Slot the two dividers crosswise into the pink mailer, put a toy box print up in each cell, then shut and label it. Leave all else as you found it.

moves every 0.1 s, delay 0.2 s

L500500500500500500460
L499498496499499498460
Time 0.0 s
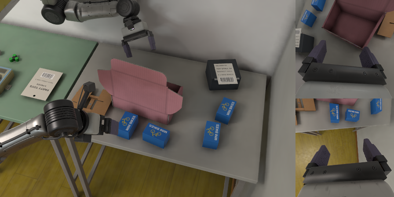C551 R472698385540582541592467477094e379693361 L500722491528566431408540501094e409706543

L498495489498498494460
L493489478496497488500
L488481467494496482460
L479474461493497478460
L470470461495499477463
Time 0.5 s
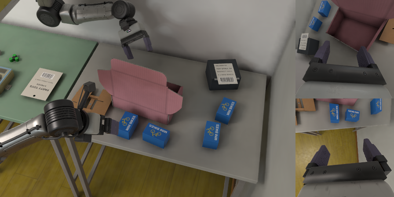C551 R473698385540582541592467477094e379693361 L497717482541557429416554495068e401707537

L462469467500504481500
L456469474504511487500
L455473481509518495500
L457477485513523503500
L464481487514525508500
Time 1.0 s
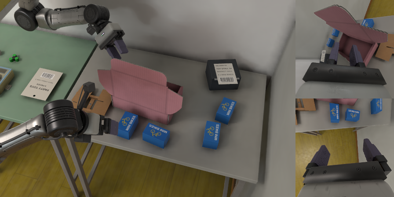C551 R472698385540582541592467477094e379693361 L477702466545546424435576507031e385705533

L472486489513524511500
L481491492510520511500
L489495495507514509500
L495498498504508505500
L498499500502503502500
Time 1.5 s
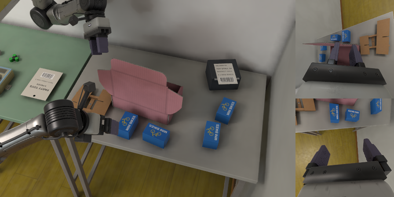C551 R473698385540582541592467477094e379693361 L463694461508565424434560545031e402707536

hold
hold
hold
R500498500 L500499500
R500494500e500494500 L500495500e499494499
R500488500e500488500 L500488500e499488499
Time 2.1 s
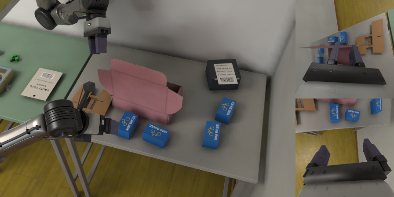C551 R472698385540582541592467477094e379693361 L463694461505566425434559547031e404707535

R500483500e500482500 L501483500e499482500
R500479500e500480500 L500479500e501480500
R500474500e502478499 L500474500e503479498
R500474500e502478499 L500474500e503479498
R501477500e501478499 L501477499e501479499
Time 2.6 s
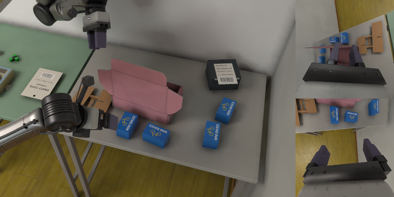C551 R472688385540582541592467477094e380684361 L463684461505566425434558547031e405699535

R500479500e500479500 L500479500e500479500
R500481500e499480500 L500481500e499479501
R500480500e499479500 L500480500e499479501
R500479500e500479500 L500479500e500479500
R500478500e500479500 L500478500e500479500
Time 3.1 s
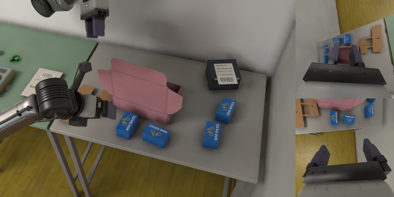C551 R472678385540582541592467477094e380672361 L463674461505566425434559547031e405687535

R500478500e500479500 L500478500e500479500
R500479500e500479500 L500478500e500479500
R500480500e500479500 L500479500e500479500
R500480500e500479500 L500480500e499479501
R500480500e500479500 L500480500e499479501
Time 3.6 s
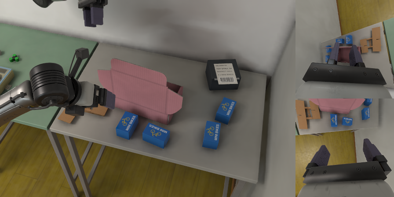C551 R472666385540582541592467477094e380661361 L463662461505566425434559547031e405676534

R500479500e500479500 L500480500e499479500
R500479500e500479500 L500479500e500479500
R500480500e500479500 L500480500e499479500
R500483500e498480501 L500483500e497479502
R500489500e498484502 L500489500e496482502
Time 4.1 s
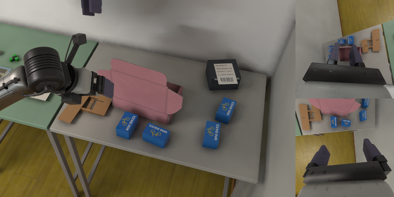C551 R472655385540582541592467477094e380650361 L463651461505566425434559547031e405665535

R500495500e499492502 L500495500e497490502
Re500498500
hold
hold
hold
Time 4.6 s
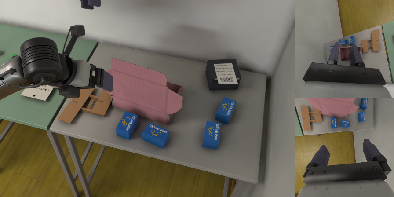C551 R472651385540582541592467477094e379646361 L463647461505566425434559547031e404660535

hold
B499500507
B496500521
B493500539
L499500501 B490500554
B488501564
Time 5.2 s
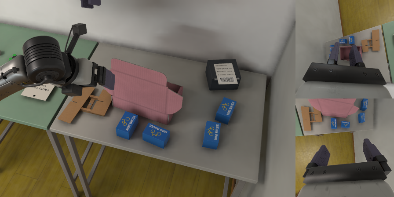C551 R475651389538582542592467481094e384646362 L463647464508566425432559545031e399660537

B487502568
B488502566
B489502560
B492502549
B495502532
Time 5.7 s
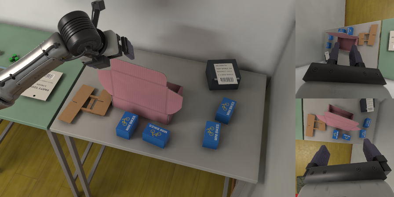C551 R485651416527582550594467503094e404646368 L456647486525566429424559528031e377660542

B498501514
hold
hold
hold
hold
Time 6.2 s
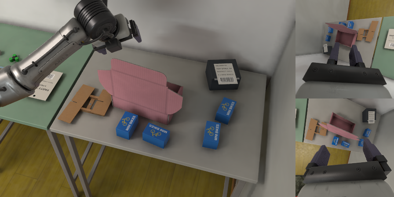C551 R488651425523582552594467511094e408646370 L452647493531566432422559521031e371660542

hold
R496506501501501501478 L497505499500502499500
R491515502501502501500 L493510498499505499500
R482528505502504502500 L487519495499510498500
R475537507503506503500 L483525492499513496500
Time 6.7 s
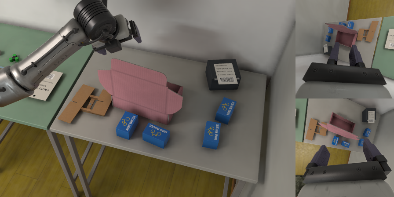C551 R487653425523582552594467509094e406647371 L452648492530566431423559523031e370660543

R470545508504507504500 L479530490500514495500
R467549507504507504500 L477531488500514495500
R467551508504507505500 L477531486501514495500
R467551508504508505500 L477530485502513495500
R467550508505508505500 L478530486503512494500
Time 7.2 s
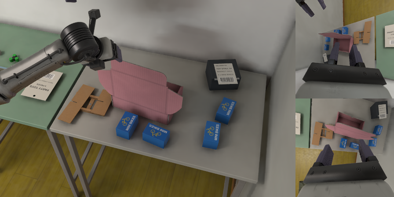C551 R472675429524580555596473497072e384652376 L442663487517564425435565540031e360658549

R467550507504507505500 L478530486504511494500
R468550508504507505500 L479529489506510494500
R468550508504507505500 L482527491507509494500
R467550508504507505500 L487521495506507495500
R467550508504507505500 L492514498504505497500
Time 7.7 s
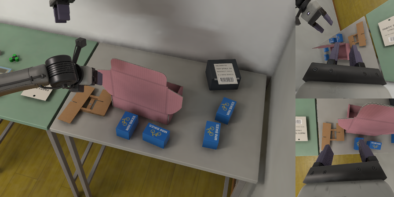C551 R455702433524578558597483482072e365653385 L430679480509568427452567557031e354656552

R467550508505507505500 L497506500
R467550508504507505500
R468548507504507505500 L500500500
R472543507503506504500
R479533505502505503500
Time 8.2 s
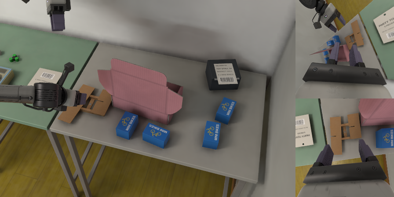C551 R437729437525575561595494469072e357653394 L427684479507571430458566563031e354656553

R487521503502503502500
R494510501501502502500
R497504500
hold
hold
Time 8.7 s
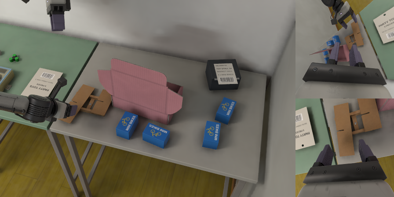C551 R429742439525574562592500462072e356654398 L427684479507571430458566563031e353656553

L500500500501500499500
hold
L500500500500500500500
hold
hold
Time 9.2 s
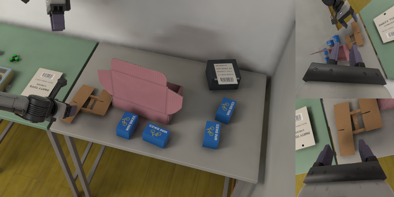C551 R429742439525574562593500462072e356654398 L427684479507572431459566563031e353656553

R501506501
R501512503
R502519505
R501523505500501500492
R502523504
R501519503
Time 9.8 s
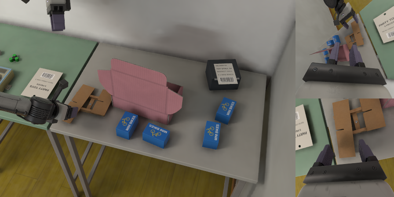C551 R429749441526574562592500462072e362656401 L427684479507572431459566563031e353656553

R501510501
R500503500500500500492
hold
R500500500500500500492
hold
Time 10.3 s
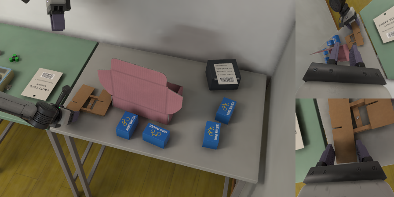C551 R430754442526574562592500461056e366658403 L427684479507572431459566563031e353656553

R500500500500500500492
hold
hold
R499494500
R498487499501500501500
R495474500505502503500
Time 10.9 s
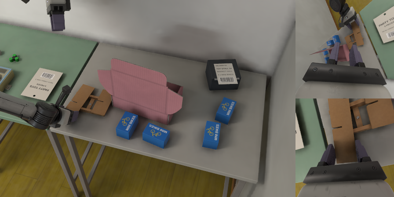C551 R430753442526574562592500461055e365657403 L427684479507572431459566563031e353656553

R493461502511504506500
R489450507517507511500
R486444511523509516500e474488486
R485440515526509519500
R484439515527508521500
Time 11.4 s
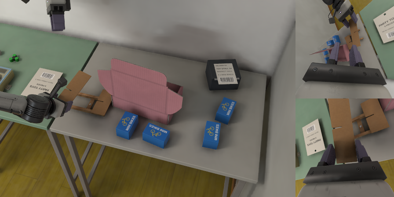C551 R424729445521560578585529455055e352652397 L427684479507572431459566563031e353656553

R485442514526506521500
R487450512523504519500
R491465508516502513500
R495480505510501508500
R498490503
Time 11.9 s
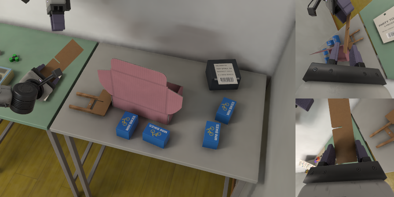C551 R418705450513534593567566466055e343647393 L427684479507572430459566563031e353656553

R499495501502500502500
hold
hold
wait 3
L501503495
L501508490
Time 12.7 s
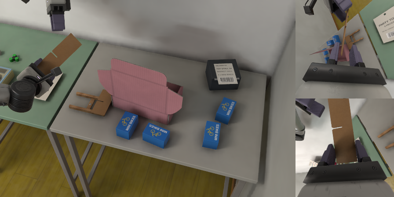C551 R417703451512530594564571469055e343647393 L427684479507572431459566563031e353656553

L502513485
L502517483
L502517483
L502514486500500500484
L501509492
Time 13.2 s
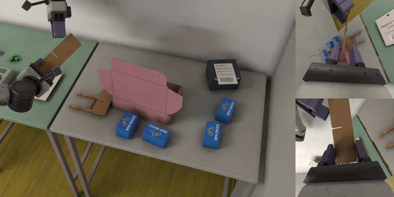C551 R417703451512531594564571469055e343647393 L428691472507571430459566563031e355657547

L500504497500500500470
L500501499
hold
hold
hold
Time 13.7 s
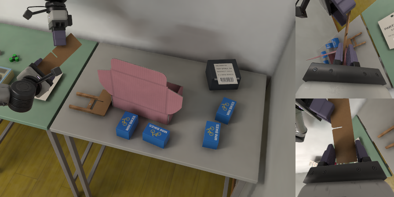C551 R417703451512531594564571469055e343647393 L429693469507571430459566563003e356658545

hold
R500500500500500500515
hold
hold
hold
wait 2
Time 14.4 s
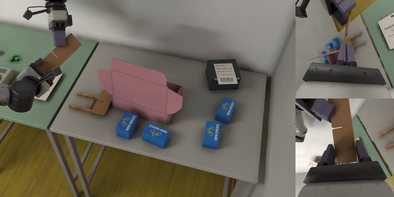C551 R417703451512530594564571469069e343647393 L429693469507571430459566563002e356658545

hold
hold
R500499495 L496504503500498504500
R501498489500500499500 L491508507501496508500
R506502481499499495503 L483513511502492514500
R514508477497497491500 L477517515503489520500
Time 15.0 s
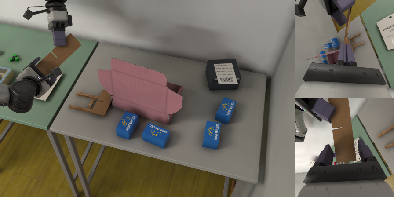C551 R418702448513530594565570469070e343647392 L426695471504572431451561562002e354657545

R525521478493495484500 L474518517504485523500
R535532482490494479500 L473515517505482523500e473493489
R540542486487494477503 L472511516506479522500
R540546488484493477503 L472508513507477520500
R540547489483494479503 L471507512508476518500
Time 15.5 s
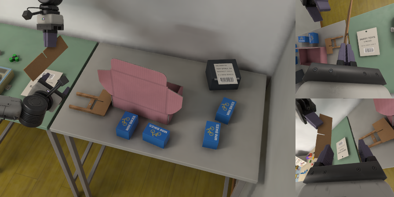C551 R431715439515539591584543468070e357652390 L413703479495577436418533546002e341654541

R539545487483495482503 L471506511507475516500
R534541486484495486500 L472506510506476513500
R529534486485496489500 L474505508506478510500
R520523489489497492500 L482504506504485507500
R512513493494498495500 L489502503502492504500
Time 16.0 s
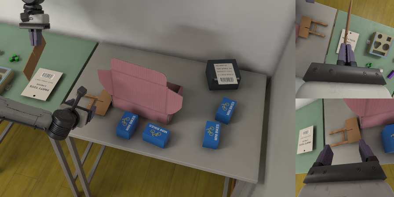C551 R451738432521558579595506470073e378658394 L398706485499583444400504507002e323644531

R506506497 L496501502501497501500
R502502499499500500500 L498500500
hold
R500500500 L500500500500500500500
hold
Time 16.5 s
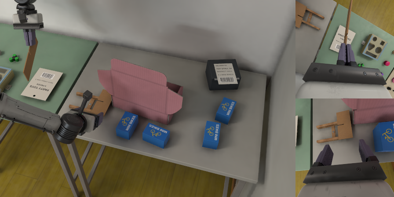C551 R454741430522561576596500472073e383658395 L395707486501584446400501499002e319642529

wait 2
R502500507498500501500
R505500516495500502500
R509500528492500502500
R511501535490500503500
R510501531491500502500
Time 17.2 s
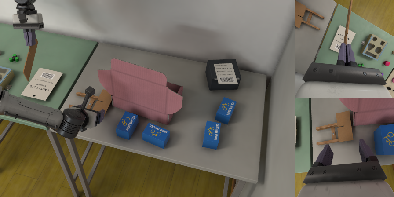C551 R456741436521567571596501472073e383659397 L395707486501584446400501500002e319642529

R508500522494501501500
R503500511496501501500
R501500505
hold
hold
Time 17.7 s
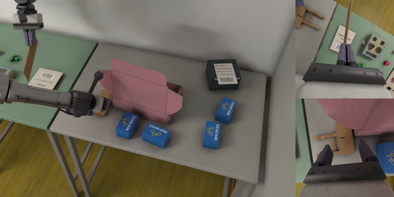C551 R459742447520574564596500471073e385660402 L395707486501584446400501500002e319642529

R500500500
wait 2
R500506502
R500512503
R501519504
R502524504500500500492
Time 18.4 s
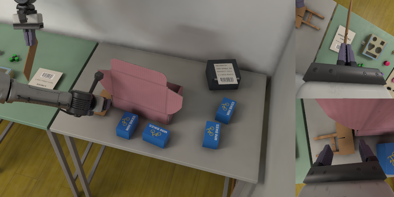C551 R459744448519574564596500471073e387660404 L395707486501584446400501500002e319642529

R502523504
R501518504
R500510502
hold
R500501499500500500492
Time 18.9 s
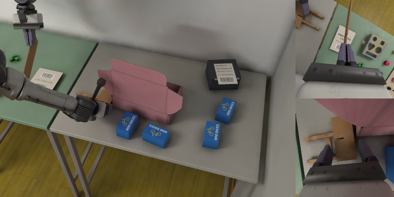C551 R460754450519574564596500471065e396660410 L395707486501584446400501500002e319642529

hold
R501500499499500499492
hold
hold
R500500499500500500500
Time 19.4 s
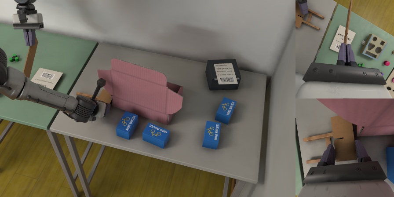C551 R460754450520574564596500471055e396660410 L395707486501584446400501500002e319642529

R500500499500500500492
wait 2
R500495498
R498490497500499499500
R491484498501495495500 L500500499
R483480500502490490500
R475477503503484484500
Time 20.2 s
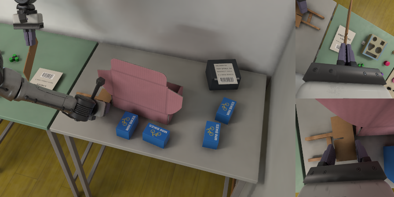C551 R458750449520573565596497473055e391660407 L395707486501584446400501500002e319642529

R470476506504479479500
R471472509506475477500
R474468510507473477500
R478464511509473478500
R478461512510472479500
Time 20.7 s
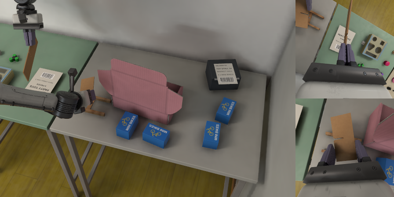C551 R445736452517561577593463509055e374658398 L395707486501584446400501500002e319642529

R479460513511472479500
R478460514513471479500
R478461514515472480500
R477462514517472480500
R475464514518473481500
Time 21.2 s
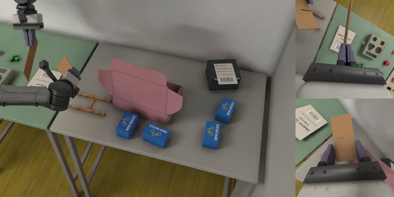C551 R433716459493541591559428537055e371656389 L395707485501584446400501500002e319642529

R473467516520474482500
R470469517522474484500
R467471516523475486500
R464475516525476487500
R464480517525478489500
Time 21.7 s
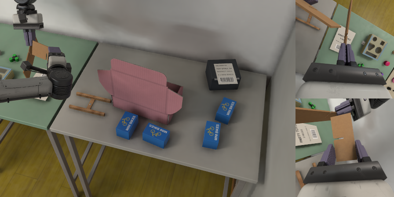C551 R418698467458514590516404523055e374656388 L395707486501584446400501500002e319642529

R468488516523482492500
R473497513518486494500
R482507509511491497500
R492511506505495498500
R498509502
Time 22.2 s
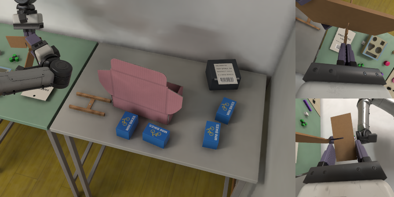C551 R402694474434491574501401489055e376658396 L395707485501584446400501500002e319642528

hold
R500501500
hold
hold
hold
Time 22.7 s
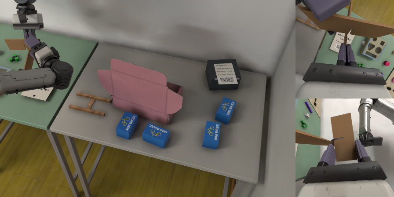C551 R402696475432491573500401488055e378659397 L395707486501584446400501500002e319642529

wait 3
R500502500502500500500
R500504500504501500500
R501506501504501500500
R500508501
R500511502501500499500
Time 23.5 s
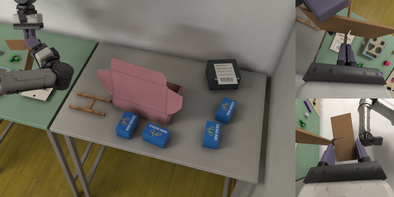C551 R402698475433488573500401483055e378659399 L395707486501584446400501500002e319642529

R500513502
R500516502
R500518502
R500517502
R499514502
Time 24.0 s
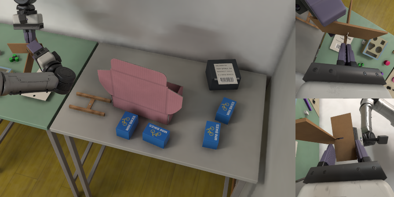C551 R402704475433486573500402482055e382660403 L395707486501585447400500500002e319642528

hold
R500504500
hold
hold
R500506500
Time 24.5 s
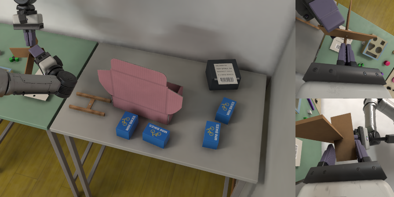C551 R402708476433487573500402482055e384660405 L395707486501585447400501500002e319642528

R500511501
R500514502500500499500
R500516501499500499500
R500516501
R500514501
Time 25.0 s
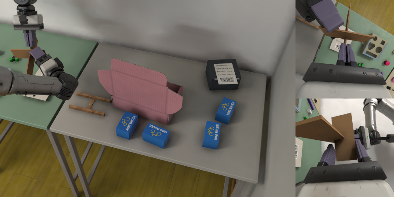C551 R402711477433484572500402478055e387661409 L395708486500585447400500499003e320642528

R499509502
R499504502499500499492
hold
hold
R498501500499500500492
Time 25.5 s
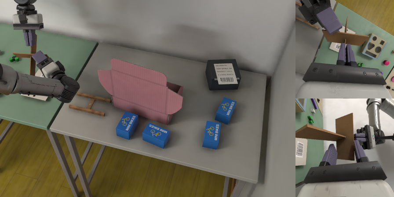C551 R402715477433486573500402480044e390661410 L395707486500585447400500500003e319642528

hold
R500500500500500500492 L500500500500500500500
hold
R500500501500500499492
hold
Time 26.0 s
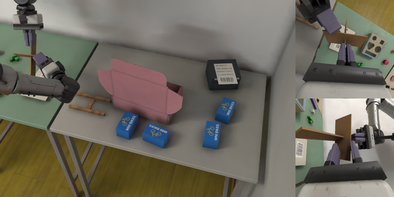C551 R403714477433485573500402480028e390661410 L395707486499585448400499499003e320642528

R499501500499500500492
hold
R499502500500500500492
hold
R499501501499500500495
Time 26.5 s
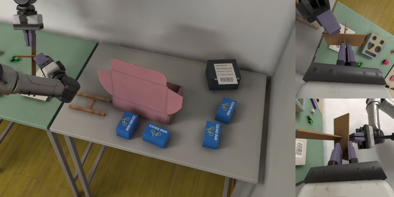C551 R403715476433485573500402480013e390661410 L395708486499586448400499499003e320642528

hold
R498501501500500499497
hold
R498500502500499500497
R498500501499499500540
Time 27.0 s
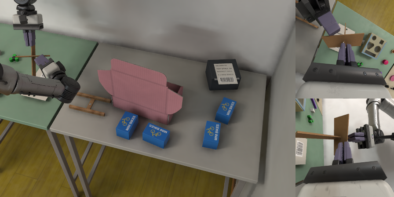C551 R403715476433485573499402480003e390661410 L395707486499585448400498499003e320642528

R498500502499500500540
R498500502499500500540
R498500502500500500540
R499499502500500500540
R499498503500500500540
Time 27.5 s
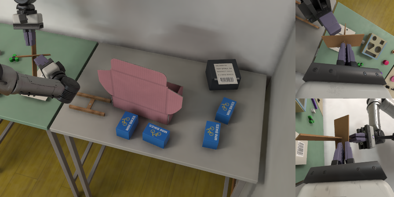C551 R403715476433486573499402481015e390661410 L395707486500585447400500499003e319642528

R499499503500500500540
R500500500500500500540
R500500499500500500536
hold
R500500500
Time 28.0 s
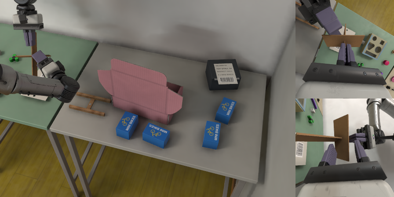C551 R402715477433486573499402481060e389661410 L395707486500585447400500500003e320642528

hold
hold
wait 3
R503501497500499500500
R507501494500497500500 L500500500499500500500
R513502489499495499500 L500499500496500500500
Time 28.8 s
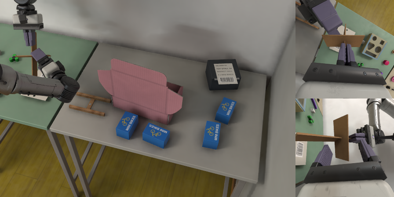C551 R403715476433486573500402481078e390661410 L395707486500585447400500500003e319642528

R514502485499493499497 L500499500493500500500
R508502482499489498500 L500498500489500500500
R498502482498486498500 L500497500486500500500
R491502483498485498500 L500496500485500500500
R488501485498486498500e508498492 L500496499484500500500
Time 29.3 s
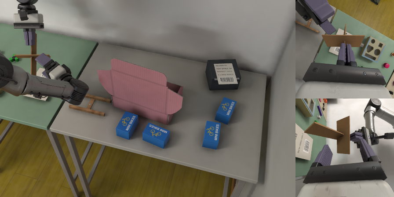C551 R407716469422489561500401483075e398660409 L395706486500576435400500500003e320643533

R491501489498490499500e507498492 L500496500484500500500
R495500494499495500500e505499495 L500496500484500500500
R498500498500498500500 L500496501485500500500
L500496501485500500500
L500496500488500500500
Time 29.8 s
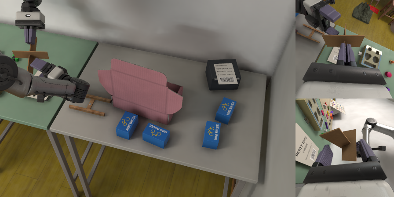C551 R403716464413492549501401485075e401659406 L395704486500554416400500500003e322644539

L500498500492500500500
L500499500496500500500
hold
hold
hold
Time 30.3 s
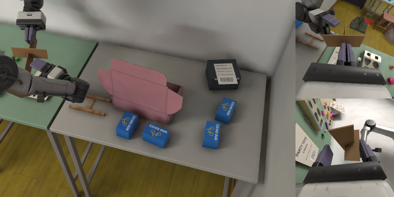C551 R403716464413492549501401485075e401659406 L395703486500543410400500500003e324645540

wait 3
R495500500501500500497
R490499500502500500500
R484499500503500500500 L499500500
R482499500502500499492
R484499501501500499492
R489499500500500500492
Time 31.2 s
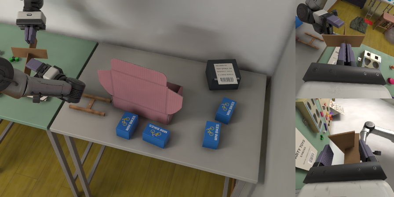C551 R397716464413491549500402482065e397659405 L395703486500543410400500500003e324645540

R495500500
R499500500500500500492
R500500500
hold
hold
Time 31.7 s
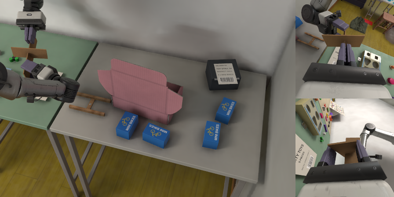C551 R394716464413491549500402482055e394660404 L395703486500543410400500500003e324645540

R500500500500500500492
hold
hold
L500500500500500500512
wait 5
L500501500502500500500
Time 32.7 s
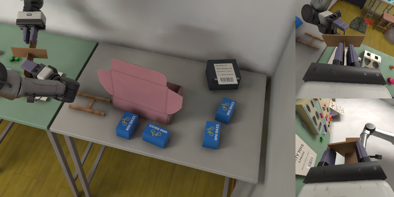C551 R394716464413491549500402482055e394660404 L395703486500543410400500500015e324645540

L500502499506500500500
L500503499511500500500
L500505499516500500500
L500506499520500500500
L500506499522500500500
L500505499522500500500
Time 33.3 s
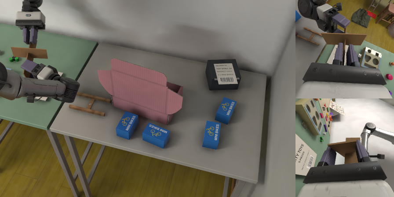C551 R394716464413491549500402482055e394660404 L395705485500562422400500500015e322644538

L500505500521500500500
L500505500521500500500
L500505501520500500500
L500504500516500500500
L500502501511500499500
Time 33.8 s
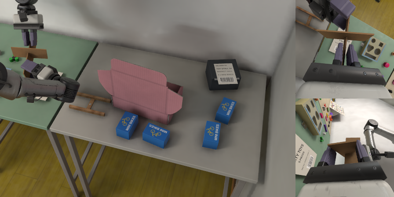C551 R394716464413491549500402482055e394660404 L395708485500587451400499500015e320642528

L500501501506500500486
hold
hold
hold
hold
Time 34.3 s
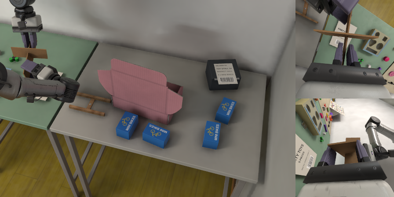C551 R394716464413491549500402482055e394660404 L395708486500592460400500500014e320642525

hold
hold
hold
R500500500500500500519
hold
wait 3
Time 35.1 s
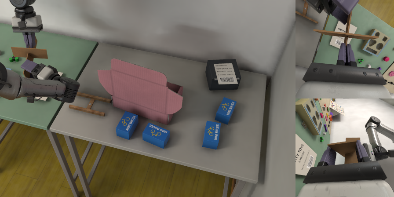C551 R394716464413491549500402482056e394660404 L395708486500592460400499500002e320642525

hold
R503500500
R509500500
R515498503
R518495507500500501500
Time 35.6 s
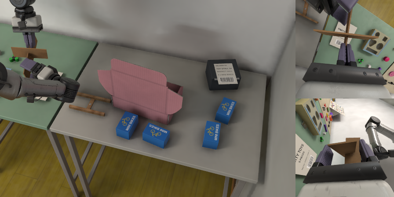C551 R395716464413491549500402482074e395660404 L395708485500592460400500500002e320642525

R515493510500503503500
R510492511499507506500
R505493509498511509500
R504493508498513511500
R504495506498512510500
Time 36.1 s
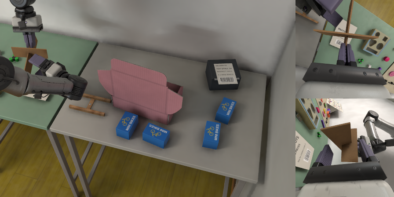C551 R402713468417486554505402483074e397660407 L395708486500592460400500500002e320642525

R503497504499508507500
R502498502499504504500
R501499502499502502500
hold
R500500500
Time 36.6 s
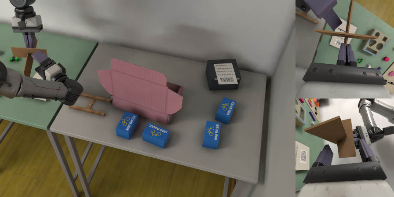C551 R404711470429478567515402484074e393660407 L395708486500592460400500500002e320642525

hold
hold
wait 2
R500499505501501500500
R499497511501502500490
R499497516
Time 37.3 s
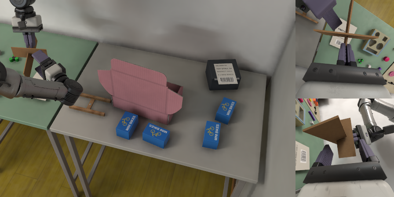C551 R404710472430477568515403484074e393660407 L395708485500592460400500500002e320642525

R499497516500501499460
R500498510500500499460
R500499504500500500460
R500500500500500500460
R500500500500500500460
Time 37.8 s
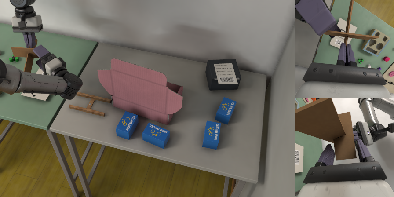C551 R404709477430478568515403483055e392660410 L395708485500592460400499500002e320642525

R500500500500500500490
R500500500500500500490
R500500500500500500490 L500500500
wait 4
R500499499500501498500
R499498499500503495500
R498497498500504493500
R498498498501504492500
R499500499501503494500
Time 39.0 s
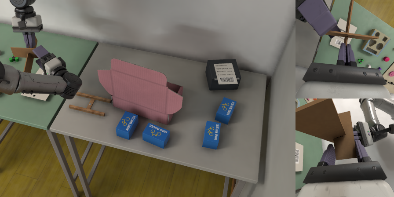C551 R403709477431481570509402483055e389660407 L395708485500592460400500500002e320642525

R500503500
R500504501500500499500
R500504501
hold
R499503500
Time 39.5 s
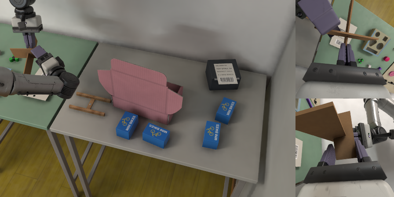C551 R403709477433485572502402481055e388660406 L395709486500592461400500500002e320642525

hold
R500502500
hold
hold
R500503500
R500505501
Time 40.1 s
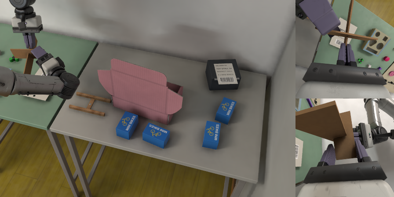C551 R403710477433485572502402481055e388660406 L395709486500592461400499500002e320642525

R499505501
R499504501
hold
R500502500
hold
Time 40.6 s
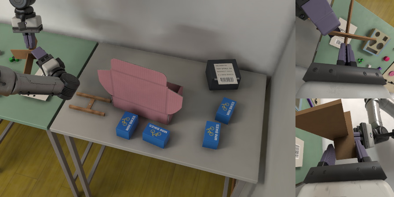C551 R403711477433485572503402481055e389660407 L395709486500592461400499500002e320642525

hold
R500504500
R500506501
R500508501
R500509501
R499509501
R499508501
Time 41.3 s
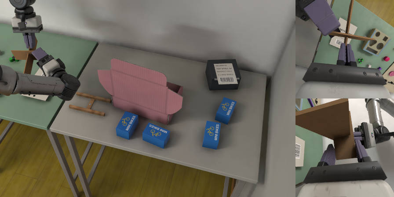C551 R403713477433484572503402481055e390660409 L395709486500592461400500500002e320642525

R500506501
hold
R500500499
R500498499
R499498499
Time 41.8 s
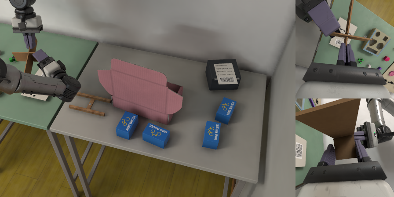C551 R403714478432484572503402481055e391660410 L395709485500592461400499500002e320642525

R500498500
hold
hold
hold
R500500500500500500515
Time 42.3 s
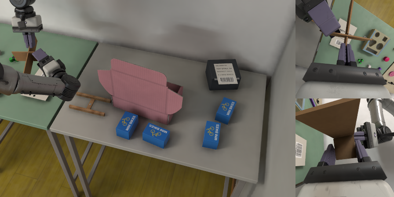C551 R403713477433486572502402482055e390660409 L395708485500592460400500500002e320642525

hold
hold
hold
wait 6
R504500496 L500500504501498497500
R508500491 L500500510502495495500
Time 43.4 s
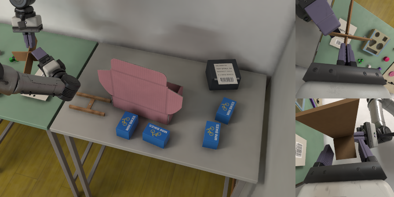C551 R403713477432486572502402482070e390660409 L395708485500592460400500500002e320642525

R513494485e506498485 L499500517501491492500
R516484481 L500501523500487490500
R514469481 L503502528498483490500
R509455484499499500500 L507502531495481492500
R505445487 L511500532491481497500
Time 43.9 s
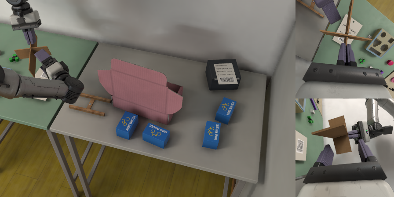C551 R409707470432486572501402482070e391659400 L395709495520590462403513480002e312636527

R504440489 L514498529488482501500
R504439491 L516497524489486502500
R505440493501501501500 L512496518491490503500
R506445494 L508497510495494503500
R508453495 L504498505498498501500
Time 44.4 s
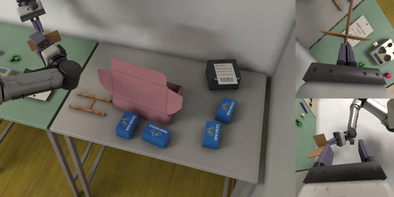C551 R412676464432487572501401484070e382655384 L402708509532583455413507452002e312636534

R507468497
R504483499501500500500 L500500501500500500500
R501493500
hold
hold
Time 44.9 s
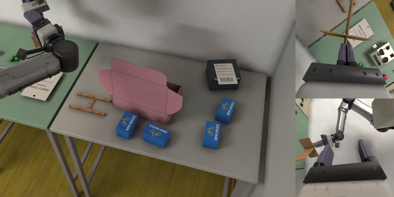C551 R414661463432487572501401483070e382653380 L403707511532583454414505450002e313637535

hold
B502499501
B507497505
B515495510
R502499500 B523491515
B530487520
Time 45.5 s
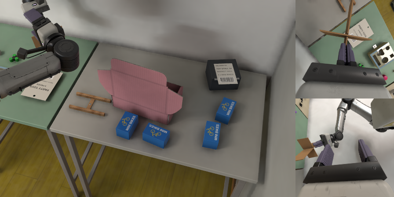C551 R416661463432486572502402483070e386654379 L404707510532583454414505449002e315637533

B537485525
B544482530
B549477533
B554474536
B557471539
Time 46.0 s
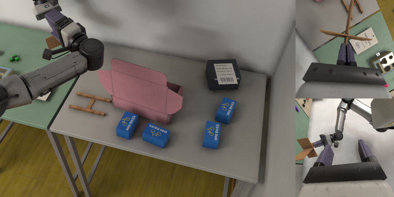C551 R436661462426486565503402483070e417654375 L420707508536583457419505441002e331637521

B559467542
B560464543
B561462544
B560460544
B557458543
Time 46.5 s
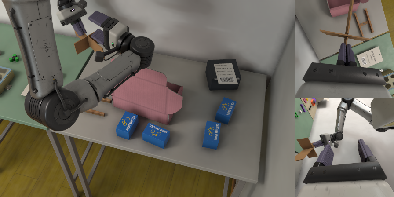C551 R475661458416486552506402483070e466654369 L451707500543583464430505429002e358637501

B554457542
B551458541
B547459538
B541461535
B536464531
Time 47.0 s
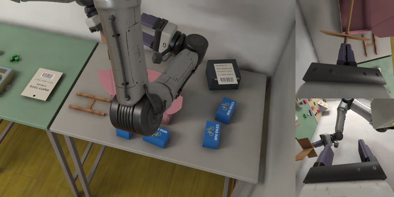C551 R506661455409486540508402484070e513654366 L477707494548583470441505420002e387637479

B530468528
L499500501 B524473523
B519479518
B514485513
B508491508
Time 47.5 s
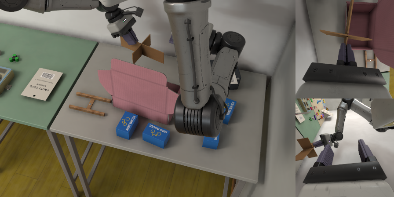C551 R528661453406486530510402485070e542654365 L495707488551583475449505414002e405637465

hold
hold
hold
hold
hold
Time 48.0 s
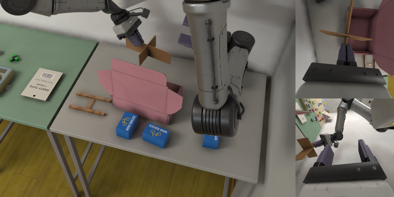C551 R532661453405486528510402486070e546654365 L497707488551583476451505413002e408637463

hold
L500505494500499500500
L500512486499497501500
L501521474498496501500
L501528466498495501500
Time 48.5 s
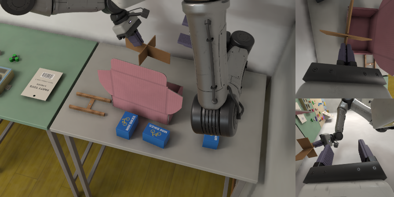C551 R532661453405486528510402486070e546654365 L498710485551583477452505412002e409636461

L501533461498495501500
L501533460498496501500
L501527468498497500500
L500518478
R500500501 L500510489
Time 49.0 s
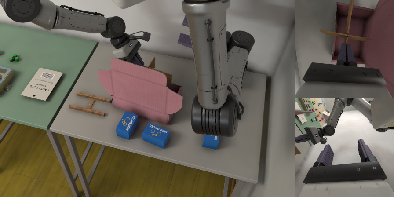C551 R532661453405486528510402486070e546654365 L498724468552583478459501409002e416636451

L500505495
hold
hold
hold
hold
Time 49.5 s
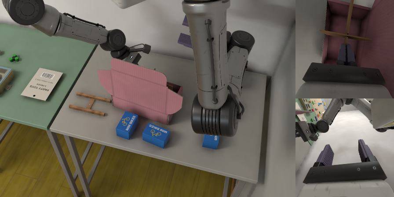C551 R532661453405486528510402486070e546654365 L498728463552582477460500408002e417637450

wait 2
L498502498500499500500
L497506497
L497513496
L498519496
L500523496
L503525496
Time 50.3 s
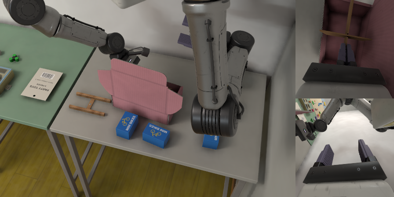C551 R532661453405486528510402486070e546654365 L497733462552582478461500408002e418638452

L505525496
L505524495
L503519497
L501513498
L500506499
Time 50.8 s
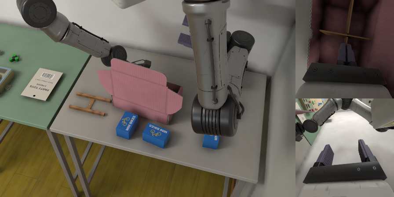C551 R532661453405486528510402486070e546654365 L499746459552582478461501408002e425645457

L500503500500500500514
hold
hold
hold
hold
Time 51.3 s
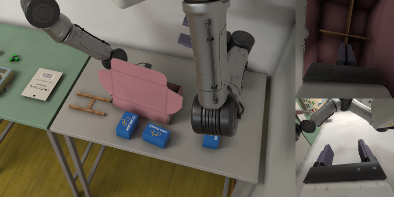C551 R532661453405486528510402486070e546654365 L499748459552582478461500408013e426646458

hold
hold
hold
hold
L500500499
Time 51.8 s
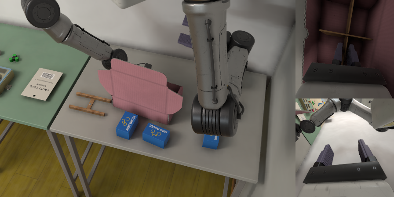C551 R532661453405486528510402486070e546654365 L499748459552582478461500408016e426646459

hold
hold
hold
L500494500
L500487500e493494494
L499477501499500501500
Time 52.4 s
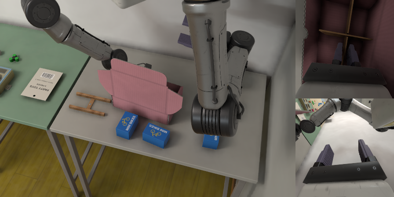C551 R532661453405486528510402486070e546654365 L499747459552582478461500408016e425645458

L498469504498500501540
L495466511496502504540
L489467522493504507540
L482470533489506510540
L474474540485509513540
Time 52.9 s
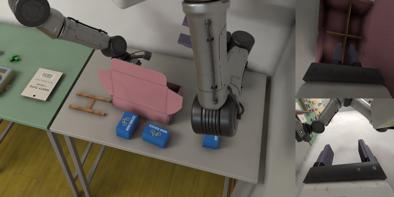C551 R532661453405486528510402486070e546654365 L496730465545584469458490410032e419639453

L466476539481514512540
L459476533479517510540
L450477520478519505540
L445480507478520501500
L442484494480520496500
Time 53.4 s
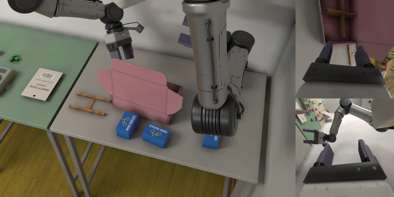C551 R532661453405486528510402486070e546654365 L478718480520575437442457431073e407640477

L442488483482520491500
L444493471485519486500
L449497465489518483500
L455501459492519481500
L461504457495519478500
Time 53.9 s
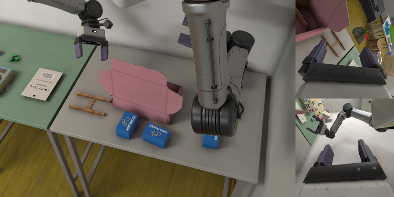C551 R532661453405486528510402486070e546654365 L446713468503549413413459473094e394630487

L466507454498520476500
L471509452500521474500
L479511453502522472500
L487512456505523471500
L494513460507523471500
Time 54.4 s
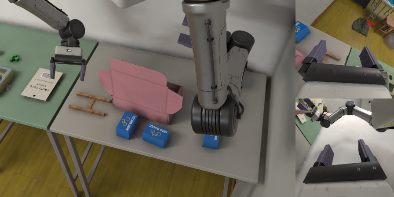C551 R532661453405486528510402486070e546654365 L432717445494549413400499506094e390625483

L501514464508523472500
L508514469510523473500
L514514473512523474500
L520514478512522475500
L524514483512522476500
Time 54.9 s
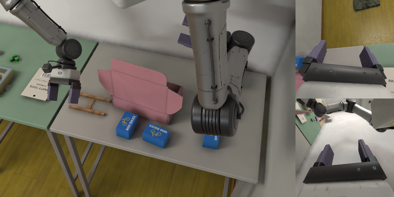C551 R532661453405486528510402486070e546654365 L434725425488569429427543554094e393627476

L529513488514522476500
L533512491515522477500
L538512494516523478500
L542512498517523478500
L547511502518524478500
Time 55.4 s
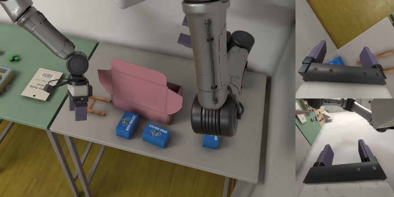C551 R532661453405486528510402486070e546654365 L449731420496587451472546584094e400632469

L550510504518524478500
L554510508519523479500
L554509510519521481500
L547507509516517484500
L537505508512512488500
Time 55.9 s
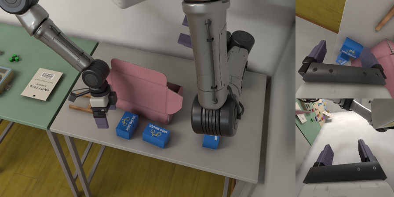C551 R532661453405486528510402486070e546654365 L476737423517596480525516596094e413640462

L521503506507507493500
L509501502503503497500
L501500501501501499500
L500500500
hold
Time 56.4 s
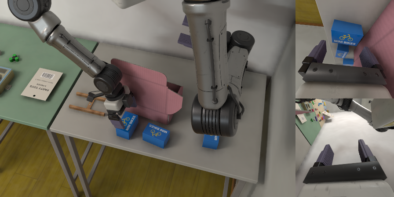C551 R532661453405486528510402486070e546654365 L487738425527596489538500593094e418643461

hold
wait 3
L500505500
L501511500
L502517500500499500500
L501521500
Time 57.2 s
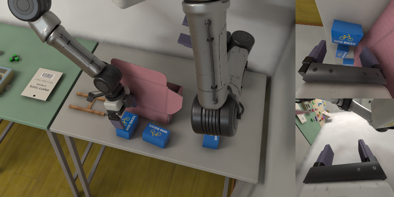C551 R532661453405486528510402486070e546654365 L487740425527596489537500593094e420644461

L501521500
L500518501
L500511501
L500505500500500500497
hold
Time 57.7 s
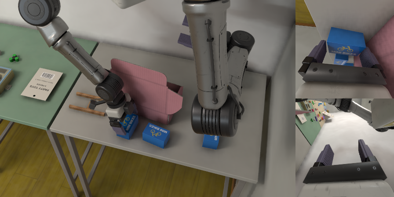C551 R532661453405486528510402486070e546654365 L487750425527596489537500593094e426647460

L500500500500500500497
hold
L499500500500500500497
hold
L500500500
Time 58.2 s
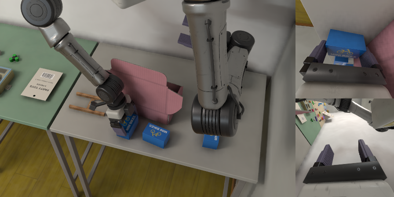C551 R532661453405486528510402486070e546654365 L487750425527596489537500593091e426647460

L500500500500500500497
L500500500500500500497
L500500500
L500500500500500500497
hold
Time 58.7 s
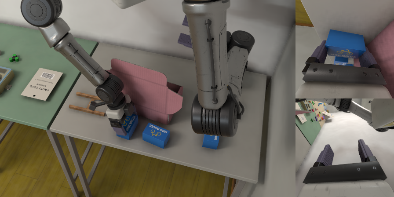C551 R532661453405486528510402486070e546654365 L487750425527596489537500593085e426647460

L500500500500500500497
L500500500500500500497
L500500500500500500497
L500500500500500500497
L500500500500500500497
L500499500500500500497
L500494500500500500497
L499488499500500500497
L496478498500501501497
L491469495500502502497
L480464489501503504497
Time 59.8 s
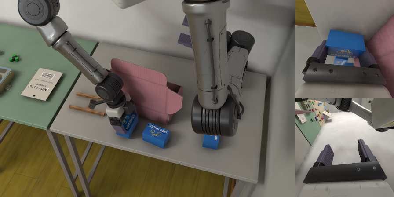C551 R532661453405486528510402486070e546654365 L486743425526596489538500593085e422645460

L470462484502505507497
L461462481502508509497
L457464483503509510497
L453465487503511511497
L452465493502512512497
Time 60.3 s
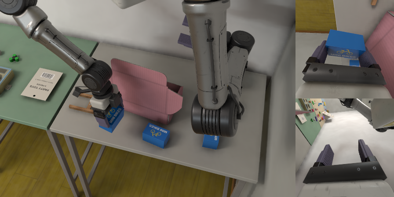C551 R532661453405486528510402486070e546654365 L470725417513599490547503588085e407633457

L453467505501514512497e473483520
L455469516500516513500e476492537
L459473530499518512500e481502553
L466479541498519511500e485503557
L475487551497520510500
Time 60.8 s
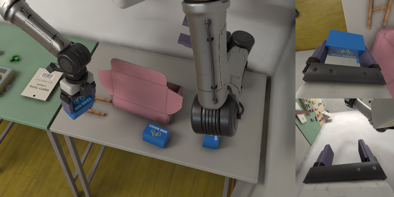C551 R532661453405486528510402486070e546654365 L444707424486599491570516570085e393625471

L485494556495519508500
L496501559494519506500
L505506559494519504500
L515512556493520501500
L522516551491520499500
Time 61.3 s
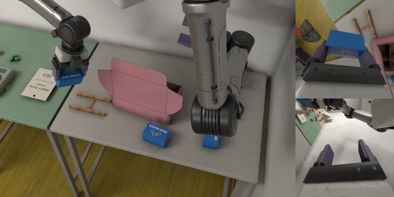C551 R532661453405486528510402486070e546654365 L439705451472595490585530543085e392628500

L531520544490520497500
L539522535490521495500
L546525521490521493500
L550525507490521491500
L553524492490520490500
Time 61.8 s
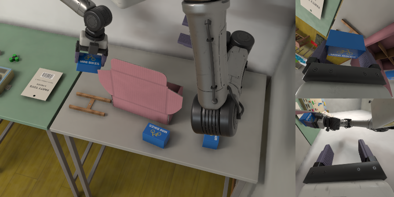C551 R532661453405486528510402486070e546654365 L456716472473595483596527502085e407637520

L552522482491518489500
L549520473492516489500
L543517469493514490500e533522480
L534512472495510492500
L523508479497507494500
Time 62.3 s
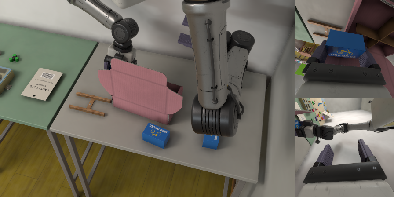C551 R532661453405486528510402486070e546654365 L483727462485596475594507468085e427651515

L513504489498504496500
L505502495499502499497
L502500499500500500497
L501500500500500500497
L500500500500500500497
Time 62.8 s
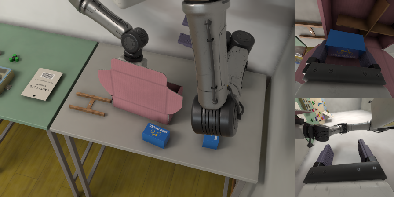C551 R532661453405486528510402486070e546654365 L490730456488596473592500461085e433654512

L499500500500500500497
L500499500500500500497
L500499500500500500497
L500500500500500500497
L500500500500500500497
L500500500500500500497
L500502499500500500497
L499505497500500500497
L498511496500500500497
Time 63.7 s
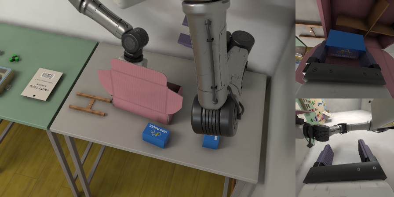C551 R532661453405486528510402486070e546654365 L490730456488596473592500461085e433654511

L498517496500500500497
L500522498500500500497
L501523499500500500497
L500524500500500500497
L499523500500500500497
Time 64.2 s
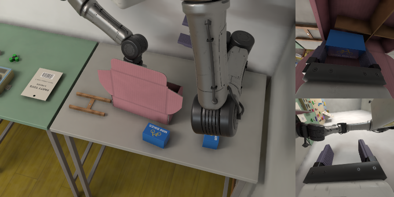C551 R532661453405486528510402486070e546654365 L489740454488596473592500461085e437656508

L499520500500500500497
L500515500
L501509500
L500504501500500500510
L500501501500500500504
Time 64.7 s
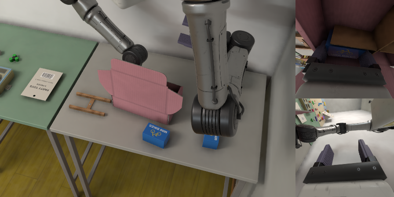C551 R532661453405486528510402486070e546654365 L489749454488596473592500461085e441657506

hold
hold
hold
hold
hold
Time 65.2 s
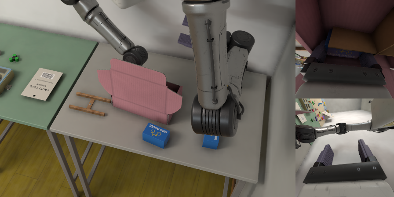C551 R532661453405486528510402486070e546654365 L489749454488596473592500461089e441657506

hold
L500494499
L500487500
L499476501
L499468503
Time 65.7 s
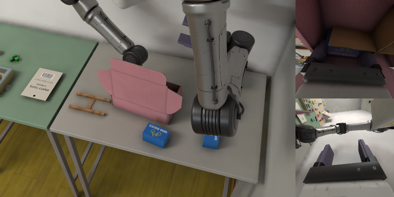C551 R532661453405486528510402486070e546654365 L489747454488596473592500461089e440657507

L496467510e482491514
L491472520
L484482532
L481491541
L483497539
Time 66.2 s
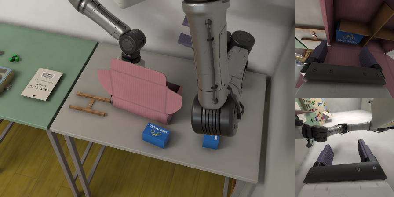C551 R532661453405486528510402486070e546653365 L485732462488596473592500461089e430652516

L487499530
L494499515
L498500505
hold
hold
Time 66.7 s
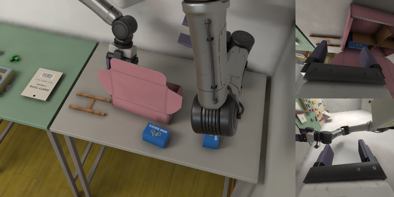C551 R532661453405486528510402486070e546654365 L480731475488596473592500461089e425646526

hold
L500500499 B498502506
B496504517
B493508530
R499500500 B491511542
B489515553
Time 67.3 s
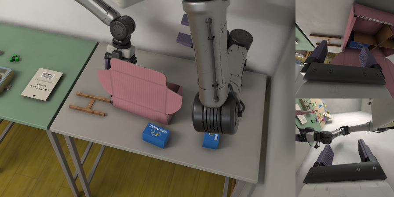C551 R529661455404486524511402486070e547654368 L476731474489596472594500465089e419647523

B488518562
B488520569
B488522574
B488524577
L499500500 B489526579
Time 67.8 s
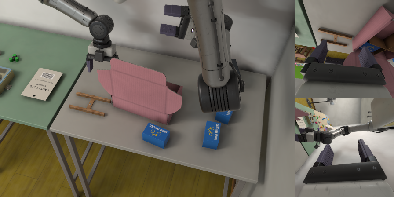C551 R514661468401486501514402489070e551653387 L458731474496596471599500488089e391647509

B491526579
B493525575
B494523570
B496521563
B498518555
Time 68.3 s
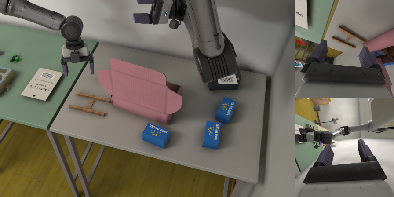C551 R492661481405486473516402493070e550654414 L436731472504596471599500516089e362646487

B499515545
B500511533
B500507520
B500502508
hold
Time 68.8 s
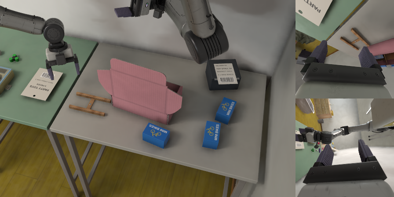C551 R479661487410486459517402496070e547653430 L425731470509596472595500531089e351646473

hold
hold
hold
hold
hold
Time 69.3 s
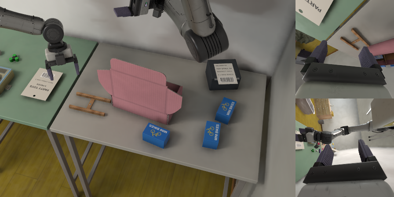C551 R479661487410486459517402496070e548653430 L425731470509596472595500531089e351646473

R506505497502501498524
R513511494505501496500
R525520488509503492500
R534528484513504489500
R541533480516504487500
R545536480517503486500
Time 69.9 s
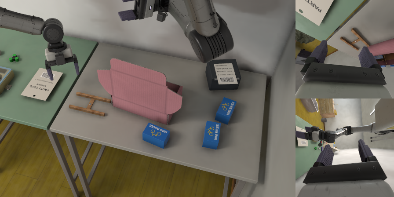C551 R489669483407501462506402483084e555649424 L425731470509596472595500531089e351646473

R546537479518502485500
R547538479518502485500
R546537479517501485500
R547537479517500484500
R547537479517500483500
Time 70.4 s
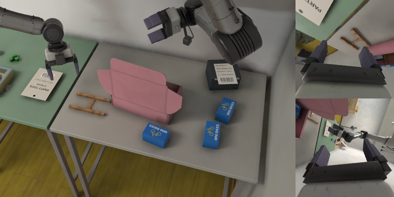C551 R511687473410532471483412455094e567637412 L425731470509596472595500531089e351646473

R547537479517499483500
R548537479516498483500
R549537480516498483500e502487483
R548536479516497482500
R547535479515496482500
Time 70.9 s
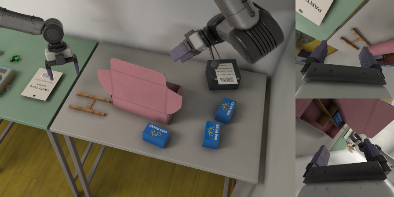C551 R539708461427567487459442429094e572628402 L425731470509596472595500531089e351647473

R548535480514496482500
R549536481514496482500
R548536480513496481500
R547535479512495480500
R542530482510495482500
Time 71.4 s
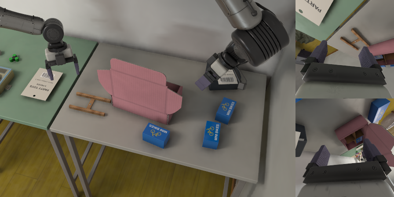C551 R562725451450587502452474416094e570625397 L425731470509596472595500531089e351647473

R534524486508496486500
R522516492506498491500
R511508496503499495500
R504503499
R502501500
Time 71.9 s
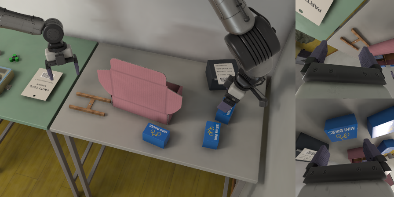C551 R580738444473595513455500411094e567628397 L425731470509596472595500531089e351647473

R500501500
hold
hold
hold
hold
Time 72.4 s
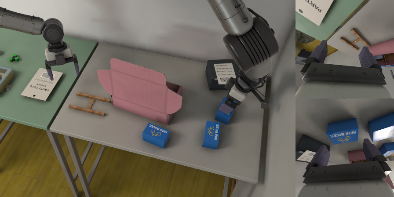C551 R581738444474596513455500411094e567628397 L425731470509596472595500531089e351647473

R500505501
R499510501
R498517502
R498521501
R499521501
R500518500
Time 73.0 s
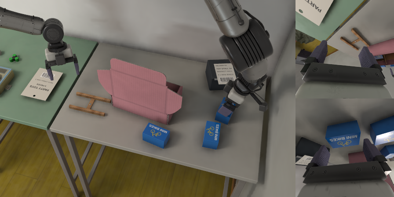C551 R580745444473596513455500411094e564634401 L425731470509596472595500531089e351647473

R501512500
R500505500500500499497
R500501500
R500500499500500500497
R501500500500500500497
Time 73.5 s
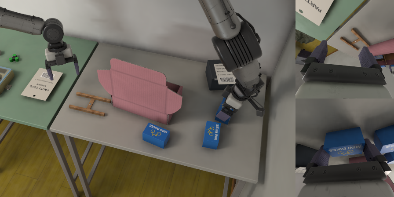C551 R580750444474596513455500411091e562638405 L425731470509596472595500531089e351647473

hold
R500500500500500500497
hold
R500500500500500500497
hold
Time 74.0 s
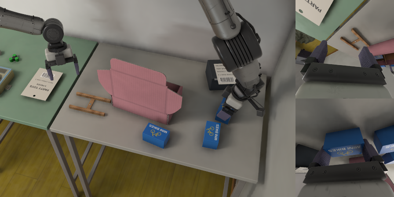C551 R580750444474596513455500411085e562638405 L425731470509596472595500531089e351647473

R500500500500500500497
R500500500500500500497
R500500500500500500497
R500500500500500500497
R500500500500500500497
R500500500500500500497
R500499500500500500497
R500495500500500500497
R500488500500500500497
R500476500499498500497
R498465502497495499497
R492458506493489498497
R483457509490482498497e525470492
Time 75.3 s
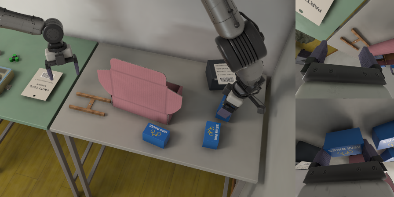C551 R580743444474596511457499410085e567630399 L425731470509596472595500531089e351647473

R471461512489474498497e522478500
R461467512490469499497
R452477511492467502497
R448486509494466504497
R444494506497466506497
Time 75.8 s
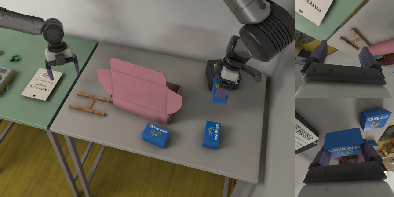C551 R566723449479597485497484401085e577620400 L425731470509596472595500531089e351647473

R443500504499465507497e488521512
R443507499502465507497
R443511496504465508497
R447514491505465508500
R453515489506466508500
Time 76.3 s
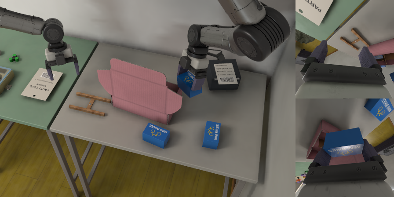C551 R534723450485594471564487424085e571631406 L425731470509596472595500531089e351646473

R463514488506472506500
R474511490505480505500
R485507493503489503500
R494503497501495501500
Re497501497
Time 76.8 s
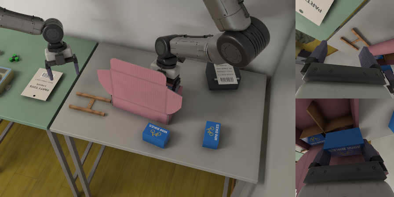C551 R516729445488595473591500458085e565637408 L425731470509596472595500531089e351646473

hold
hold
hold
hold
hold
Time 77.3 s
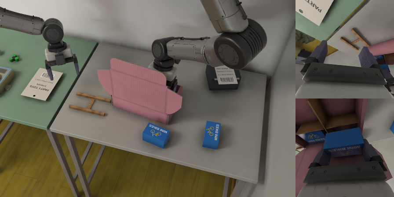C551 R516730445488596473592500460085e564637408 L425731470509596472595500531089e351647473

hold
R499503497
R497507495
R497514495
R498518498
R496517501
R492512503
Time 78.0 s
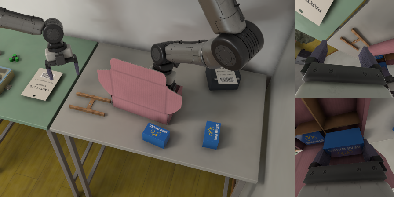C551 R515735443488596473592500460085e562639408 L425731470509596472595500531089e351647473

R489507505
R488502506
R489500505
R492500504
R498501501
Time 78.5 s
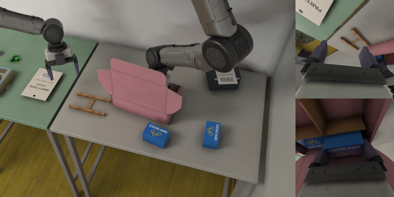C551 R509739446488596473592500460085e557643410 L425731470509596472595500531089e351647473

R505503498
R509507496
R510511496
R506517498
R502520499
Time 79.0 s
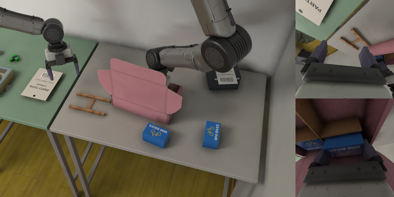C551 R512742445488596473592500460085e557643411 L425731470509596472595500531089e351647473

R499517500
R499511500
R499505501
R499502501501500500510e495501498
R499501500500500500504
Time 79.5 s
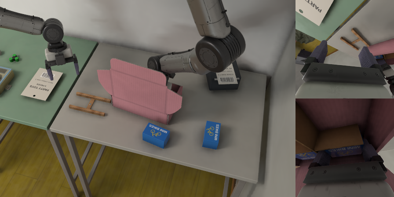C551 R512749445488596473592500460085e554646414 L425731470509596472595500531089e351647473

R499500499
hold
hold
R500500500
hold
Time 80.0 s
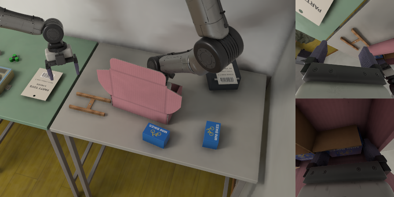C551 R512749445488596473592500460088e553646413 L425731470509596472595500531089e351646473

hold
R500494500
R500487500
R501476500
R503468500500501499497
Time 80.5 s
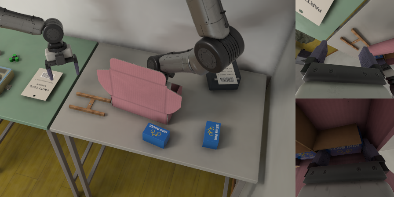C551 R511747445488596473592500460089e554645412 L425731470509596472595500531089e351646473

R509468500500506497500
R518473501499513495500
R530482502497521492500e512486487
R539491501496527490497e508488487
R540498498496531489500
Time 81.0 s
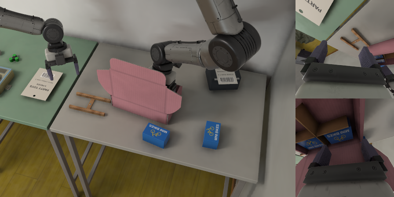C551 R521732446491596473580491440082e562638406 L425731470509596472595500531089e351646473

R539500496495533488497
R537500494495534487500
R535500491495534487497
R531500488495534487500e493495486
R529501486495534487497e490497486
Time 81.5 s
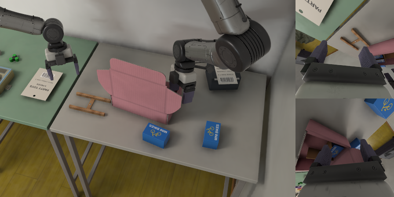C551 R541732442494595469527472408076e564633400 L425731470509596472595500531089e351646473

R526501484494534487500e490498487
R524501483494533487496e490499488
R521501482494533487500e487500489
R518501481494533487500e486501490
R516502481493533487500e484503491
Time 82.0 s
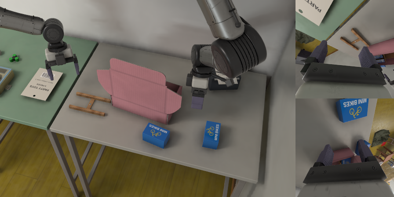C551 R553732435495593463467463413069e558632393 L425731470509596472595500531089e351647473

R514502480493532487500
R512503480493532486500
R510503480492532486500
R508503480491532486500
R507503480491532485500
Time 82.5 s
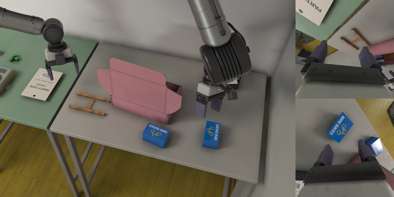C551 R560733424492589455417469454069e550634389 L425731470509596472595500531089e351647473

R505504481490532484500
R503504482490531484500
R502504486491526486500
R501503489492520489500
R501502494495512493500
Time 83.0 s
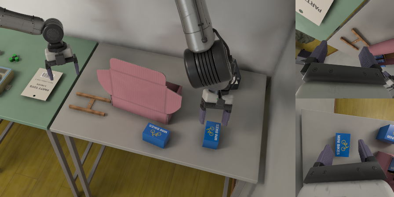C551 R563735414488583445401492511069e541638390 L425731470509596472595500531089e351647473

R500501497498505496500
R501500498499502498500
hold
hold
hold
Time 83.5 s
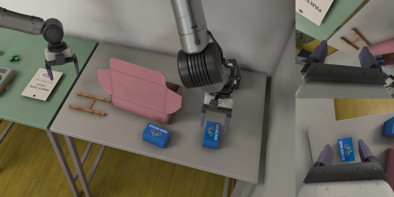C551 R563736413487581443403500523069e539640391 L425731470509596472595500531089e351647473

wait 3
R500505500
R500511500
R500517501
R500521501
R500521501
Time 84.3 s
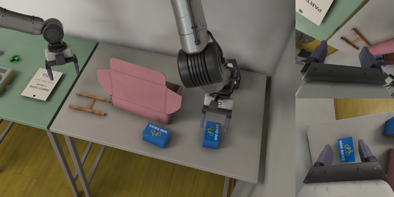C551 R563739412487581443403500523069e539642394 L425731470509596472595500531089e351647473

R500518501500500500497
R500512500
R500505500
R500501500500500500497
hold
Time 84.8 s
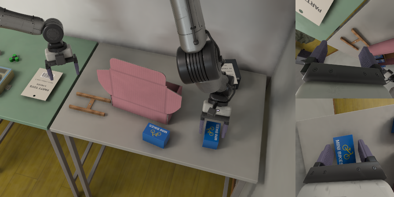C551 R563748413487581443403500523066e539646400 L425731470509596472595500531089e351647473

R500500500500500500497
hold
R500500500500500500497
hold
R500500500500500500497
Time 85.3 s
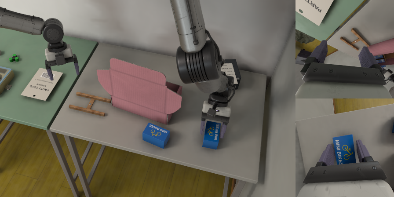C551 R563748413487581443403500523057e539646400 L425731470509596472595500531089e351647473

hold
R500500500500500500497
hold
R500500500500500500497
hold
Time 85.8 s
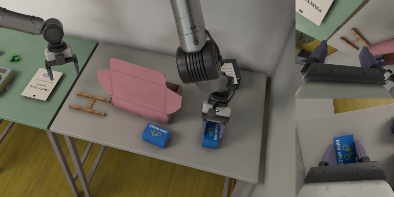C551 R563748413487581443403500523051e539646400 L425731470509596472595500531089e351647473

R500500500500500500497
R500500500500500500497
R500500500500500500497
R500500500500500500497
R500500500500500500497
R500500500500500500497
R500499500500500500497
R500494500500500500497
R500487500500500500497
R500476503501502501497
R500466508503504503497e497487479
R499460517506509505497e497487481
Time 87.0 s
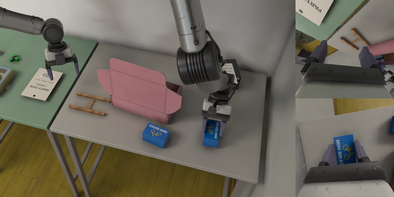C551 R563742413486581443403500524051e539643396 L425731470509596472595500531089e351647473

R496457527508513508497
R493457537510515510497
R489459544511514511497
R484463549511511511497
R480468551510507510497
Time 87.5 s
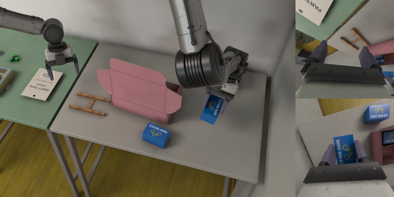C551 R560720429464585461411481542051e537639389 L426731470509596472595500531089e351646473

R476474553509502508497e503509512
R472480552508497506497e516504512
R468487549507491504497e519504516
R465492546506486502497
R461498544506481499500
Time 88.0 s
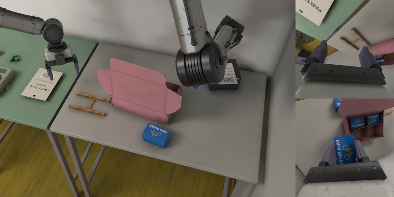C551 R547707455453584474414464537051e541642395 L426731470509596472595500531089e351646473

R458503540505476496500
R457508533503471493500
R458512527502468491500
R461515519501467489500
R463517513499466488500
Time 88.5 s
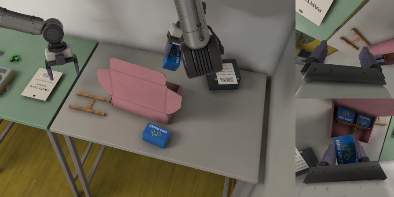C551 R525710474476590462405471492051e541650412 L425731470509596472595500531089e351646473

R466518506498466488500
R468518502499466488500
R470519496499466487500
R472519492498467487500e480509516
R474518490498468488500e478507511
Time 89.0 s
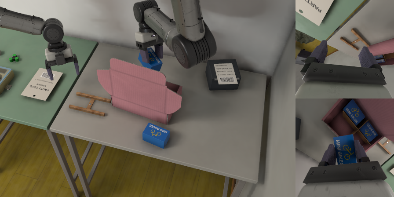C551 R507720477523589460424492436051e537656428 L425731470509596472595500531089e351646473

R477516489498471489500
R485511491499479492500
R491507495500487496500
R496504497500493498500
hold
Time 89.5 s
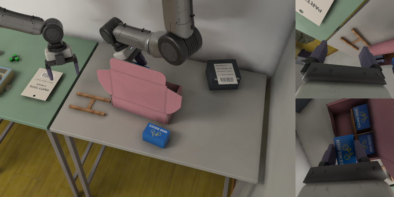C551 R497727472553581476458500409051e529659433 L425731470509596472595500531089e351646473

hold
R500500500500500500497
R500500500500500500497
R500500500500500500497
R500499500500500500497
R500499500500500500497
R500500499499500500497
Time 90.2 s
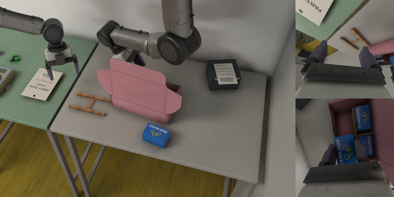C551 R497727472554581477461501408051e529659433 L425731470509596472595500531089e351646473

R500500499499500500497
R500500500
hold
R500500501501500500497
R500500500501500500497
R500500500500500500497
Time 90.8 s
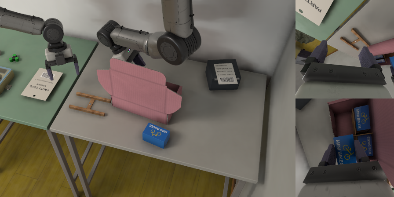C551 R497727472554581477461500408051e529659433 L425731470509596472595500531089e351646473

hold
R499502501
R498506501
R497512501
R498517501
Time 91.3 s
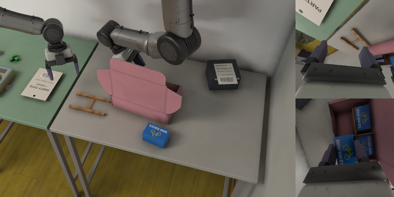C551 R497728472554581477461500408051e528659434 L425731470509596472595500531089e351646473

R499521500500500500497
R501522500500500500497
R502521499500500501497
R504520499500501501497
R505518498
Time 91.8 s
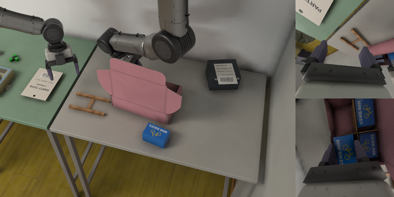C551 R496738472555580477461500408051e524660437 L425731470509596472595500531089e351646473

R503516499
R502512499
R501507499500499500510
R501503500500499500505
R500501500
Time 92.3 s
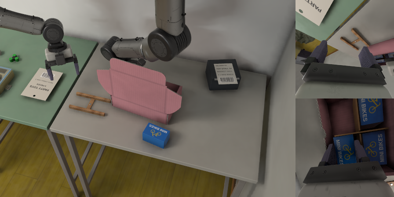C551 R498747472554581476460500408051e522660439 L425731470509596472595500531089e351646473

hold
hold
hold
hold
hold
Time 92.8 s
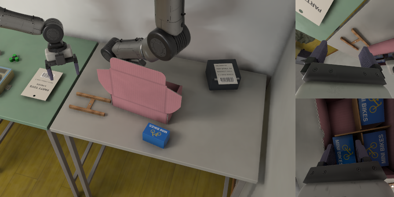C551 R498747472554581477461500408056e522660439 L425731470509596472595500531089e351646473

hold
R500495500
R500487500
R502477499
R505470498500501500514
R514469495501502499500
R525472491501502499500
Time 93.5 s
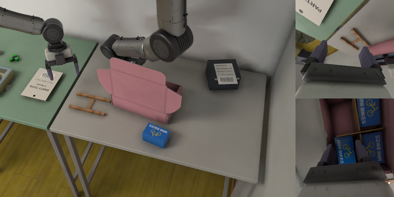C551 R499740472554581477461500408056e527659435 L425731470509596472595500531089e351646473

R539478484501503498500
R549483479502504498500
R554484475502504498500
R554484472502504498500
R551483468502504498500
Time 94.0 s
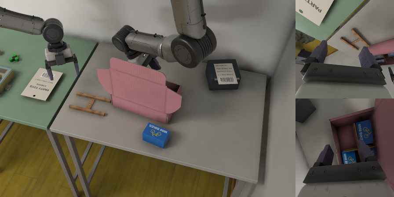C551 R517727464554581476456503410070e546652422 L425731470509596472595500531089e351646473

R548482465502504498500
R543481461502504499500e541464474
R538481457502504500500
R530482453502503501500
R521484450503502501500
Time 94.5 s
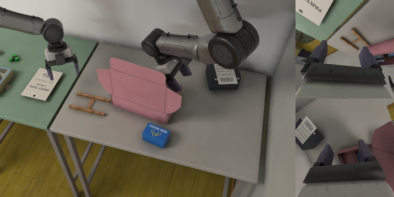C551 R542718446554580475450508414070e568634408 L425731470509596472595500531089e351646473

R508488448503501503500
R495494449502500505500
R479504454502499507500
R467514461502498508500
R457524474502496508500
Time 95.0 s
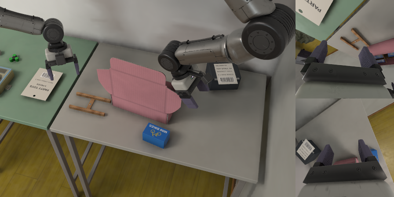C551 R547712420549584478447508416070e576618396 L426731470509596472595500531089e351646473

R453531487502495509500
R453537500501495509500
R458538507500496508500
R464534510500496507500
R473526509500497506500
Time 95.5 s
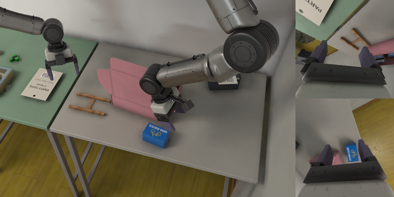C551 R523729411536592484453502412070e560630393 L425731470509596472595500531089e351646473

R484516506
R493507503
hold
R500500500
hold
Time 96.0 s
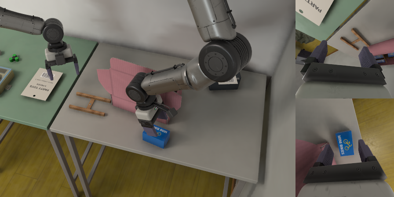C551 R514737414531594485455500410070e553637395 L425731470509596472595500531089e351646473

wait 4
R500505500
R500511501
R500517501
R501521501
R501521501
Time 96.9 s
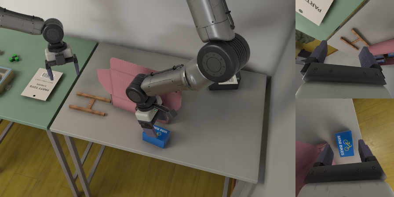C551 R515740414531594485455500410070e551639396 L425731470509596472595500531089e351646473

R500518501500500501497
R500512500500500501497
R500505500
R500501499500500500497
hold
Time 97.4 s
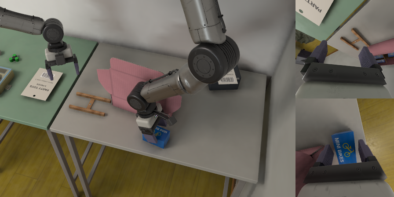C551 R515749414530594485455500410067e547642399 L425731470509596472595500531089e351646473

R500500500500500500497
hold
R500500500500500500497
hold
R500500500500500500497
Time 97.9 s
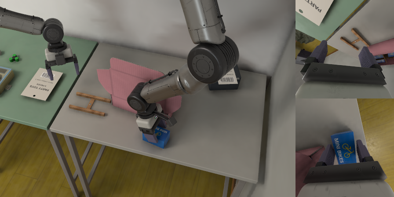C551 R515749414530594485455500410058e547642399 L425731470509596472595500531089e351646473

hold
R500500500500500500497
hold
R500500500500500500497
hold
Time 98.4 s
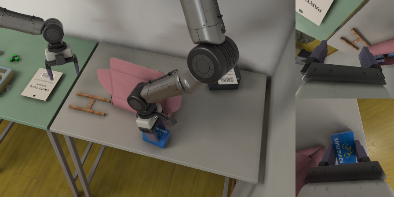C551 R515749414530594485455500410051e547642399 L425731470509596472595500531089e351646473

R500500500500500500497
R500500500500500500497
R500500500500500500497
R500500500500500500497
R500500500500500500497
R500500500500500500497
R500499500500500500497
R500494500500500500497
R500487499500500500497
R503479495502502499497
R506472491505505498497
R512470482509512496497e518475479
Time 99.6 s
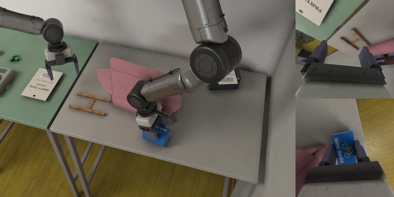C551 R515744414531594485454501411051e550639397 L425731470509596472595500531089e351646473

R520472477513519496497
R529475478517525496497
R535478483519528497497
R539479494519530499497
R541480504518532502497
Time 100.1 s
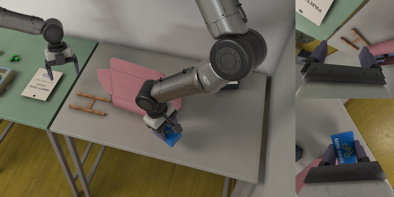C551 R527730404533594497427524436051e559623385 L425731470509596472595500531089e351646473

R541481514517533504497
R538483521516533506497
R533486527514533507497
R529488530512533509497e520483507
R524491533511533510497e518488509
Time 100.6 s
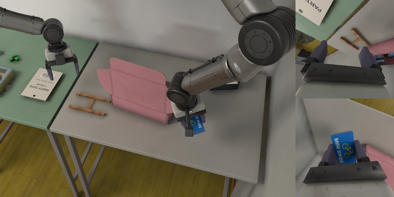C551 R547720412527596507404527497051e571608382 L425731470509596472595500531089e351646473

R520492535510533511497
R513495536508533511500
R507497536506533512497
R500500536505533513500
R494501536504533514500
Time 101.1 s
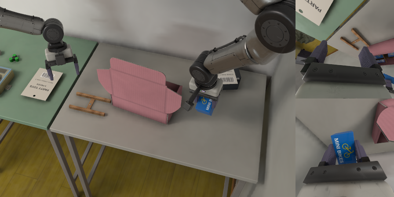C551 R556717430513599511418504557051e578604387 L425731470509596472595500531089e351647473

R487504535502533514500e495519509
R481506534500533514500
R475508531499533515500
R470510528498533515500
R464512526497532515500
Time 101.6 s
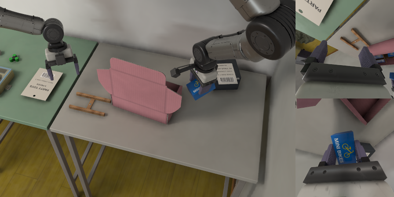C551 R549719448493599511468487594051e573615390 L425731470509596472595500531089e351647473

R458513525496531514500
R454515522495529514500e460535504
R453515519495526513500e460531505
R462512514496521511500
R473508509497514507500
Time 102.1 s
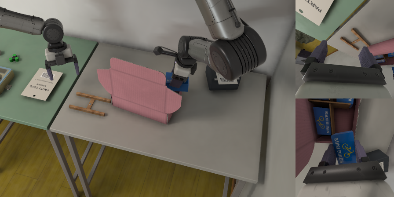C551 R527726461474596513525494597051e554633391 L425731470509596472595500531089e351646473

R487504504498508504497
R495502502499504502497
R499500500500501500497
R500500499500500500497
hold
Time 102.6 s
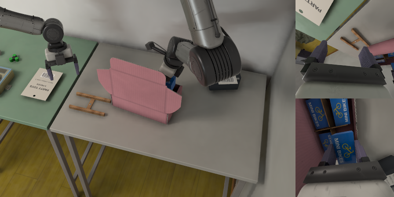C551 R519729463469594514540500592051e546638392 L425731470509596472595500531089e351646473

hold
hold
hold
R500502500
R500505500
R500511501
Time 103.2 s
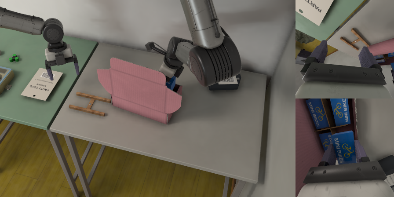C551 R519729463469594514539500592051e546638392 L425731470509596472595500531089e351646473

R500516501500500501500
R499521500500500501497
R498522500500500500497
R496521501500500500497
R495520503500500500497
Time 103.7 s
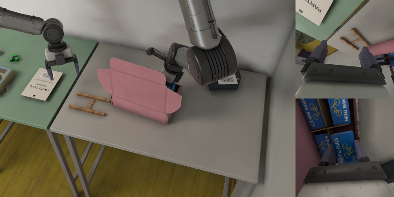C551 R518738463468594514539500592051e544641396 L425731470509596472595500531089e351646473

R495518503500500500497
R496516502
R497511500500500500497
R499508500500500500510
R500504501500500500505
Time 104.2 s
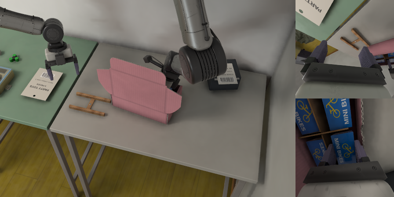C551 R516747464468594514539500592051e540646401 L425731470509596472595500531089e351646473

R501501500
hold
hold
R500500500
hold
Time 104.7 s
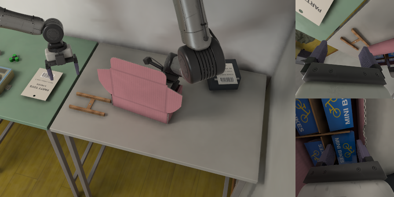C551 R516748465468594514539500592056e540646402 L425731470509596472595500531089e351646473

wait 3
R500494500 L505494498501503499497
R500488500 L511487497503507497497
R502479499e508491489 L521476494506514495500
R504471500e512487486 L528467492508521493500
R512468499501500501500e519484486 L535459491509526490497
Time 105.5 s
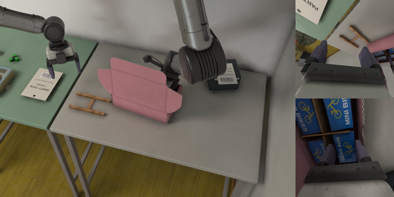C551 R516742465468594514539500592056e542644399 L431724468510597477599494516086e351647473

R522471497502500503500 L537456491510530489497
R535478491503499505500 L538456492511532489497
R543483484504499506500 L537457493511533489497
R543487476505499507500 L535461494511533489497
R537489469505499508500 L532465494510532489497
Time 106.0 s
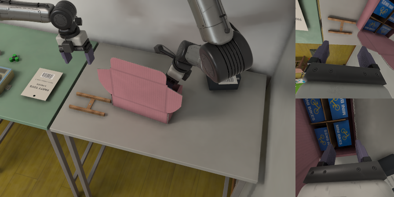C551 R530730461462591517539499592056e558632393 L449703464518598487591479464080e359651480

R530491463506500508500 L531469494510532488497
R523493459506500508500e511474485 L530472493510532488497e527507520
R515494455506500509500e494482477 L530475491510532488497e528506520
R508495452506500510500 L530479489509532487497e530504523
R501495449507500510500 L531483488509532485497e529502525
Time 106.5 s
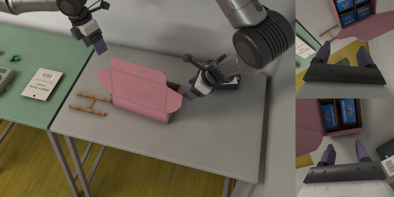C551 R545725438448581526538495592056e568617387 L467685460534594490542476413071e374655491

R494495449507499511500 L530488486510532485497e529500523
R481496453505499513500 L530494482510531484497
R471497462504499514500 L531498479509530483497e535496527
R464498478502499513500 L530502479508527483497e541492534
R464499491500500511500 L526504480507523485497e543489534
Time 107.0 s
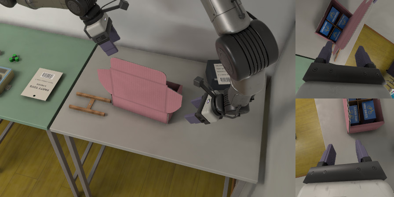C551 R537722415431564533539495592056e555616376 L484681451552583482482490402063e391655504

R474499500499500508500 L518504485504515490497e531491521
R485500502 L510503491502509494497
R493500501499499502500 L505502495500504497497
R497500501 L502501498500501499497
L500500499500500500497
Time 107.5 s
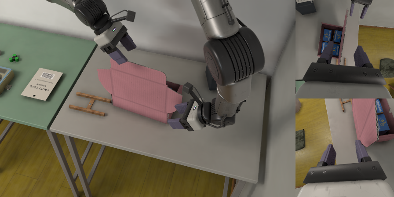C551 R527722414425557532539500592056e551618375 L491683445559577475461500408056e404652513

L500500500500500500497
L500500500500500500497
L500500500500500500497
R500500500 L500500500500500500497
L500500500500500500497
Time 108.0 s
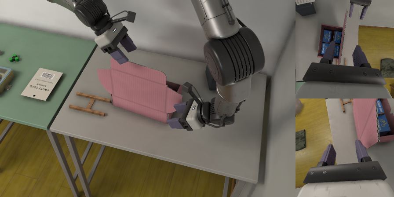C551 R527722414425557532539500592056e551618375 L491683445559577475461500408048e405652513

L500500500500500500497
L500500500500500500497
L500500500500500500497
L500500500500500500497
L500500501500500500497
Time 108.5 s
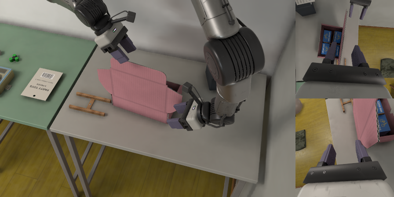C551 R527722414425557532539500592056e551618375 L491683445559577475461500408041e405652513

L500500501500500500497
L500500501500500500496
hold
hold
R501500502 L502505501
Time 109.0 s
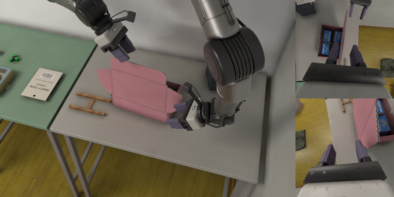C551 R527722414425557532539500592056e551618375 L491683445559577475461500408035e405651514

R502500503 L503511503
R504500505 L503517503
R504500506 L501521502
R503500505 L500520501
R501500503 L500515500500499500465
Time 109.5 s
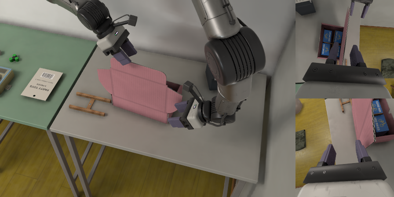C551 R529722416425557532539500592056e552619376 L492689446559577475461500408035e404652513

L500507500
L500502500
hold
hold
hold
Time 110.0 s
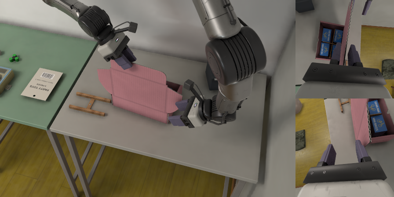C551 R529722417425557532539500592056e552619376 L492693446559577476462500408014e404652512

hold
hold
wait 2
R503500507
R505500514
R505500521
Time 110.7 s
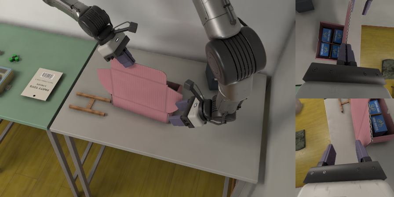C551 R529722418425557532539500592056e553619377 L492693446559577476462500408002e404652512

R502500524
R496500525 L499500499499501500500
R489500525
R482500523
R478500520
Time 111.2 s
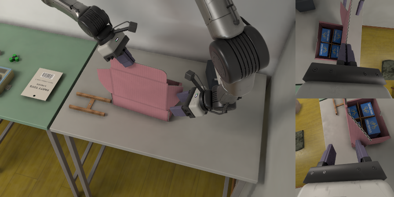C551 R528722431425558532539500592056e555622380 L492693447560577476463500407002e403652512

R475500514500501500500
R475500509500503500500
R480500504500503501500
R489500501500502500460
R495500501500501500460
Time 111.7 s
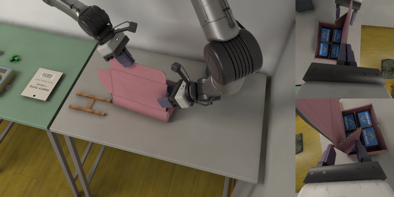C551 R518722436426557535543500590056e551624380 L491693446559577475462500408002e403652513

R497500500500500500460
hold
R500500499500500500460
R500500499500500500460
hold
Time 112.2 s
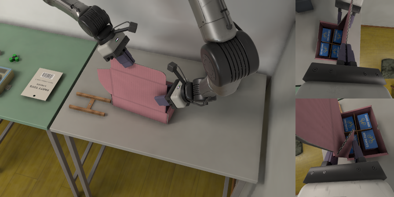C551 R517722437426558535543500590032e551624380 L492693446559577474461499408002e404652513

hold
hold
hold
L500500500
hold
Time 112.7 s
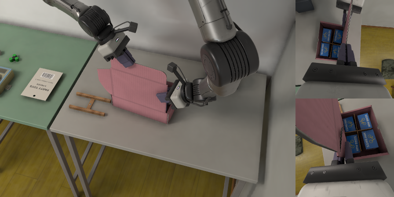C551 R517722436426558535543500590006e551624380 L492693446559576475462500408002e404652513

hold
L500500500500500500514
hold
hold
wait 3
L502499504500500500529
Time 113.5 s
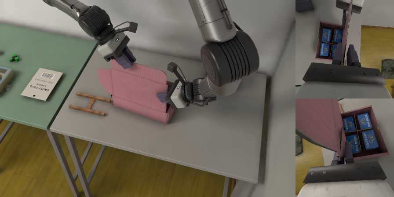C551 R517722436426558535543500590006e551624380 L492693446559577475462500408016e404652512

L505497512
L509498520
L511502524e513487524
L510509524e513487523
R500500499501499500500 L510516523
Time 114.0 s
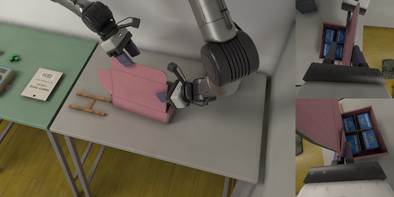C551 R517722436426558535544501590006e551624380 L495693453559576475461499408046e407649519

L507524519
L505528516
L502530510
L499531501
L495532497
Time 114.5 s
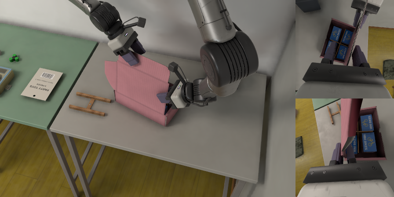C551 R518723437427558536546502589013e550625380 L498700460559576473461498408048e410646523

L493527497
R498497498 L491517505
L486503516502498496500
L474496521501498494500e460497507
L462493519499498492500e444495505
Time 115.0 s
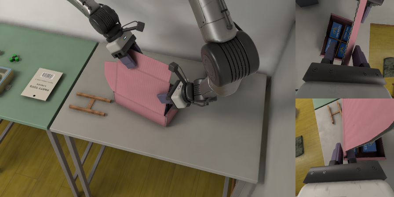C551 R517723437427558536545502589014e551625380 L494704462557578474460498408047e407645525

L452493514498499491500e435493501
L448495511497499491500e431490497
L450500506497500491500
L457505496497500493500
L469514486498500495500
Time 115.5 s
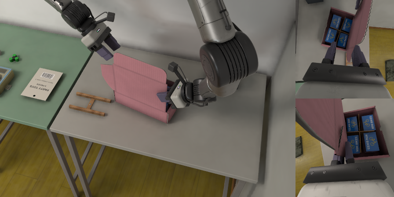C551 R517722436426557536545501590006e550624380 L470701469568567471461500408045e376641525

L483523480
L495531481e500514477
L504534490e512514484
L510528503
L512515515
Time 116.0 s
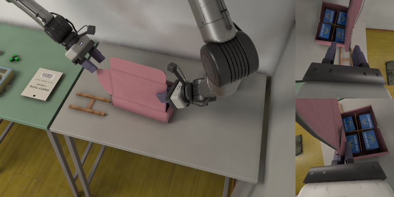C551 R517722436426557535543500590006e551624380 L463715461571564470461500408045e369646514

L516505520
L520502519
L525500512
L528500507
L524499504
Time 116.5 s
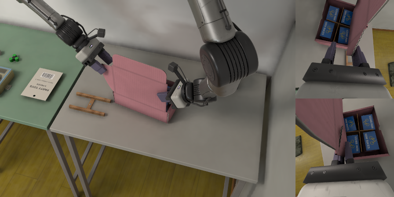C551 R518722437427557537546500589008e550624380 L472718469571564470461500408046e378646519

hold
hold
hold
hold
L504500501
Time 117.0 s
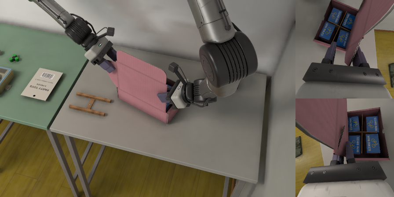C551 R518722437427557538546500589010e550624379 L476718469571564470461500408046e384646520

R498500499499496500500 L506500501
R499500502494496502500 L507502506
R501501506489496505500 L508504512
R503502511484496507500 L509507518
R504504512480496508500 L509509519
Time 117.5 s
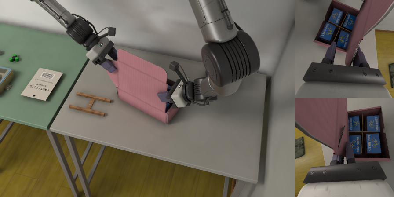C551 R518722438425557533546509589010e553625382 L478719471571564470461500408046e386646521

R504505512478496508500 L510512519
R504507511477496508500 L509515519
R503508511477496509500 L507517518
R503509511477496509500 L507519517
R503510510478496509500 L507520515
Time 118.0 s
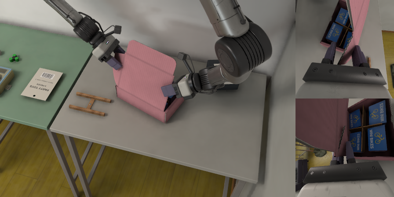C551 R521725446415552513541547578010e563631397 L482725480571563469461499408046e391646524

R501510509480496508500 L505522514
R499507506486496506500 L499521513
R497506504491496504500 L493519513
L483511510508498501494
L474500504
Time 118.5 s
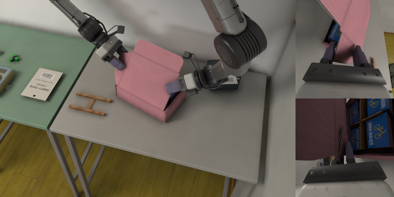C551 R524728450410543498533571562009e564638409 L483729484570562465460494409052e395645525

L473483489
L479468474e462497492
L486459465e468497491
R500500500501500501500 L490462464
R499500501 L506478466
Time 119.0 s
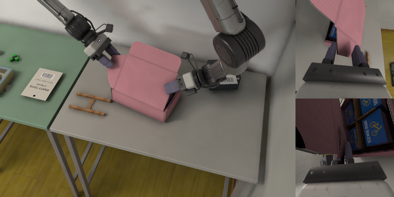C551 R523729449410543495531573561006e564639410 L472718476570565470461499408045e380644524

L525495467
L539505467
L543510468
L544512469
L543512471
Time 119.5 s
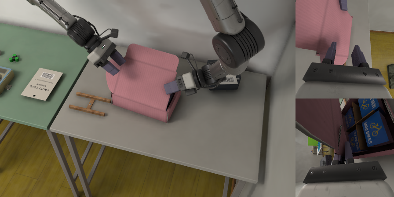C551 R522729450410542495531573561006e564639410 L485714458571564471461500408045e391651514

L534514482
L524515494
L513513503
R500501501500500500540 L505509505
R500501501500500500540 L500505504
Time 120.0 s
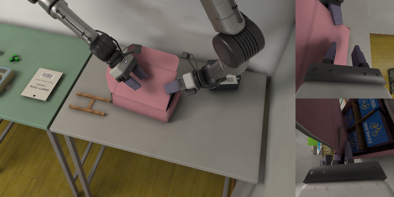C551 R523729450410542495531573561006e564639410 L502722451571564471462500408045e408655505

R500501500500500500540
R500500500500500500540 L500500501
R500500500500500500540
R499500500500500501533
hold
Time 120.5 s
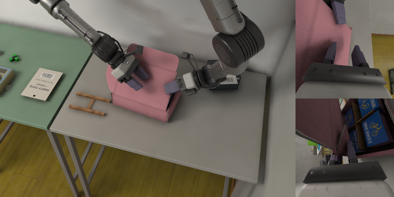C551 R523729450410542495531573561026e564639410 L502722451571564471461500408044e408655505

R499500501500500500500
hold
R500500500
hold
hold
R500500500500500500460
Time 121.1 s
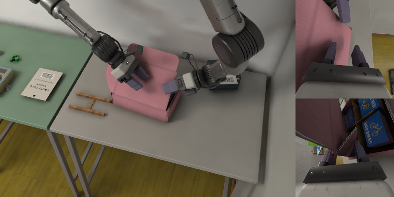C551 R523729450409542495531573561050e564639410 L502722452571564471462500408044e408655505

R500500500500500500460
R500500500500500500460
hold
R500500500500500500460
R500500500500500500460
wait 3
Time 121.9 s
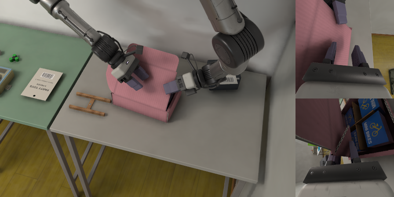C551 R522729450409542496531573561013e564639410 L502722452571564471461500408044e408655505

hold
L500496498
L499488496e495500502
L497475494500500501495
L496463493501500503500
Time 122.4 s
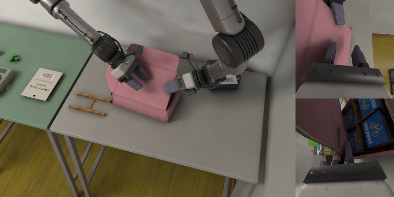C551 R522729450409542496531573561006e564639410 L502720451571564471462500408045e408655506

R500500499501500500500 L497453494502500505500
R499498497504500498500 L497447494503500508500e513488522
R498495494510500496500 L500447493504501509500e520489517
R496493491516500493500 L505451490504501508500
R495492488519500492500 L511461487502500505500
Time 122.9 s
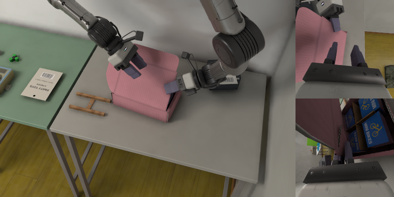C551 R522728449410544498532569565006e564637407 L500699448564572473462500408040e412650516

R495492486521500491500 L516473485501500503500
R494493486521499491500 L515486489
R494494486521499491500 L509494494500500500500
R493495487521500492500
R493497486521500492500
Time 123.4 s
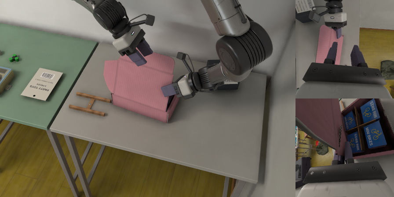C551 R520724442419556518541531586006e561628391 L506683442559577475461500408040e423648514

R494498488518500493500
R496499492513500494500
R498500495508500496500
R499500498505500498500
hold
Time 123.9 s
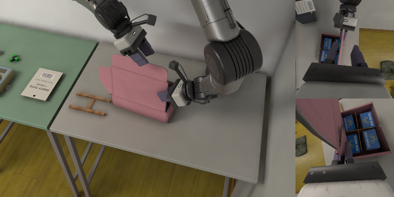C551 R517723437426558534543503590006e551625381 L506683442559577475461500408040e423648514

hold
hold
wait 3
L502505503
L503510507
L504515510
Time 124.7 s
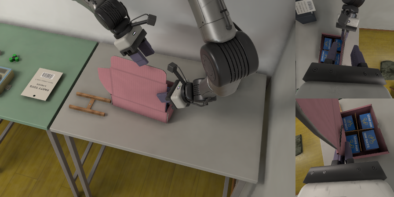C551 R517723437426558535543500590006e551625380 L506684442559577475461500408040e423648514

L505516512500499500500
L506514515
L507510517
L507510519e499496508
L507512519e499497507
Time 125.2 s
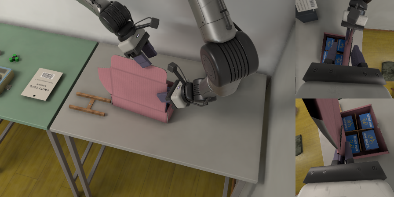C551 R517723437427558535544501590006e551625380 L509691450560576475462499408041e423647517

L506513517e500497505
L504512513
L502508507
hold
hold
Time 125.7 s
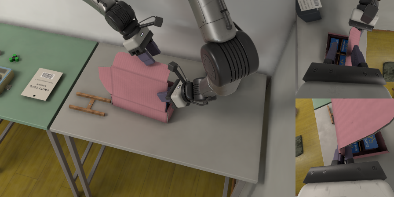C551 R517723437427558536545501589006e551625380 L512696455560576475462499408041e423646519

hold
L501506504
L502513507
L502518506
L501521503
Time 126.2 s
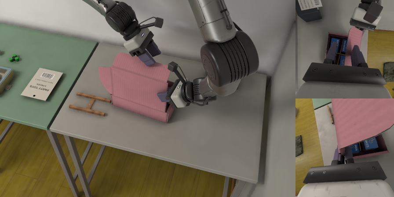C551 R517723437427558536545501589006e551625380 L512698456560576475462499408041e423646519

L498521498
L496520493
L495518489
L494515487
L495510490
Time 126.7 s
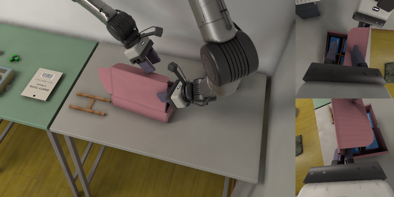C551 R517723437426558535544500590006e550625380 L511708454560576475462499407039e422648515

L497506495
L498504498
hold
hold
hold
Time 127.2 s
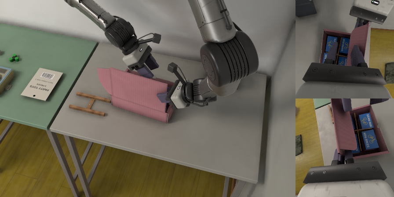C551 R517723436426558535543500590006e550625380 L510709452560576475462500407039e422649512

L497498508501500500506
L494493516
L488486522e485494519
L482481521500499500500e479492522
Re503499501 L475477519e476490524
L472475517e473489524
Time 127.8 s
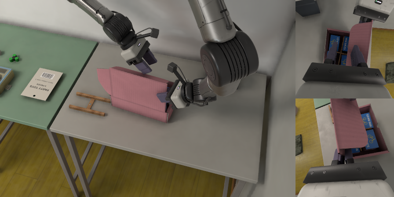C551 R517723437426558535543500590006e551625380 L507705459560576476462500407045e416647520

L468475514e469490521
L464479512e464490517
L459491510498500497500e454493510
L455503507497500494500e445496502
L452510505497500493500e440496495
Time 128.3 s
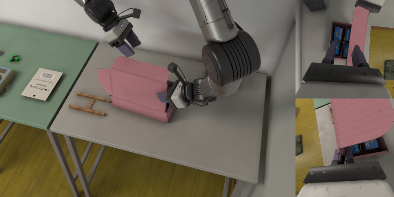C551 R517723437426558535543500590006e551625381 L490693467561576476463500407045e398642530

L453512505497500492500e440493490
L455513504497500493500e444492486
L459515499498501494500e451494482
L471519488499500496500
L483524480499500498500
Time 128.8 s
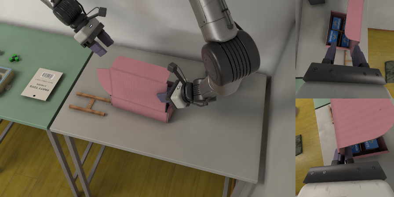C551 R517723437426558535543500590006e551625381 L466699469570566472463500407045e368639524

L495528481
L502530489
L505529494
R500500500 L505525496
L504515498
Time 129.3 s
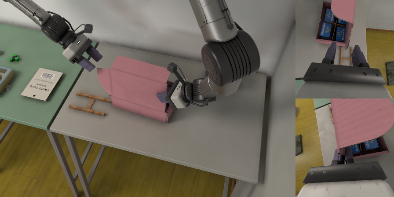C551 R517723437426558535543500590006e551625381 L460714462571564471463500407045e366645512

hold
hold
L500500501
hold
hold
L504500505500499500500
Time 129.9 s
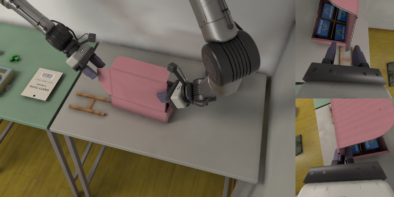C551 R517723437426558535543500590006e551625381 L461718461571564471463500407045e367646510

L508501510
L511501515
L512501516
L515500515
L519500512500499500500
L521500507
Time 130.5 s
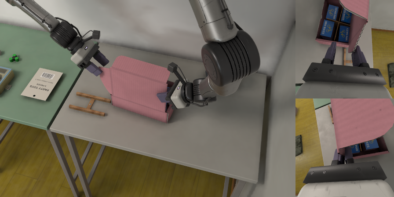C551 R517723437426557536544500590006e551625381 L466718467572564472463500407046e373646515

L522500503
L520499501
L516499499
L509500500
L504500499
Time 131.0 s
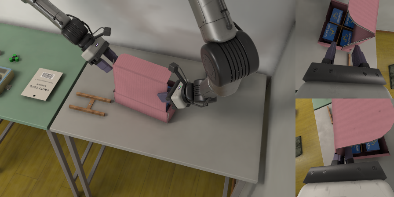C551 R518723437427557537545500589006e551625380 L475718470572564472464500407045e381647518

hold
hold
L501500499500500500500
R499500502498499501500 L503501503500501500500
R501501504494499503500 L508502510500504500500
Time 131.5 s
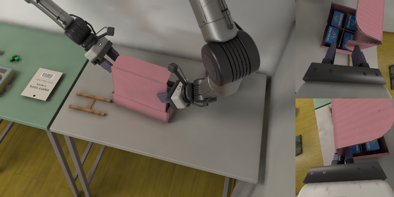C551 R517723436426557536544500590006e551624381 L477718470572564472464500407045e382647518

R503501508490499505500 L512503515500505500500
R504501511486500506500 L513505517500504500500
R504502511485500507500 L510507515
R504503511485500507500 L507509514
R505503511484499507500 L506510512
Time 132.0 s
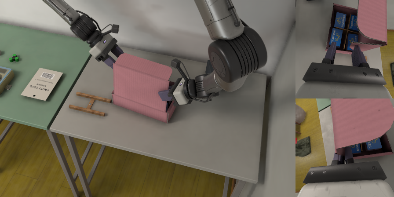C551 R519723440422557526543518589006e559627388 L481720477570564468458500409045e391644526

R504504510484499507500 L506511512
R504505510484500508500 L506511512
R504505510484500508500 L506512511
R504506509485500507500 L505513510
R504506509485500507500 L505514509
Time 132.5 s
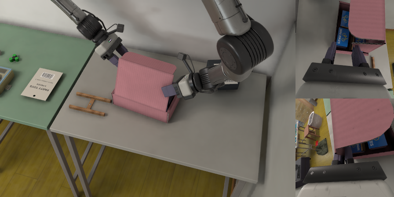C551 R521725445414550508537551577006e564632399 L484726484570564468458500409045e395644526

R503507508485500507500 L504513508
R502507508487500507500 L503512506
R501505506491500505500 L502509505
hold
L501501500
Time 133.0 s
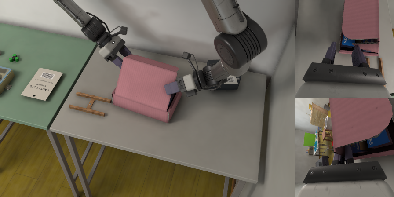C551 R523729449409541497530572562006e564639410 L486733488570564468458500409045e399646524

hold
hold
L492500504
L483498505
L478489499
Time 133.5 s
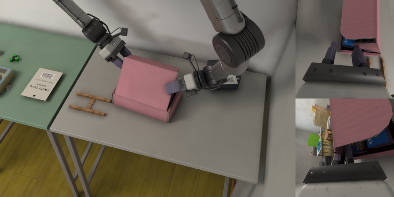C551 R523729449409541497530572562006e564639410 L485733489570564468458500409045e398646524

L479478487
L481468476
L483463468e472494502
L486461465e475497497
L491465464e482501493
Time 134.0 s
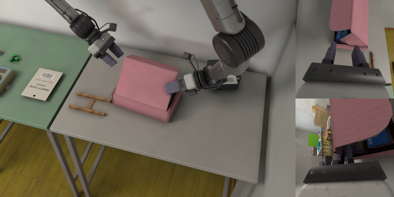C551 R523729450409540497530572562006e564639410 L475720480570564468458500409045e385642527

L509481466
L527498467
L540508467500499500500
R501500499499500500500 L543512467500498500500
L544513467
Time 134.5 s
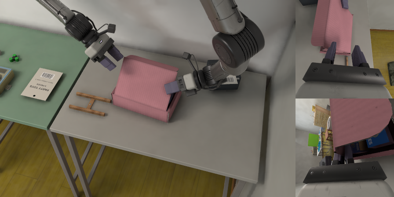C551 R523729450409540497530572562006e564639410 L482713463570564469459500409045e389648519

L541513471500499500500e538516467
L532514483
L520515496
L510513505
R499501501500500501540 L504510507
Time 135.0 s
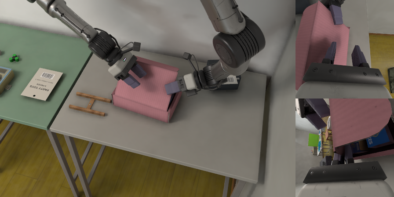C551 R523729449409541497530573562006e564639410 L501720451570564470460500408045e407655506

R499501501500500501540 L501505504
R499500500500500500540 L500503503
R499499500500500500540
R499499500500500500540
R499500500500499501533
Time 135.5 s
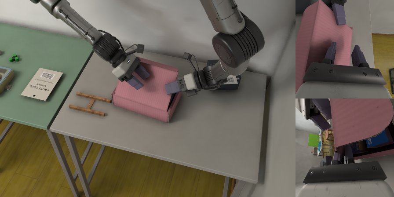C551 R523729449409541497530573561016e564639411 L502722453571564470460500408045e409655506

hold
R499500500500500500500
hold
hold
hold
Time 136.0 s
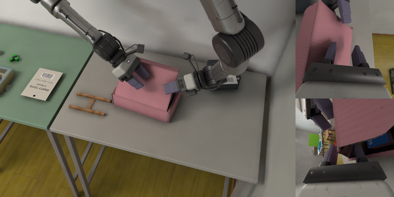C551 R523729449409540497530573561046e564639411 L503722453571564470460500408045e409655506

hold
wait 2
R511499496500500500506
R523498491
R533497488501500500500
R536496490503499498474
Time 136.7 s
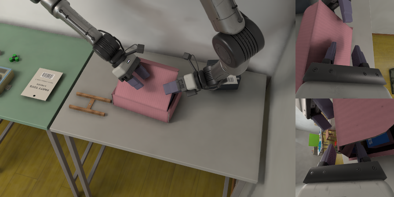C551 R526729448408540497530573561055e565638410 L502722453571564470460500408045e409655506

R532491506511498492500
R524485524519497487500
R519481536524495484500
R518480540526495482500
R518479541526496482500
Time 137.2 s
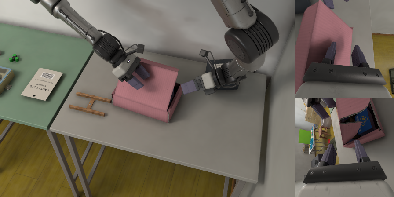C551 R541724452415552503536555575043e573629407 L503722453571564470461500408045e409655506

R516479540526496483500
R505482538522496486500
R489487534516497489500
R469493529509499494500
R454498524
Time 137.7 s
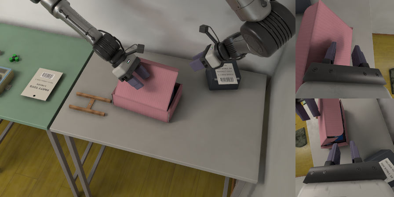C551 R546713474433570525538503593029e578623404 L503722453571564470461500408045e409655506

R447502522
R448504521
R452508518
R459513513 L499502500500499500500
R471520502 L499504500
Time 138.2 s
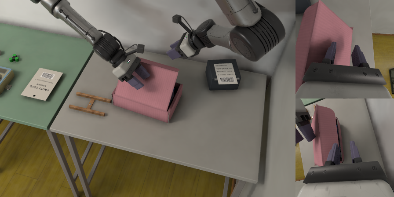C551 R521714486434571527538500593029e570634409 L503722453571564470460500408045e409655506

R484525491 L498507501499498501500
R492524486 L500508503
R494520487 L501508504500499500500
R496516489 L502510506
R497513492 L502511507
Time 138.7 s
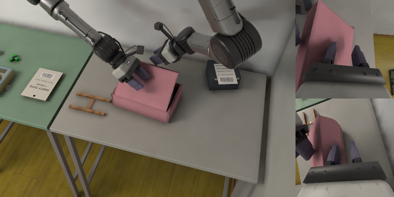C551 R512724484434570527538500593029e561641410 L502725453571564471462500407045e408655503

R499511496 L502511507
R500509499 L502511506
R501509501 L502511506
R501509502 L501511506
R502507506 L501511505
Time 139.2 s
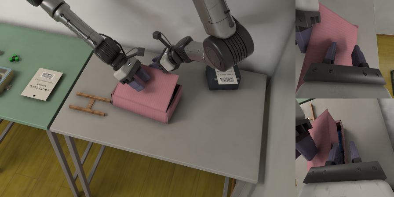C551 R511731483435571527538499593028e558643412 L503729456572563471462500407044e410656502

R504502509 L502511505
R508493510 L502511505
R512485509e515492503 L502511505
R517478505 L502511504
R521475500 L502511503
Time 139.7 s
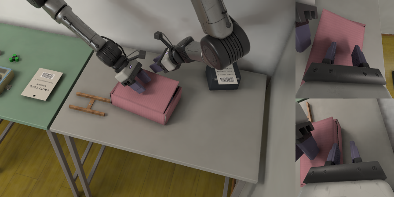C551 R513731486434571527538500593029e560643415 L504734458571564471462500407045e412656500

R520476497 L501509502
R517479497 L501506501
R510487499 L500504501
R504495500
hold
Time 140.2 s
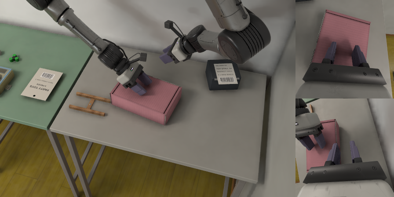C551 R523719486435571527538500593029e569635412 L505738460571564471462500407045e414656498

hold
R500500500
hold
L499501500
L499497501
L497491501500500500468
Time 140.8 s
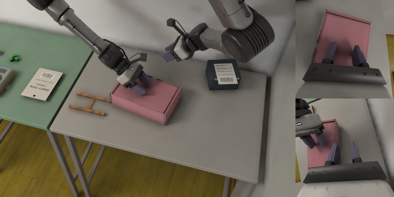C551 R524719486434571527538500593029e569635411 L505738459571564471462500407045e414656498

R500500500 L490482503500500500500
L479477506
L464478510
L452481513
L445484515
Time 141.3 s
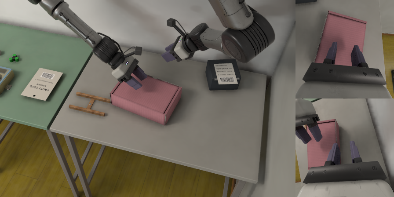C551 R524719486434571527538500593029e569635411 L496730462571564471463500407032e403654507

L443485516e441487515
L444486516e442484511
L444486516e445480509
L445486516e447477507
L447487515
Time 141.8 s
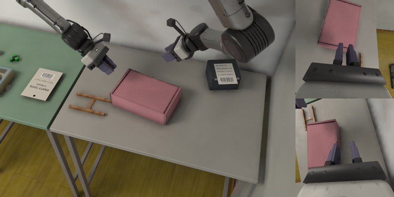C551 R524719486434571527538500593029e569635411 L464721471571564471463500407013e374646515

L455490512
L466492509
L481495505
L492498502
hold
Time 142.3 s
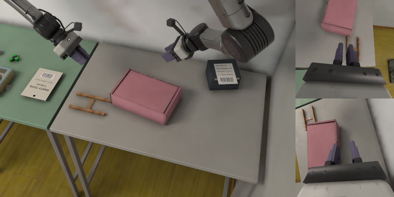C551 R523719486434570527538500593029e569635411 L445716476571564471462500407013e355636517

hold
hold
L500501500
R500505500e501505500 L500505500e500505500
R500513500e501513500 L500513500e500513500
R500521500e500520500 L500521500e500520500
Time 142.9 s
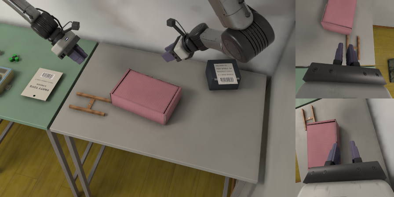C551 R523721486434571527538500593029e569636412 L445718476571564471462500407013e354637517

R500525500e498524501 L500525500e501523498
R500526500e497524501 L500526500e501523498
R500524500e499522501 L500523500e501522499
R501520500e501520500 L500520500e500520500
R501515500e503518499 L500516500e498518502
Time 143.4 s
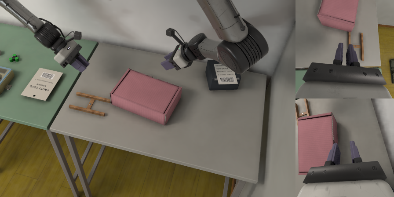C551 R523732486434570527538500593029e568648412 L445730476571564471462500407013e355648516

R500508500e504511498 Le498512503
Re502504499
L500500501
hold
hold
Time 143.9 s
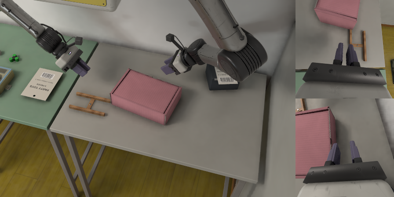C551 R524736486434571527538500593029e569653411 L445734476571564471462500407013e354653517

R506498498504500498500 L505499499501500500500
R513495495509501497500 L512497497502499501500
R524491490515501495500 L523495495503499501500
R533489488521502492500 L532493493504499502500
R538489487524502490500 L538491494505499503500
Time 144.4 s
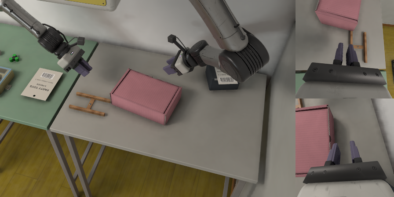C551 R529734484438569536538487591029e570649406 L450733475571565473463502407013e358655517

R539491486524503488500 L541489494505499503500
R540494485525503486500 L542489496504500503500e540511510
R542497484525504485500 L542489497502501504500e543508511
R545500483525505483500 L542489499501501504500e547504514
R548503482526506480500 L542490500501502504500e550500515
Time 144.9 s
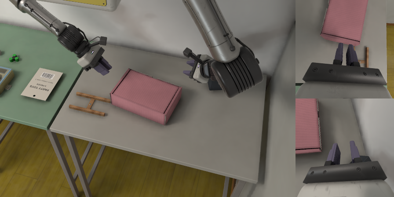C551 R550730476455558568534441573029e555647388 L472727472567571479463506407013e378661523

R550507481526507478500 L542493501500503504500
R550511480525508477500 L541496501499503504500
R546513482522509477500 L538498502498503504500
R540513485519509480500 L531499502498503504500
R526511491513507486500 L520500501498502502500
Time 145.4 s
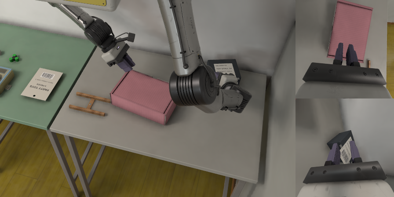C551 R577733466484534593510407535029e534660393 L494724473560576475459503409013e405659530

R514507496507504492500 L511501501499502501500
R505504499 L504501500
R503502501501500499500 L502500500
hold
L500500500
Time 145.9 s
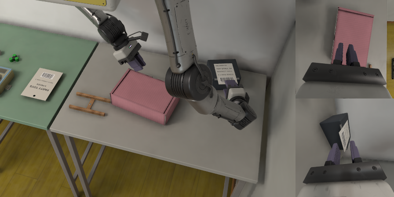C551 R585737462495523597499403523029e535665402 L500724473558577472456500410013e414656532

R499500500
hold
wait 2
R499501506
R499502512500501500500
R499503518
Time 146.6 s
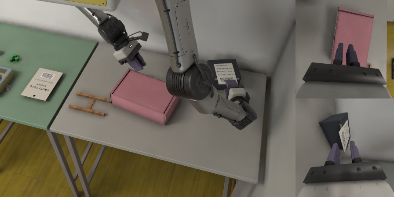C551 R585737463495523597499403522029e535666403 L500724473558577472456500410013e414656532

R499504520
R500503517
R500503512500500500470
hold
hold
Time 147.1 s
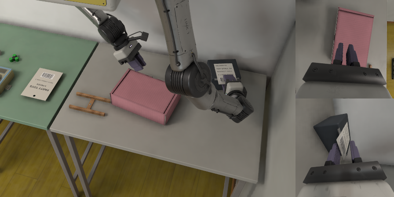C551 R584738472496522597499403522029e534668407 L500724473558577472456500410013e414656532

hold
hold
hold
hold
hold
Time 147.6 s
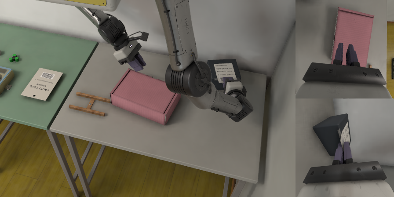C551 R584739472496522597499403522000e535668408 L500724473558577472456500410013e414656532

hold
hold
R500494499
R500487498
R499478496499500500500e494489476
R496471495498500500500
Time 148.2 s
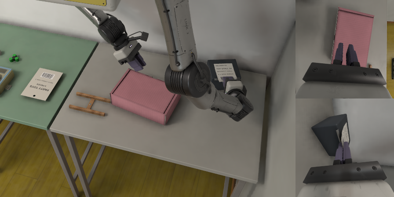C551 R584736472496522597499403522000e533667405 L500724473558577472456500410013e414656532

R487471499494499499500
R475476506490498498500
R459484512486497496500
R448492513483497495500e493475466
R442496510483499495500e502473469
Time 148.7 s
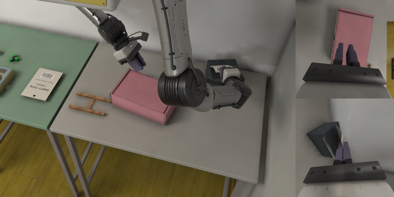C551 R571723474494540591494408540000e527657388 L500724473558577472456500410013e414656532

R445498505485500495500
R456499501490500496500
R468500498495500498500
R474499499497501498500e526486495
R472499497498502498500e548482501
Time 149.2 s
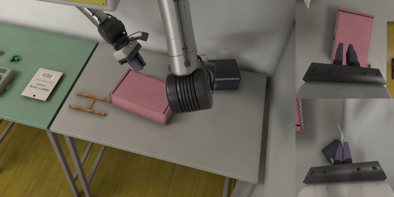C551 R549722476497557582488418556000e532645376 L500724473558577472456500410013e414656532

R465501491498503497500e528487499
R459504485498505497500e483497492
R456504484501506498500e456502487
R462503486504506498500e469501492
R467503485506507498500e488501498
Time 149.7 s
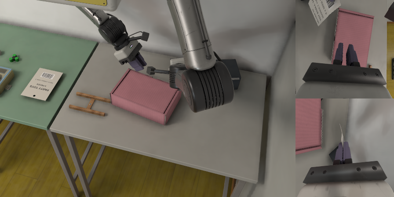C551 R529723470506559581489420559000e535641373 L499724473558577472456500410013e414656532

R464504482510510498500e496505503
R459505478515514499500
R459505478521517500500
R465504480524518501500
R474503485523516502500
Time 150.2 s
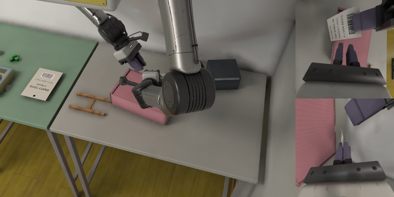C551 R510725460526539588498409541000e527645375 L500724473558577472456500410013e414656532

R483502489519513502500
R492501494512508501500
R497500498506504500500
hold
hold
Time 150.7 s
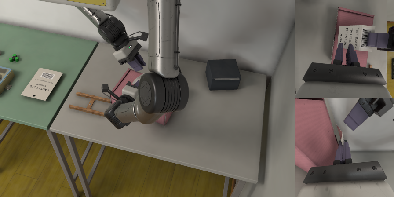C551 R501726455543514589506401513000e515653381 L500724473558577472456500410013e414656532

hold
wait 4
R500504499
R499508497 L501501500
R498513496 L505504498
R498517495 L510509494
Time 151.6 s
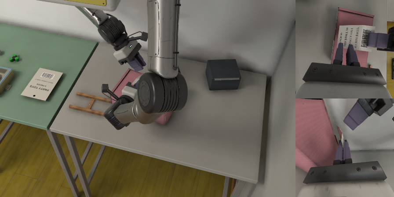C551 R501727454543514589506401513000e515654382 L500724473558577472456500410013e414656532

R498520495 L517515491
R498519495 L522519488
R498516496 L522520489
R499511496 L517518491e516509481
R499506498 L510516496
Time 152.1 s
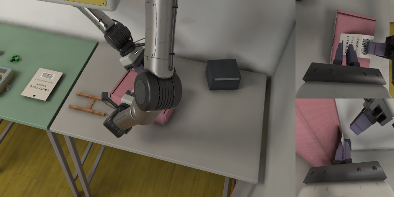C551 R500737452543514589505401512000e511659388 L508731469558576472456500410013e423659525

L503515498
L500513500
R500501500 L499511500
L500506500
R500500500
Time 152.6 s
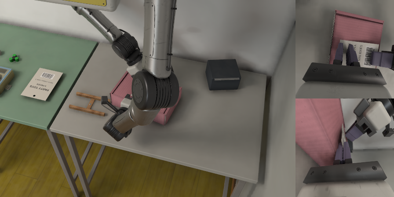C551 R499739451543514589506401513000e511660389 L512739467558576472456500410013e426662519

hold
hold
R500498500
R500495500500500500514
hold
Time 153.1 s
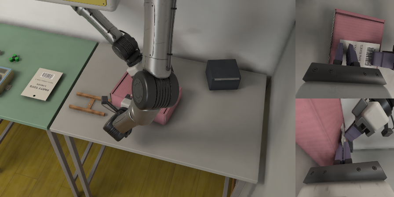C551 R499739451543514589506401513000e511660389 L512739467558576472456500410013e426662519

hold
hold
hold
hold
R499501498
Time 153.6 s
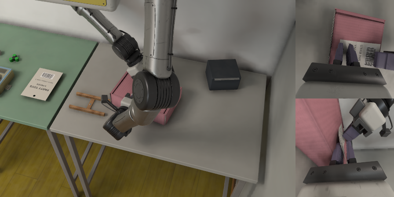C551 R500737451543514589506401512013e511659388 L512739467558576472456500410013e426662520

R497501493
R494501488
R491501481
R489500478499500500537 L499502500500499500517
R490492479 L499498499
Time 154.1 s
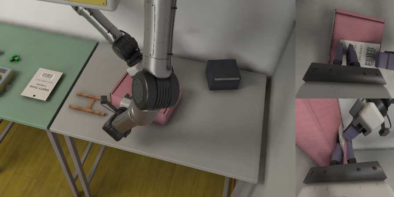C551 R498737449543513589506401512013e510658387 L512739467558576471456500410014e426662519

R492485483 L498493497
R494479486 L494491487
R494478488 L489494478
R494480489 L486498471
R495484491 L487501473
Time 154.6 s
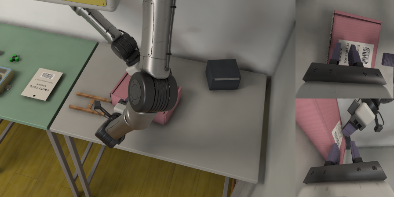C551 R494731440543514589506401513040e510652380 L510737464558576472457500410031e423664518

R498491495 L492506483
L496510493
L499509499
hold
L500501501
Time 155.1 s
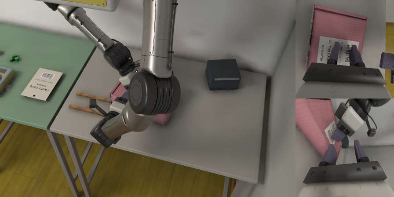C551 R492725436543514589506401513050e510648376 L505739454558576472457500410030e420668512

L501496502e499500501
L505493511e502496508
L509493519e507491514
L511499522e510491513
L509505516e509493507
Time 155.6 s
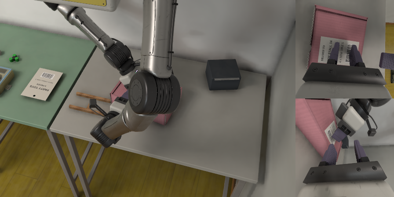C551 R492725436543514589506401513050e510649376 L506737457558576472457500410031e421666515

L504509508e505498500
L501509503
L500504501
L499499501
L499489501
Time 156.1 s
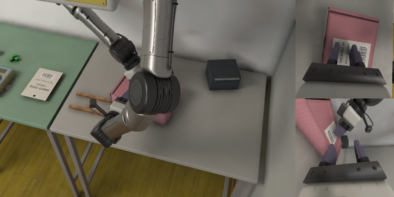C551 R492725437543514589506401513050e510649377 L509739463558576471457499410031e424664517

L498478501501500500540
L491470504
L483467508
L478464511e477489525
L478465512e477488524
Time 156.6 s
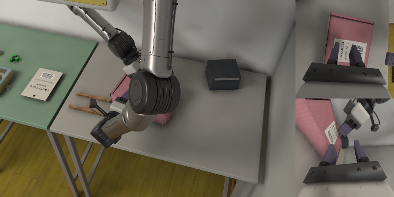C551 R493725436543514589506401513050e510649377 L507729464558577472457500410031e419661524

L482473508e482490518
L489483505e489493511
L495492502
hold
hold
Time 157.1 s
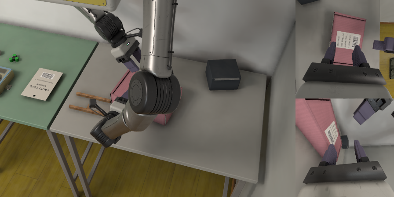C551 R492725436543514589506401513050e510649376 L498715468558577472457500410056e411656532

hold
hold
hold
hold
hold
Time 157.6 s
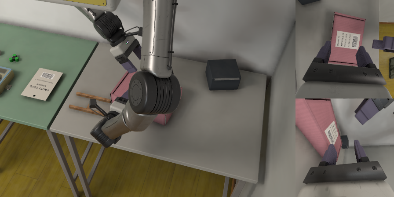C551 R492725436543514589506401513050e510649377 L498715468558577472457500410071e411656532

hold
hold
hold
hold
hold
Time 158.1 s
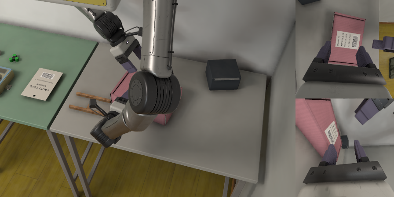C551 R492725436543514589506401513050e510649377 L498715468558577472457500410071e411656532

done
